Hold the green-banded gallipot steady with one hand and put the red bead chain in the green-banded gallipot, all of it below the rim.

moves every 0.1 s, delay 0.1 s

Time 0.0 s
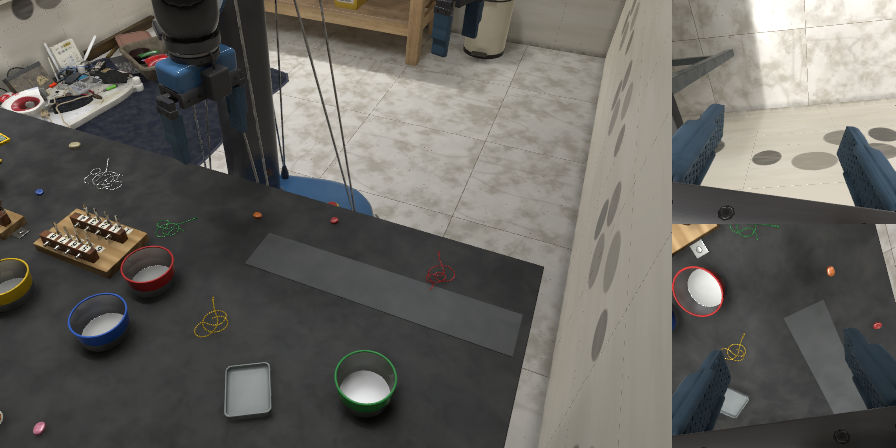C542 R457606410500600500564500576094e444572484 L555601482500600500565500576094e527564554

hold
B501500499
B503501495
R500500500 L500500500 B507502490
B511503486
B514503481
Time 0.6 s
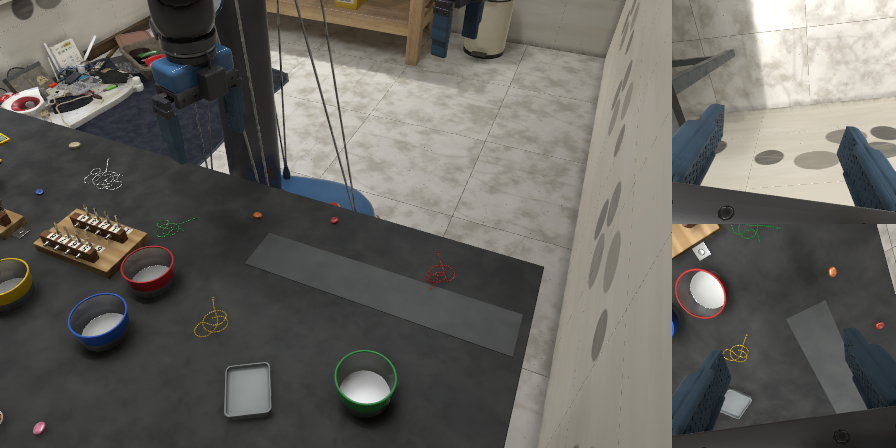C542 R456606409500600500565500576094e444572484 L555601481500600500565500576094e528564552

B517504476
B520505472
B523505469
B526506465
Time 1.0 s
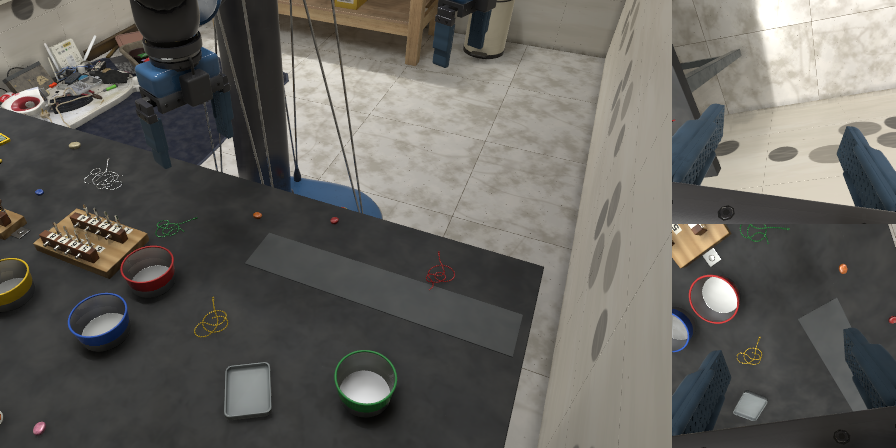C542 R451606406500600500571500571094e445572482 L555601470500600500571500570094e533564544

B528506461
B530507458
B532507456
B534507454
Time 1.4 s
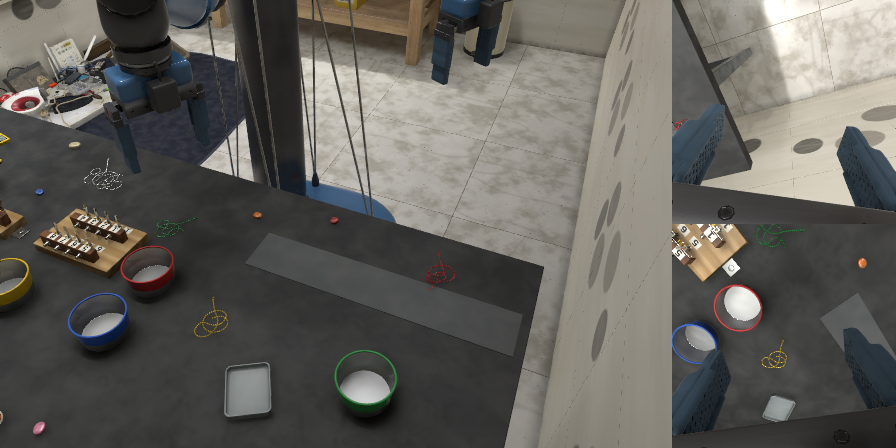C542 R442606402500600500579500562094e445572478 L553601453500600500579500562094e540564529

B535507452
B535508450
B536508450
B537508450
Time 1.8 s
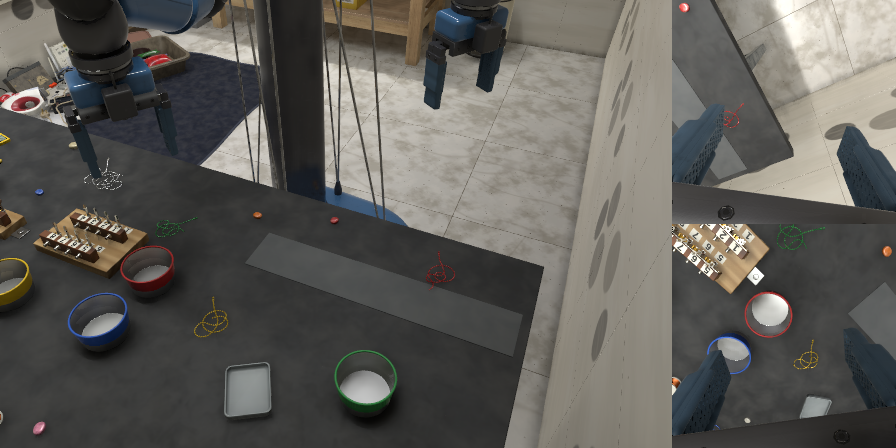C542 R431606398500600500587500549094e445572473 L548601432500600500587500549094e546564509

B537508449
B536508450
B535507452
B534507453
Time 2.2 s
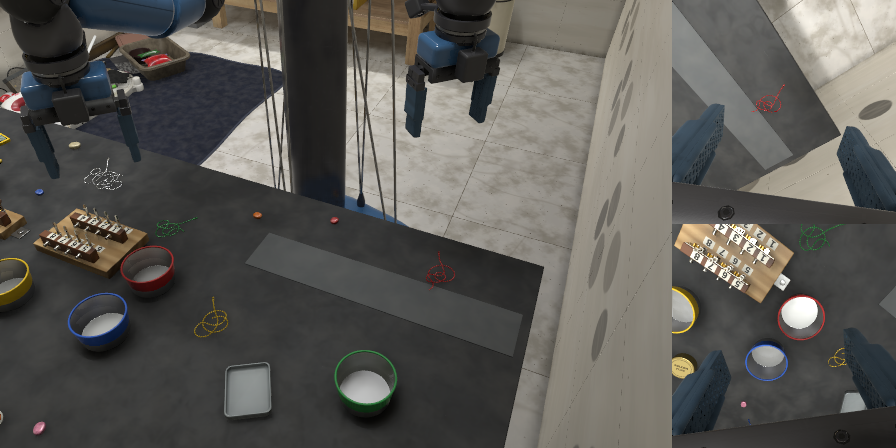C542 R418606396500600500594500535094e444572468 L539601412500600500594500535094e550564488

B533507454
B531507457
B529506460
B527506463
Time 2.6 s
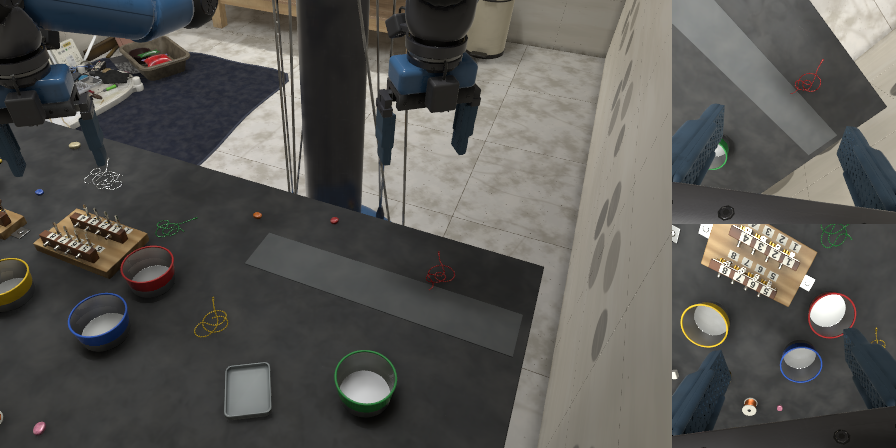C542 R406606396500600500598500522094e442572463 L529601394500600500598500521094e550564468

B524506466
B521505470
B518504475
B515504479
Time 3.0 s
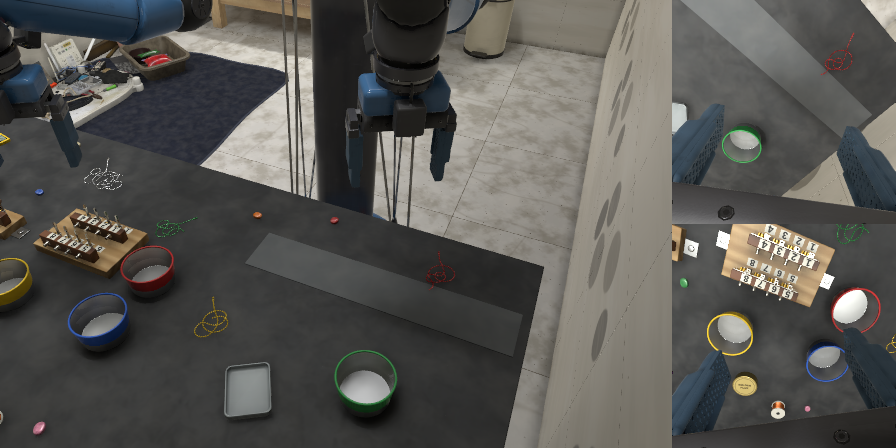C542 R398606397500600500599500511094e440572460 L519601382500600500599500511094e548564454

B512503483
B509502488
B505501493
hold
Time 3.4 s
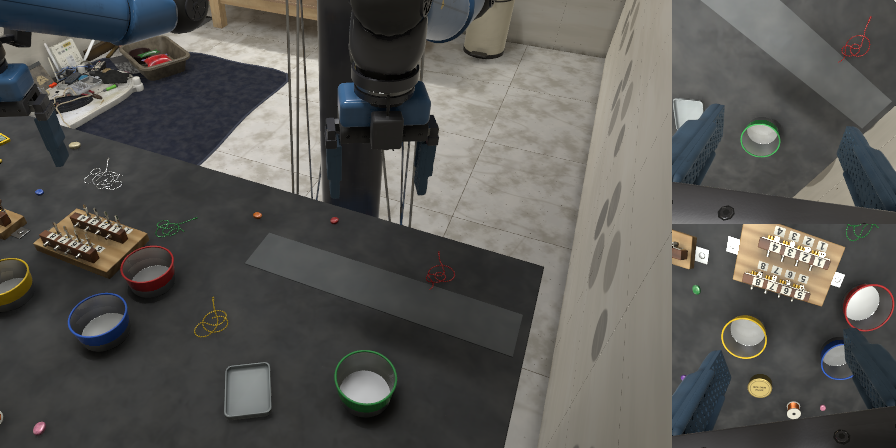C542 R394606398500600500600500506094e439572459 L514601377500600500600500506094e546564447

hold
R501499500 L501499502500501500485
R506502493498503498500 L507503503500504501500
R514505484496506497500 L515508504499508502500
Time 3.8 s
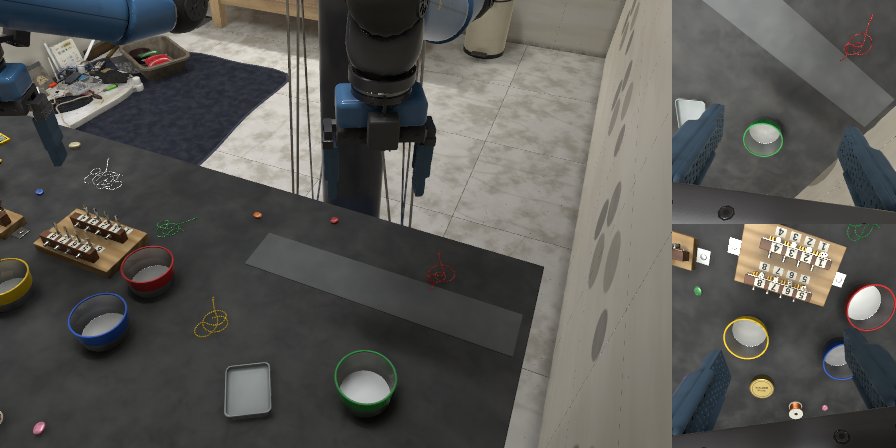C542 R393606398500600500600500505094e439572459 L513601377500600500600500504094e546564446

R525508473494509494500 L525512507498514503500
R535510464492513491500 L533515511498520504500
R543510461492516488500 L538516515497523505500
R548509460492518485500 L539515519496524505500
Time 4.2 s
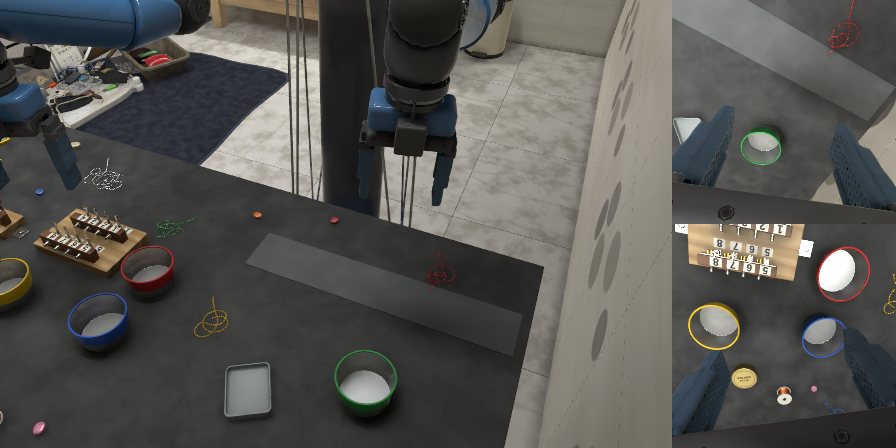C542 R401609389507599493600493494094e441572457 L522605379496600499599503488079e553569453

R550508462494519483500 L537513523495525505500
R550506466496519482500 L534511525494525504500
R550504469497518481500 L532508526493525503500
R550502473499518480500 L530506527492524503500
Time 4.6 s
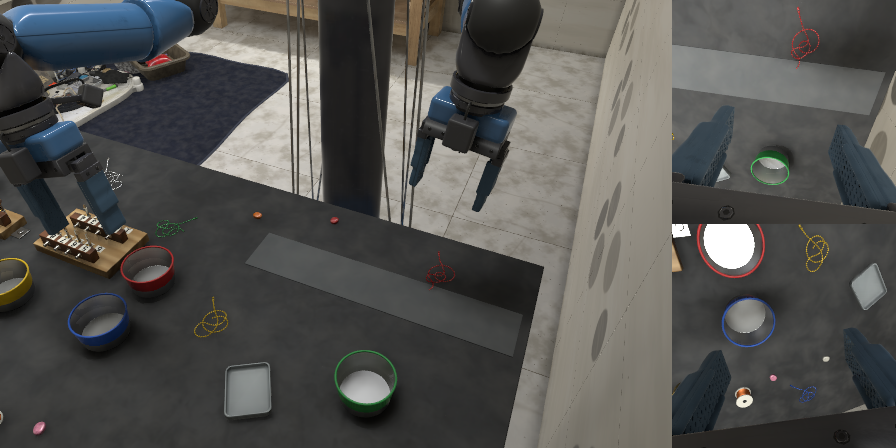C542 R425613370527594478588466466094e444572454 L540612390486599494585509447079e563576468

R550500476502518480500 L526504528492523502500
R548499479503517480500 L522502526492520501500
R547498482504517480500 L516500520494515500500
R545497484506516480500 L509499513496510500500
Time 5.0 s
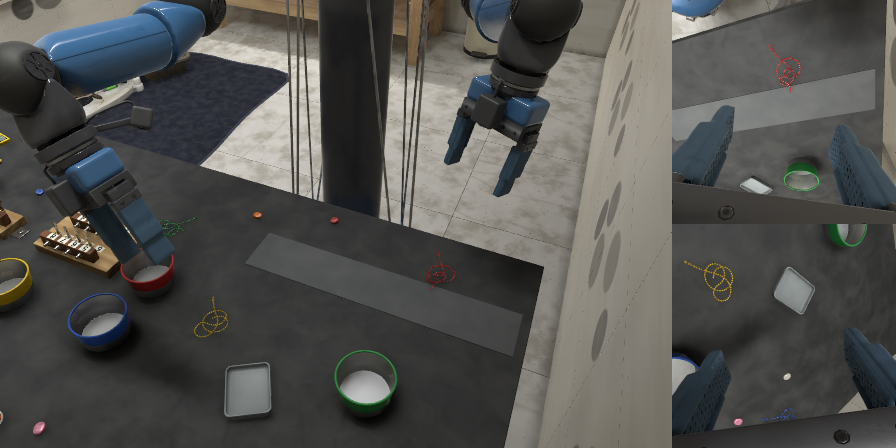C542 R447614359547583469562445444094e448571452 L552614401479597488561503421079e568579485

R543496486508515479500 L504500506498505500500
R541495487509515479500
R540495488510515480500
R539495490510514481500 L500499500500500500500
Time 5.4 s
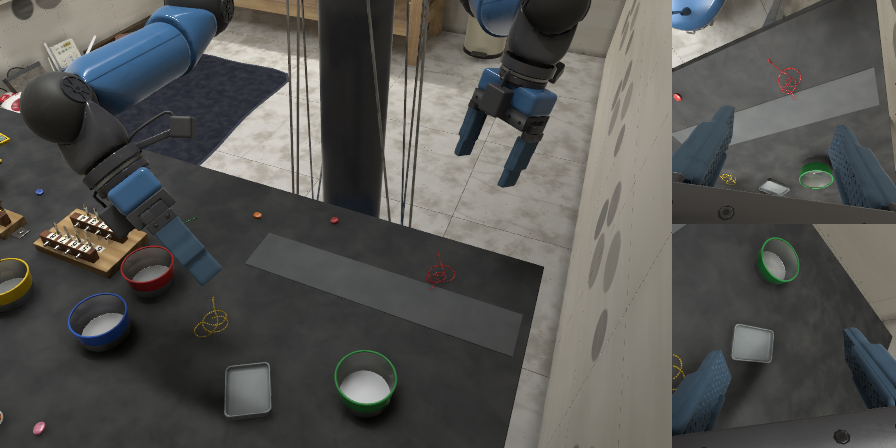C542 R464613354561572466532438428094e451571450 L555614405478597486553500415079e568579490

R537494492511513481500
R536493493513512480500
R534493494514512481500
R532494495514512482500
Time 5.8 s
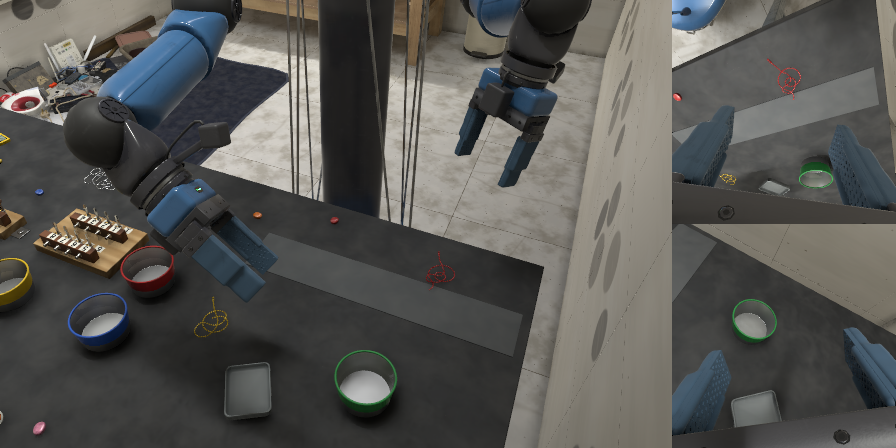C542 R481610349573558463498448415094e454571449 L555614405478597486553500415079e568579490

R531494496514511481500
R529494496515510482500
R526494497515509483500
R523495498514508485500
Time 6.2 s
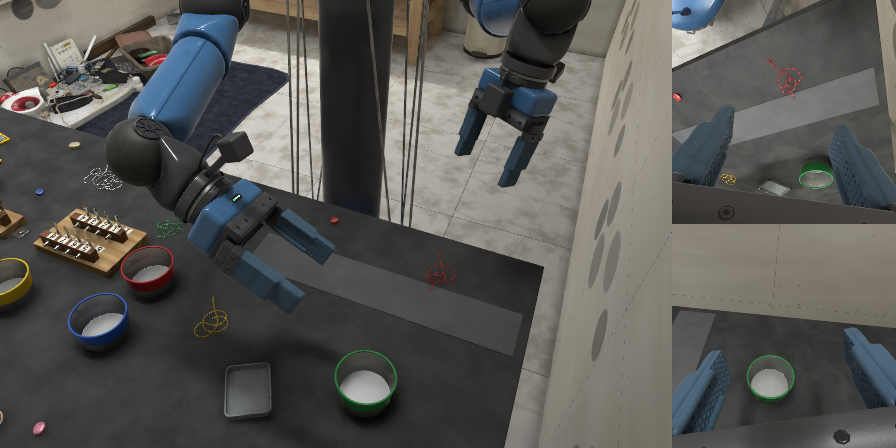C542 R496608347581544461471473408094e457571448 L555614405478597486553500415079e568579490

R517497498511506489500
R511498499507504493500
R505498500503502496500
hold
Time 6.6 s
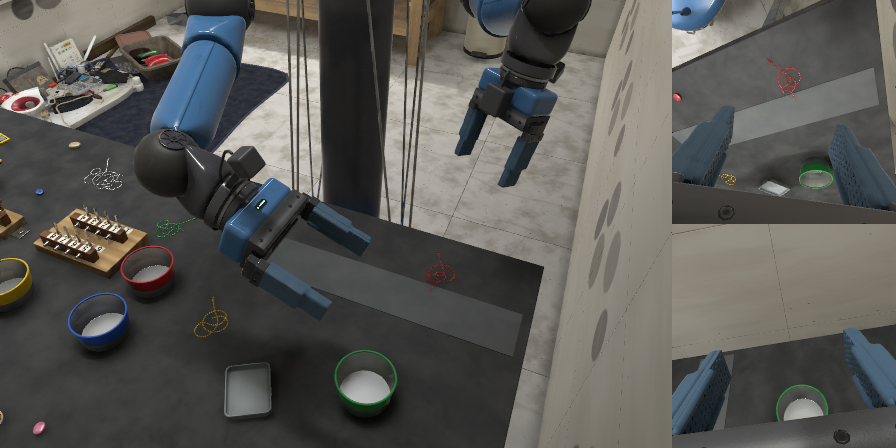C542 R505606345585535460457499410094e459571448 L555614405478597486553500415079e568579490

R500500500
hold
L500500500
R500503500e500504500 L500504500e500504500
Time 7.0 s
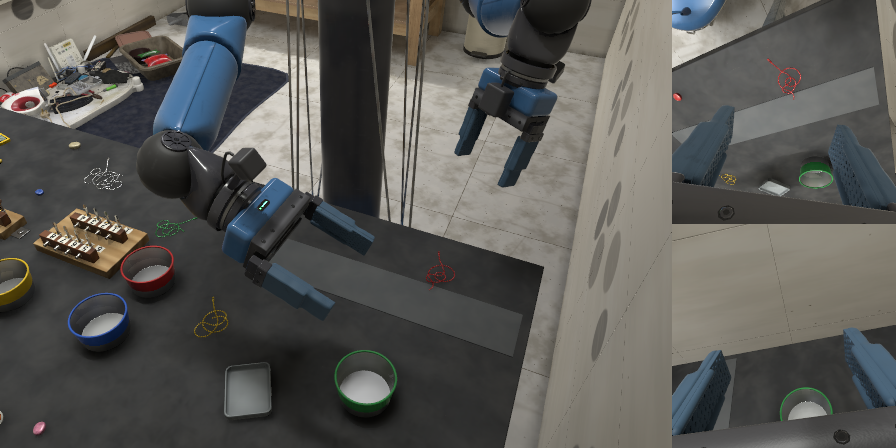C542 R506606345585534459457500410094e459571448 L555614405478597486553500415079e568579490

R500510500e500510500 L500510500e500510500
R500516500e500517501 L500516500e500517500
R500521500e500520500 L500522500e500520501
R500527500e500520499 L500527500e500521502
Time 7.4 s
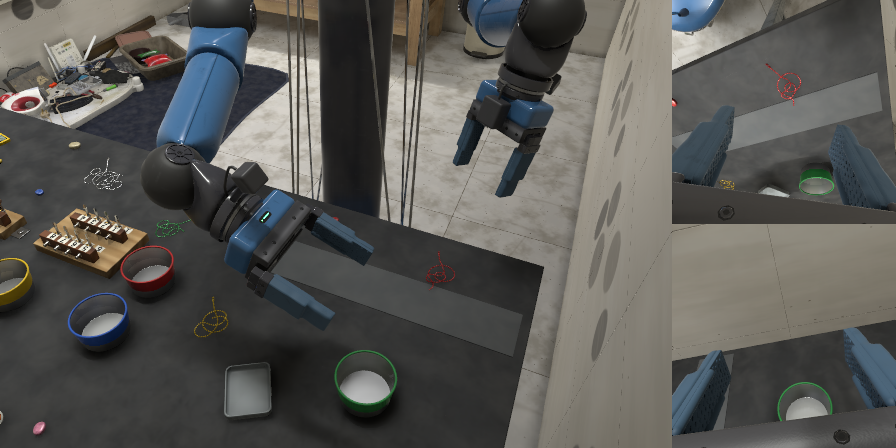C542 R506611345585534459457500410094e459575448 L555619405478597486553500415079e568583490

R500524500e500520499 L500524500e500520501
R500520500e500520501 L500520501e500520500
R500519501e500520501 L500518500e500520500
R500519501e500520501 L500519500e500520500
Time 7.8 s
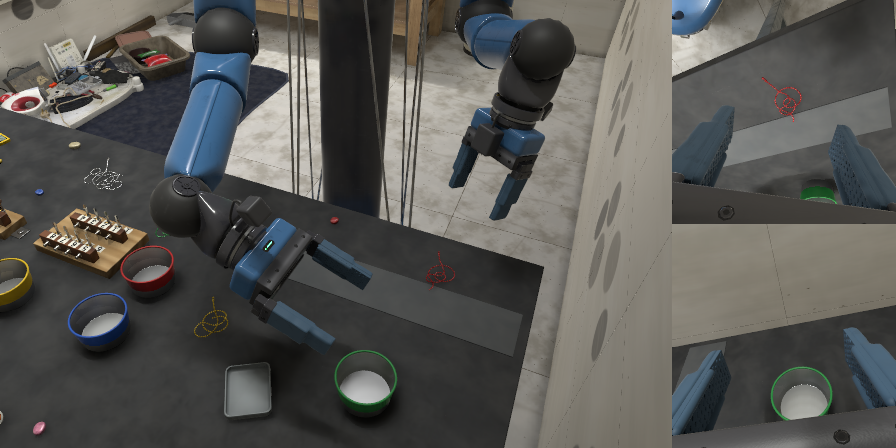C542 R506622345585534459457500410094e459584447 L555630405478597486553500415079e568593490

R500519500e500520501 L500519500e500520500
R500520500e500520500 L500519500e500520500
R500519500e500520500 L500519500e500520500
R500519500e500520500 L500519500e500520500
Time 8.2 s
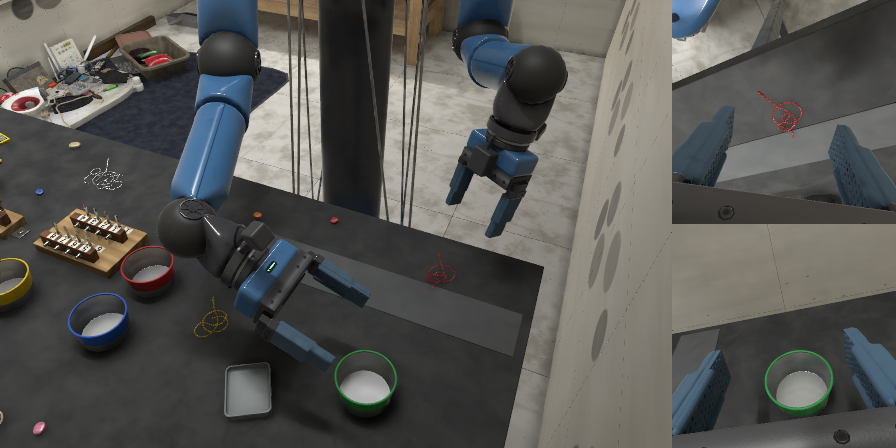C542 R506631345585534459457500410094e459593448 L555639405478597486553500415079e568602490

R499519500e500520501 L500519501e500520500
R500516500e500521501 L500516501e500520500
R500510500e500517502 L500510500e500516499
hold
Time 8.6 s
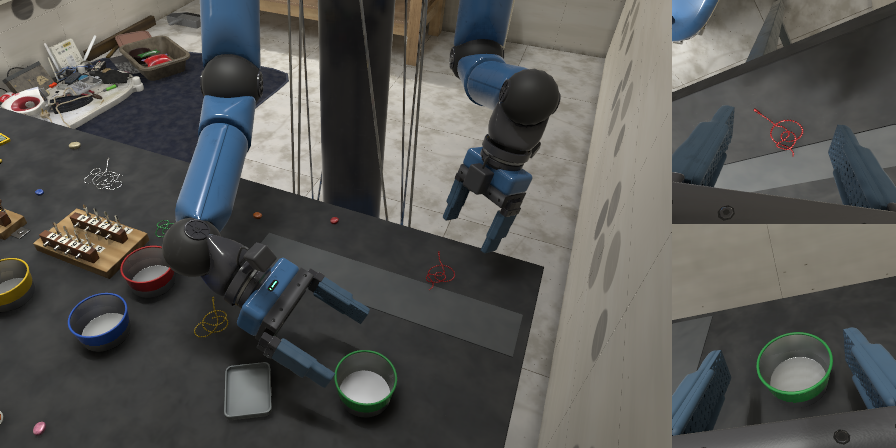C542 R506639345585534459457500410094e459602448 L555646405478597486553500415079e568611490

hold
hold
hold
hold
R503506498 L496502497500500500480
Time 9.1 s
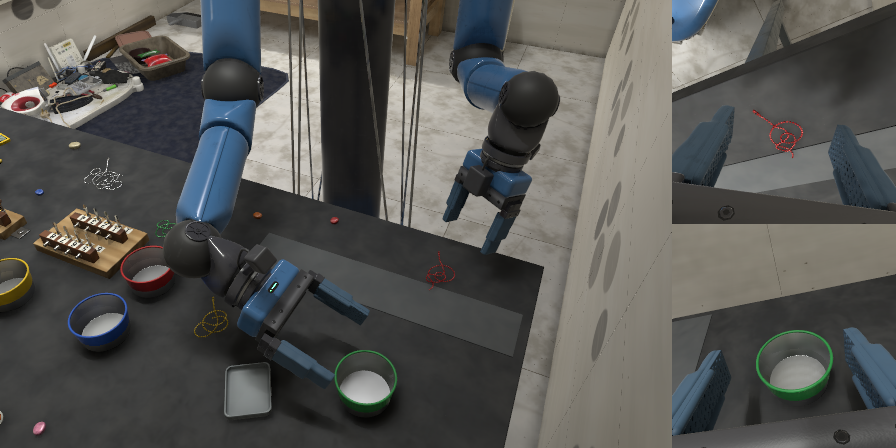C542 R506639345585534459457500410094e459604448 L555647405478597486553500415079e568612490

R507512495 L491504493
R510516493 L487506489
R511517492 L484508486
R511516493 L483509484
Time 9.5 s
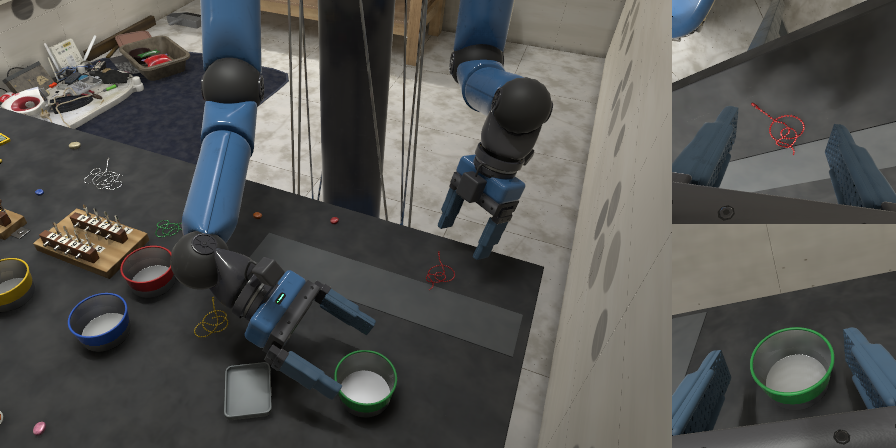C542 R508643343585534459457500410094e460602444 L551648402478597486553500415066e568612487

R509514494 L484509486
R508512496501501500500 L488509490
R507510497501501500477 L493510494
R504506498 L497511497499501500500
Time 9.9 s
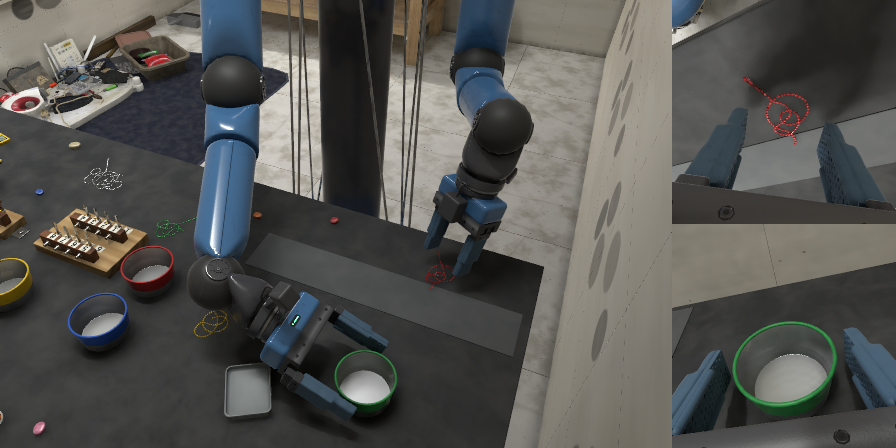C542 R513650341585534459456500410094e461599438 L544653396478597487553500415059e567612482

L499510499
L500506500500500500500
hold
hold
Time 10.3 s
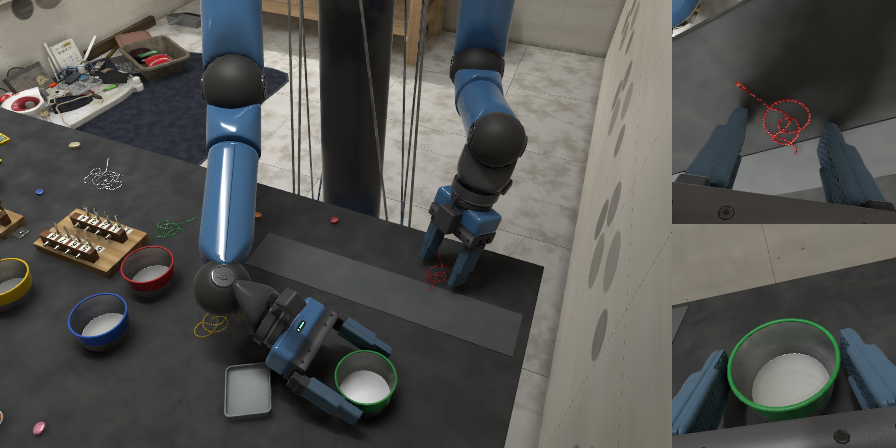C542 R514652340584534459456500410081e462597437 L544657395478597486553500415059e567612482

hold
hold
R500500501500500500492
hold
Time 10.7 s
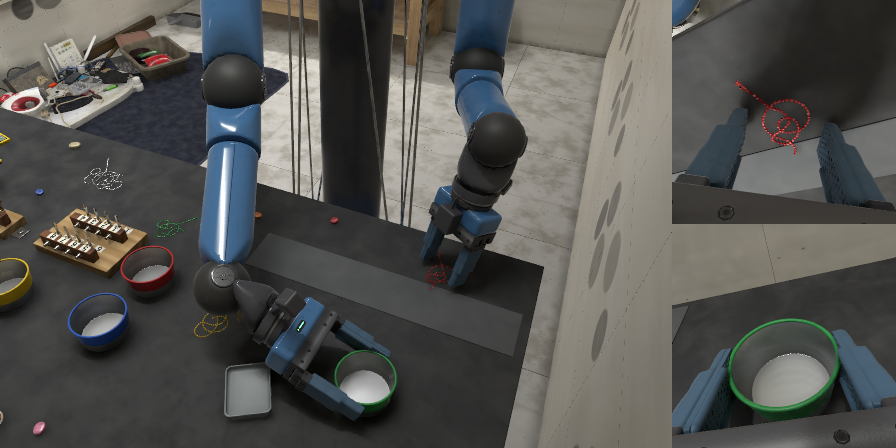C542 R514652340584534459456501410077e462598437 L544657395478597486553500415059e567612482

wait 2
L500501501
L500503501
L500503500
L500503500
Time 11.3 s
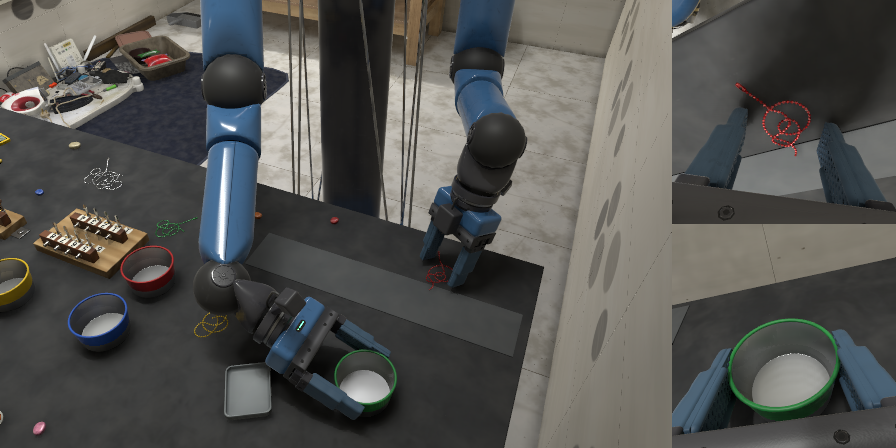C542 R514652340584534459456500410077e462598437 L544657395478597486553500415059e567612482

L500503500
L500503500
L500503500
L500504500
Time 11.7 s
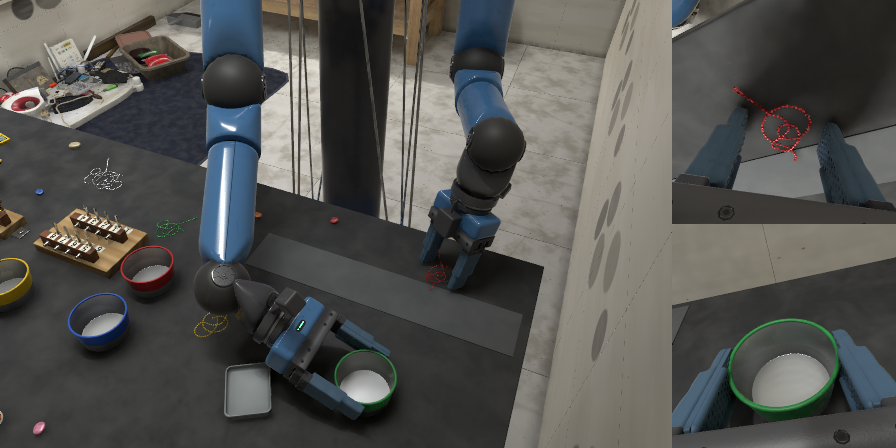C542 R514652340584534459456500410077e462598437 L544658395478597486553500415059e567612482

L500500500
hold
hold
hold
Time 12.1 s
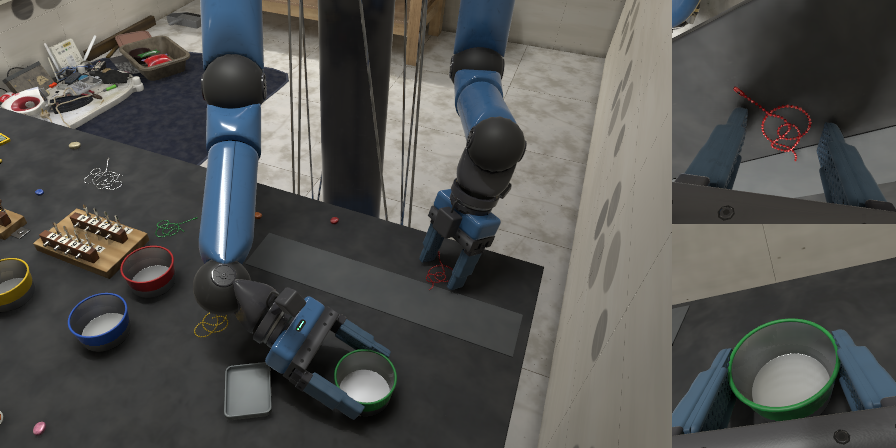C542 R514652340584534459456500410077e462598437 L544658395478597486553500415059e567612482

hold
hold
L500500500500500500460
L500500500500500500460
L500500500500500500460
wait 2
L500500499500500500460
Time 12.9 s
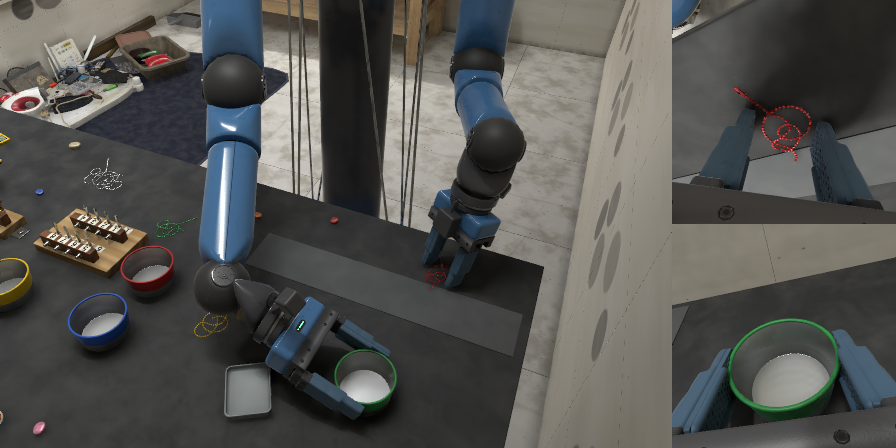C542 R514652340584534459456500410077e462598437 L544658395478597487553500415040e567612482

L500500500500500500467
hold
hold
hold
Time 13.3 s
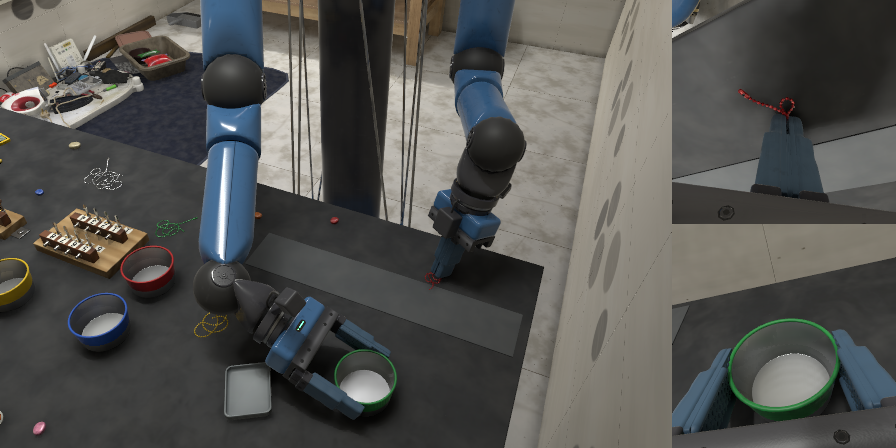C542 R514652340584534459456500410077e462598437 L544658395478597486553500415000e567612482

L499499500
L499494500
L500487499500499500500
L500478498499497500500
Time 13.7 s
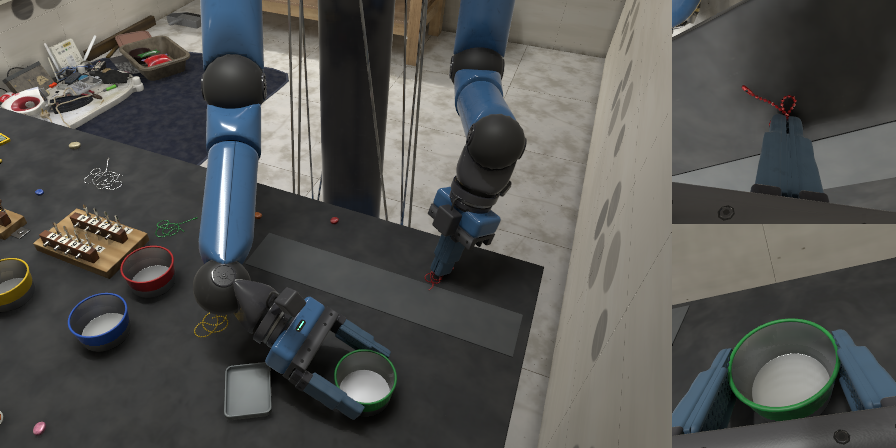C542 R514652340584534459456500410077e462598437 L543657395478597486553500415000e567612482

L498471497498495501500
L497466495497491501500
L496464492496488502500
L496466492496488502500
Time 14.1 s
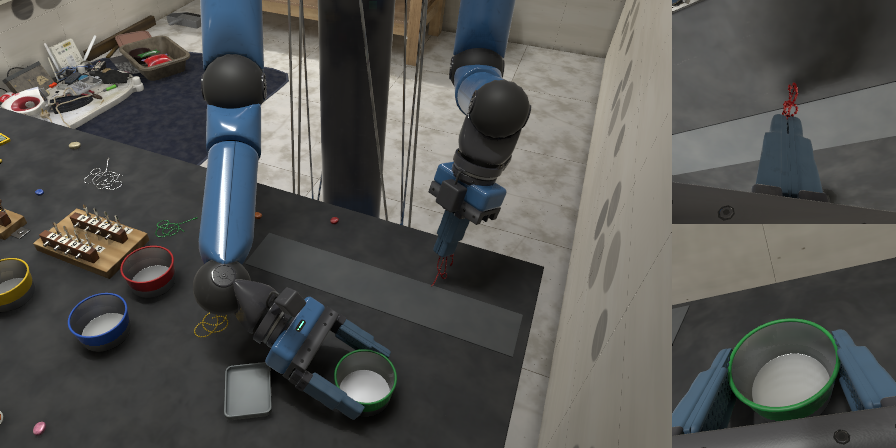C542 R514652340584534459456500410077e462598437 L543643393479596480562498422000e566612480

L497471494497490501500
L498479496498493501500
L498486497498495501500
L499493498
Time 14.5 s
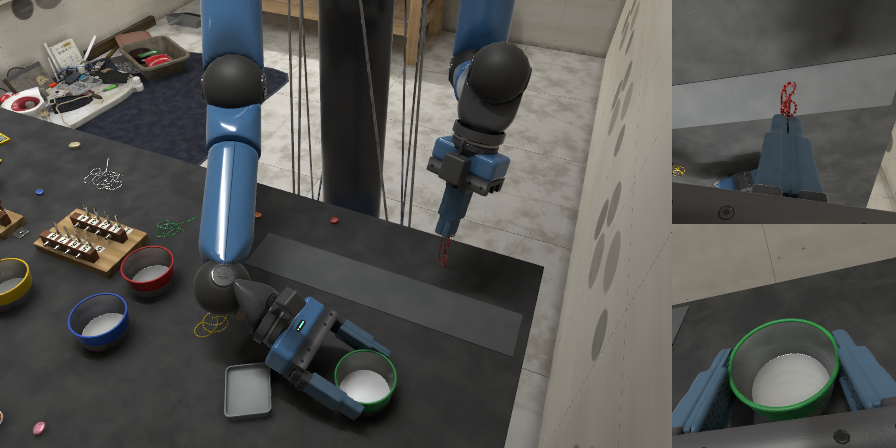C542 R514652340584534459456501410077e462598437 L541632391480594473572496431000e566611478

hold
hold
hold
hold
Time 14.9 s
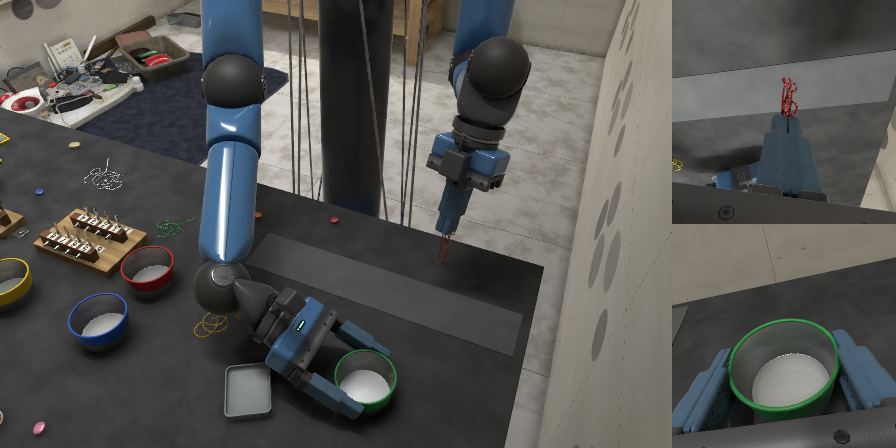C542 R514652340584534459456500410077e462598437 L541631391480594472573495432000e565611477

hold
hold
L497497495
L493494489501499500500
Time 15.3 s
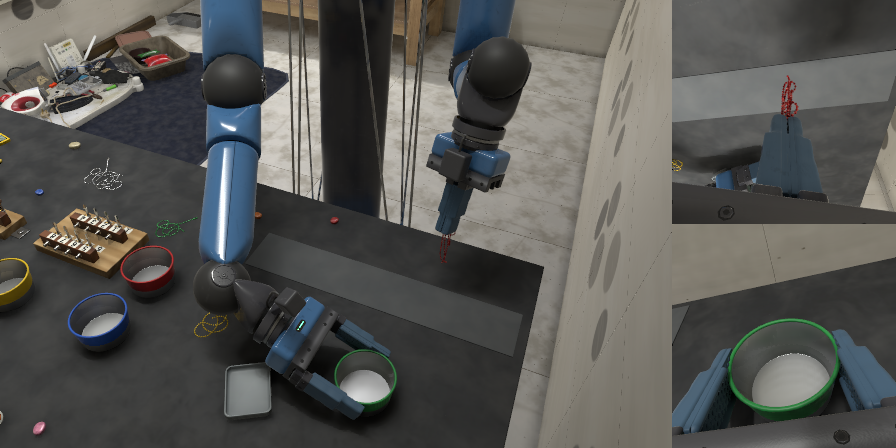C542 R514652340584534459456500410077e462598437 L541631391480594472573495432000e565611477

L489491482501498500500
L485489476501498500500
L481488470502497500500
L478488465502496500500
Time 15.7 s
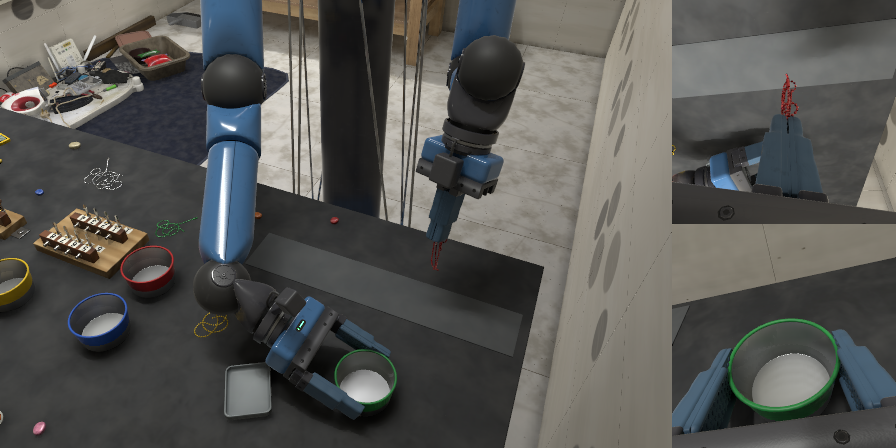C542 R514652340584534459456500410077e462598437 L535626381481594473575496434000e563609468

L476490463502497500500
L476493463502497499500
L476496463502496499500
L476499462501496500500
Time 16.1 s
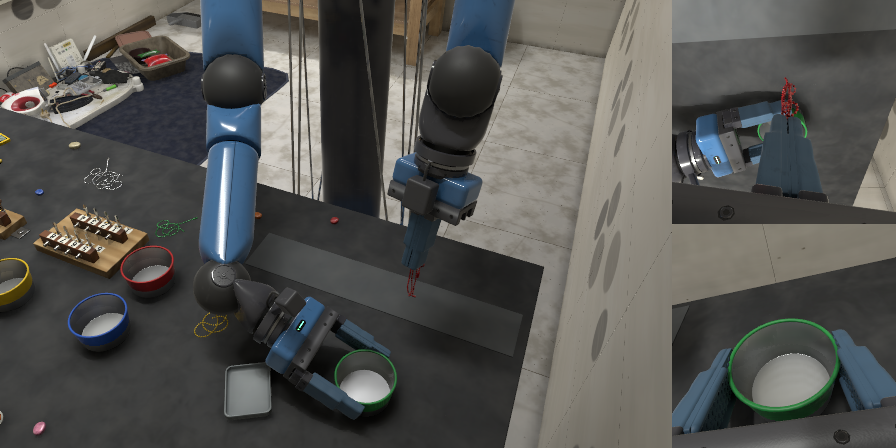C542 R514652340584534459456500410077e462598437 L525623365484596476579498438000e556601450

L476503462501497500500
L477505464501497500500
L480507468501497500500
L483508472501498500500
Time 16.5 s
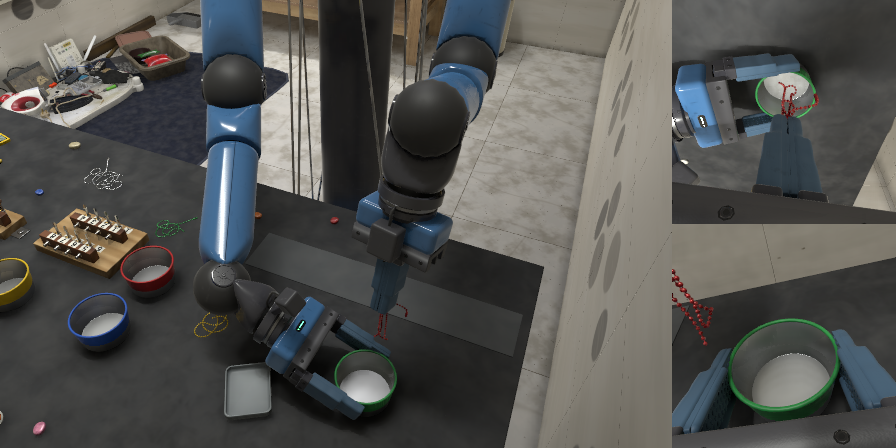C542 R514652340584534459456501410077e462598437 L515624350485596478581499442000e549590436

L487506479501498500500
L491504487
L496503494
L499501498
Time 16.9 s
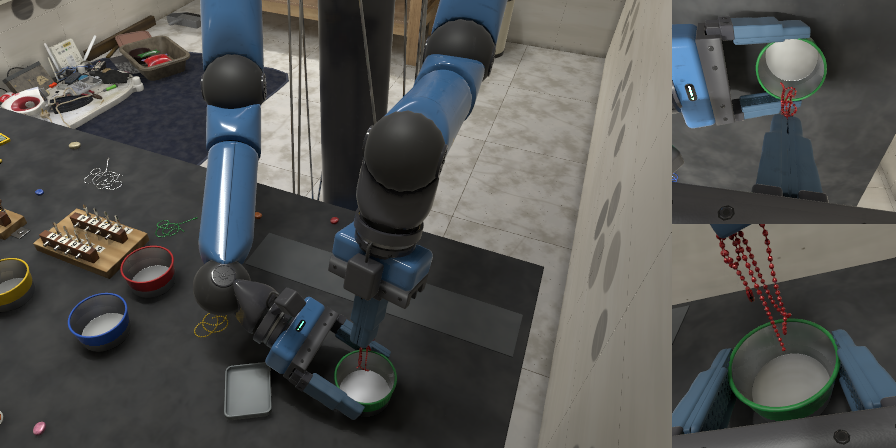C542 R514652340584534459456501410077e462598437 L509627340486597479583500444000e545581427

hold
hold
hold
hold
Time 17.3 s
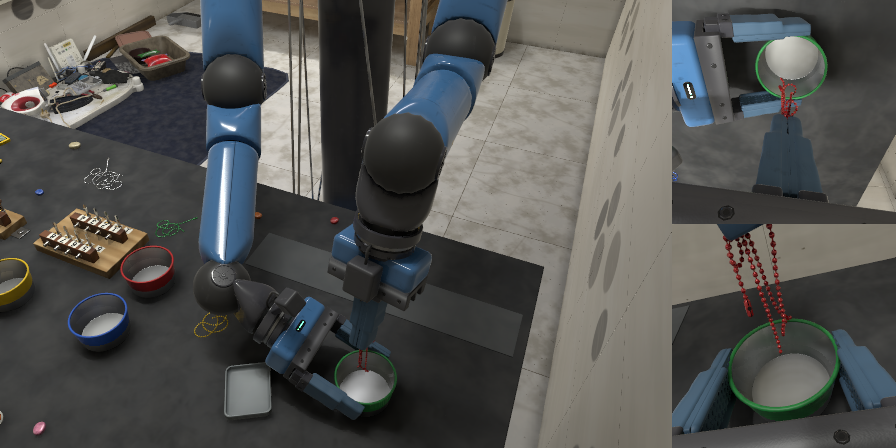C542 R514652340584534459456500410077e462598437 L509627340486597479583500444000e545580427

hold
L500501500
L501506500
L501513501
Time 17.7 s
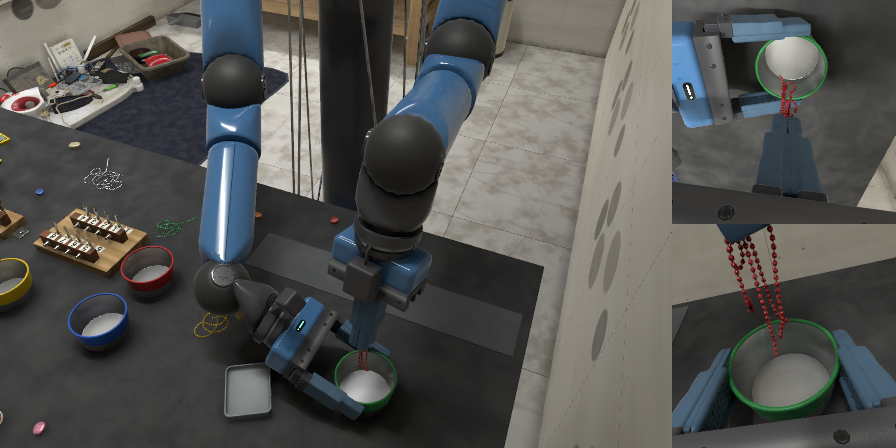C542 R514652340584534459456500410077e462598437 L509628340486597479583500444000e545580427

L500520501
L500525501
L501527502
L501527502
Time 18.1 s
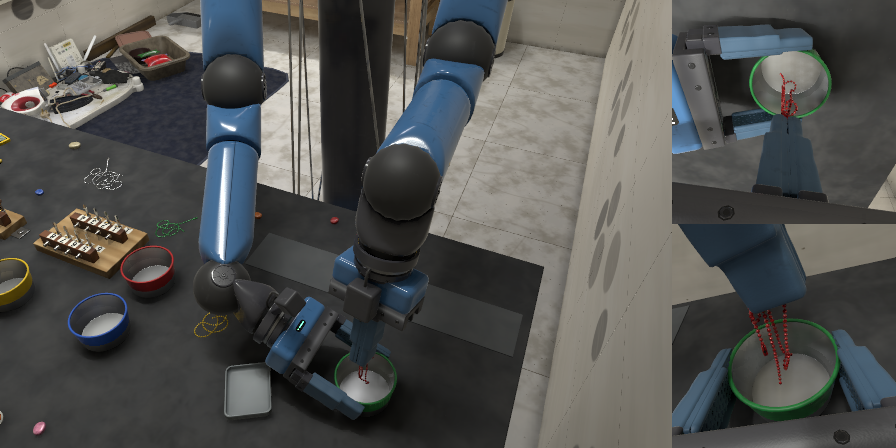C542 R514652340584534459456501410077e462598437 L509637340486597479583500444000e545581428

L501526501499499501500
L500524501
L500521501500500500500
L500517500
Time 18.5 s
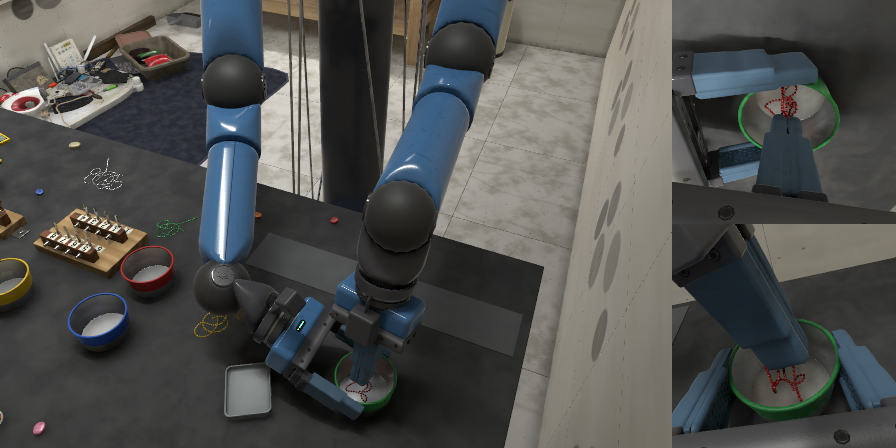C542 R514652340584534459456500410077e462598437 L510649341485597478583500445000e545582428

L500514500
L501512501
L501507501
hold
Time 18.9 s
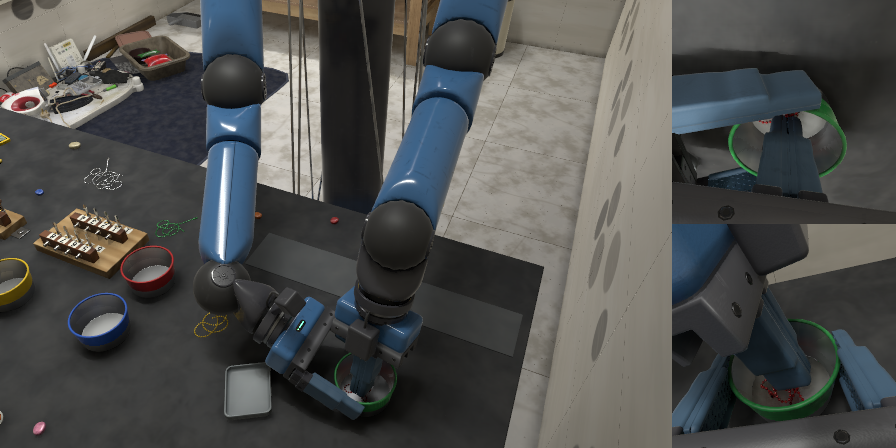C542 R514652340584534459456500410077e462598437 L510655341485597479583500445000e545581427

hold
hold
hold
hold
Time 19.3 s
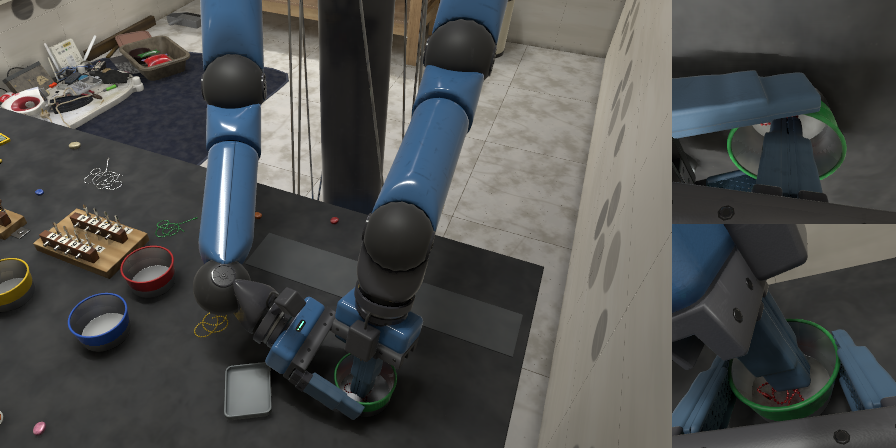C542 R514652340584534459456500410077e462598437 L510655341485597478583500445000e545581427

hold
L500500500500500500518
hold
hold
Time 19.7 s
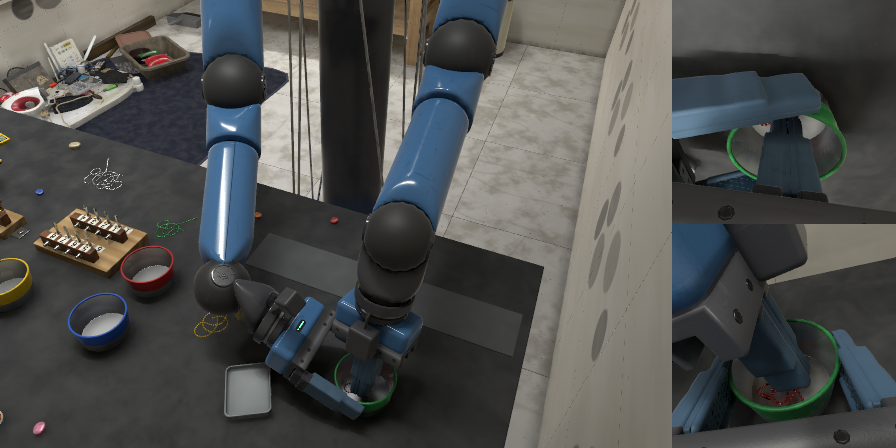C542 R514652340584534459456500410077e462598437 L510655341485597479583500445000e545581427

hold
hold
hold
L500498500
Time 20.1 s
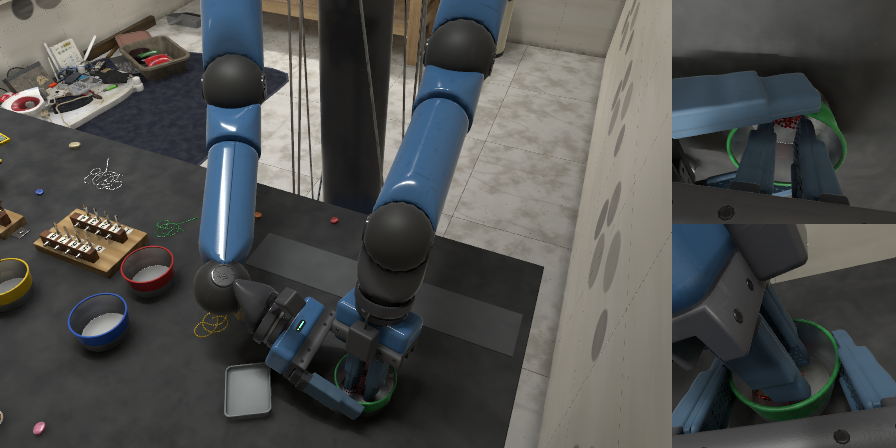C542 R514652340584534459456500410077e462598437 L510655341485597478583500445018e545581427

L500492501
L500485501
L501475501
L503465502
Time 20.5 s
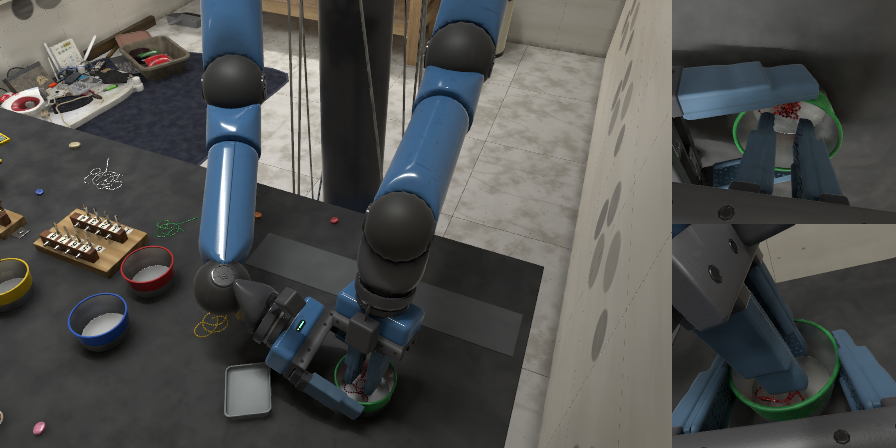C542 R514652340584534459456500410077e462598437 L510650341485597478583500445018e545582428

L510462508
L518464514500500500532
L524472519
L527480521
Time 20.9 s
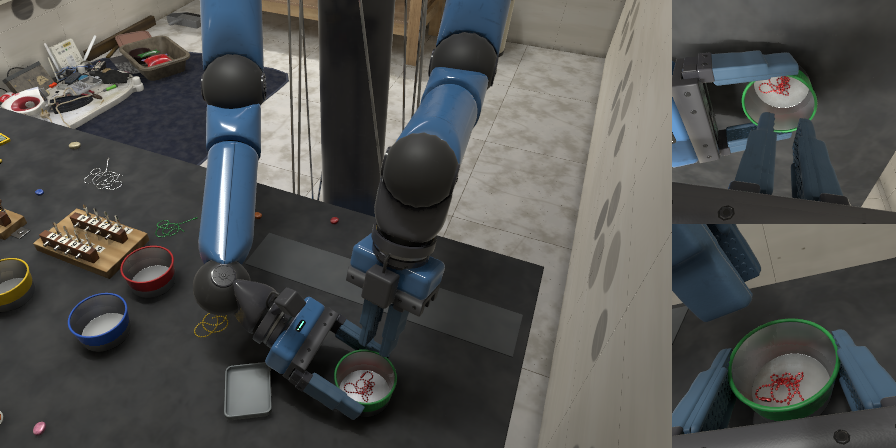C542 R514652340585534459456500410077e462598437 L514636345485596478583500445018e548588433

L523487518
L517492512
L509497506501500499500
L503499502
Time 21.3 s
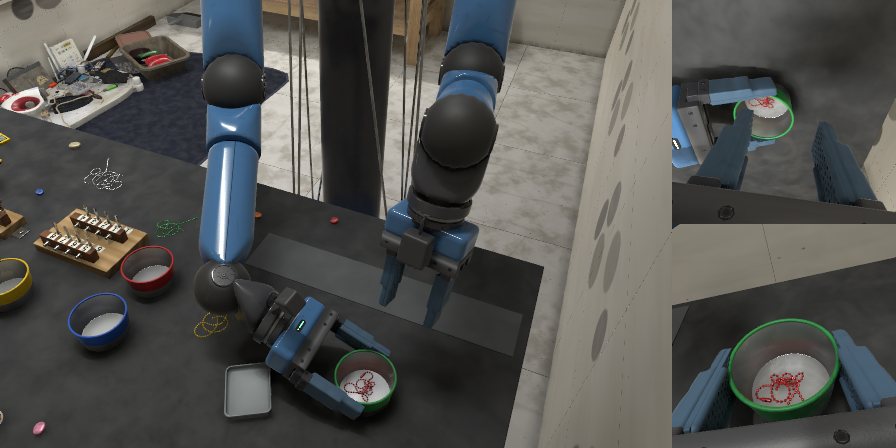C542 R514652340584534459456500410077e462598437 L524629353485596478583500445050e553594439

hold
hold
R500500500500500500517
L500500500
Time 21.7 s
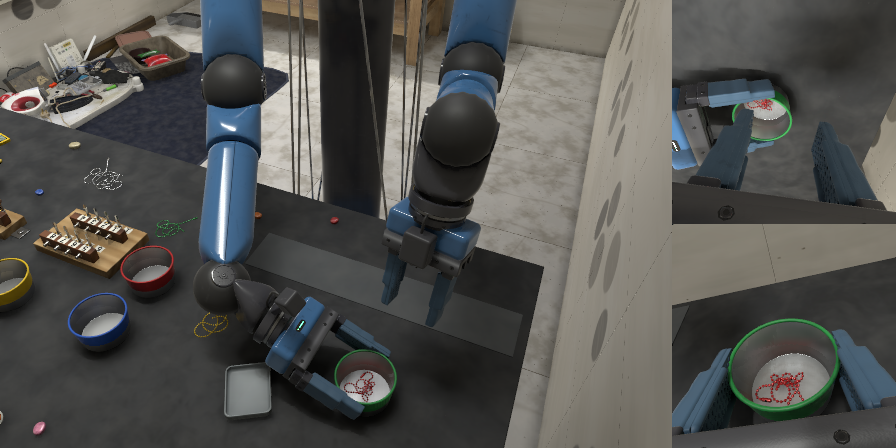C542 R514652340584534459456500410077e462598437 L525629353486597478583500445050e554594440

hold
hold
hold
hold
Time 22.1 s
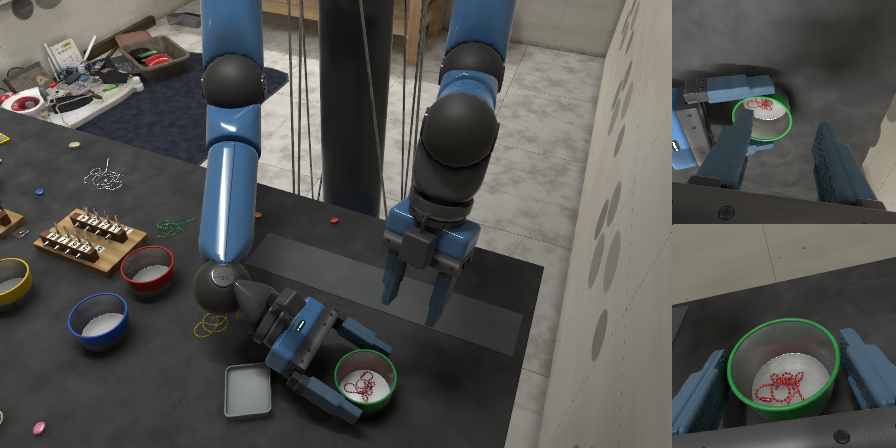C542 R514652340584534459456501410094e462598437 L525629353486597478583500445050e554594439

R500498500
R497494502
R493489504
R487481507
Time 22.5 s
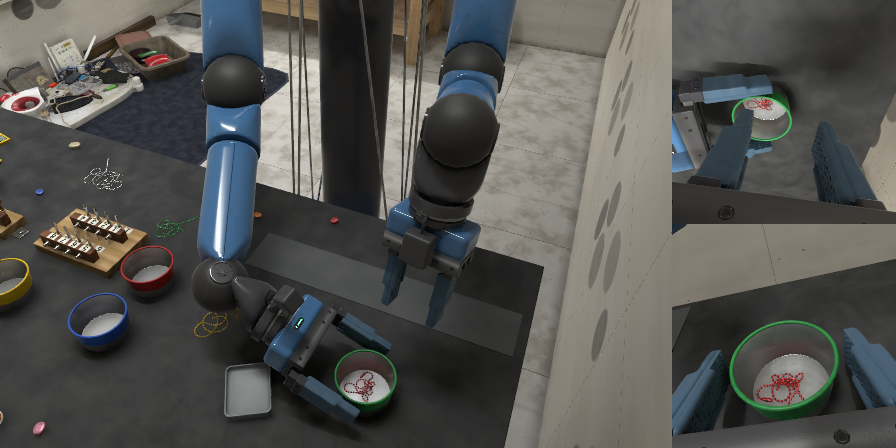C542 R513650341584534459456501410094e462598438 L525629353486597478583500445050e554594439

R483473508
R481471509
R482471509
R485477507
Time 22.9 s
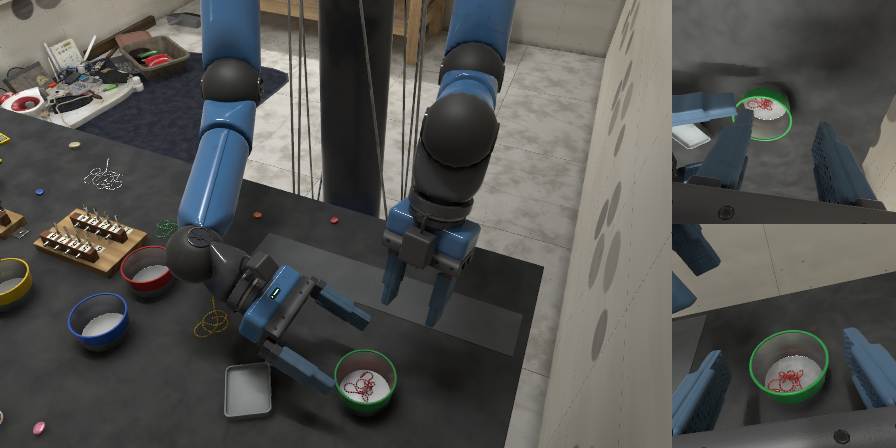C542 R505639345584535459456500410094e459603446 L525629353486597478583500445050e554594439

R490485505
R495492502
R499497501
hold
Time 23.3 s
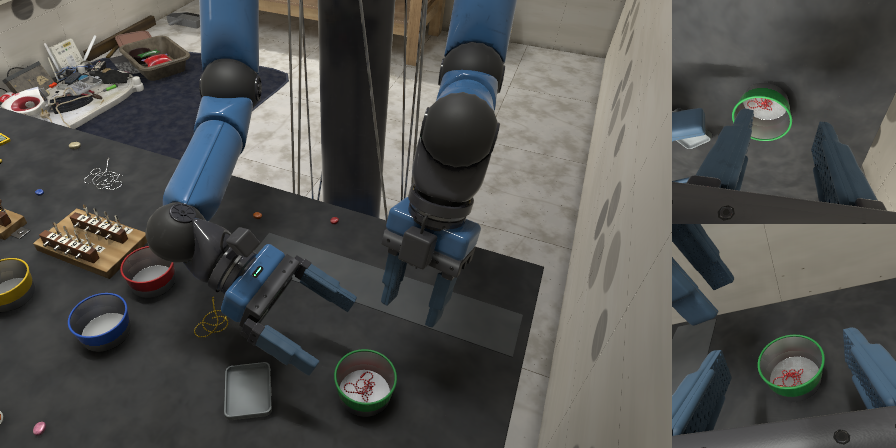C542 R501633346584534459456501410094e458605450 L525629353486597478583500445050e554594439

hold
hold
hold
hold
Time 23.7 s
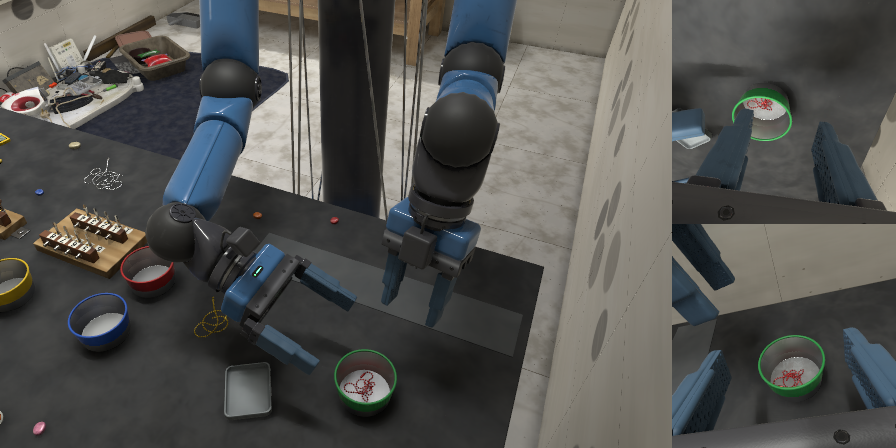C542 R501633346584534459456501410094e458605450 L525629353486597478583500445050e554594439

hold
hold
hold
hold
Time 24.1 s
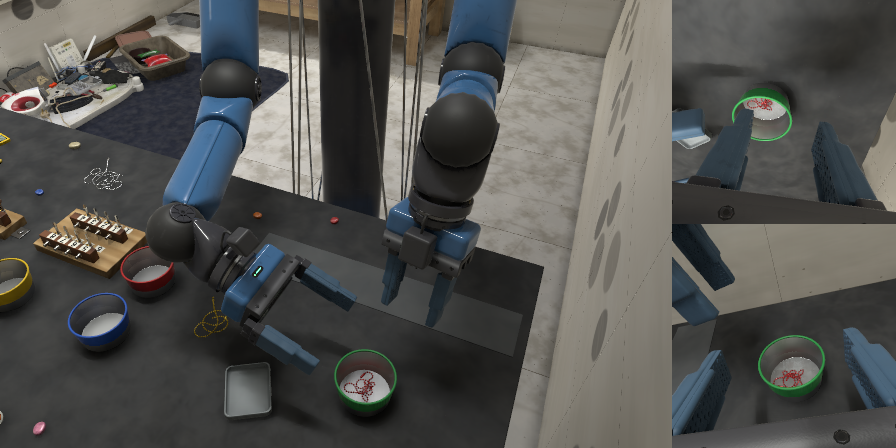C542 R501633346584534459456501410094e458605450 L525629353486597478583500445050e554594439

done
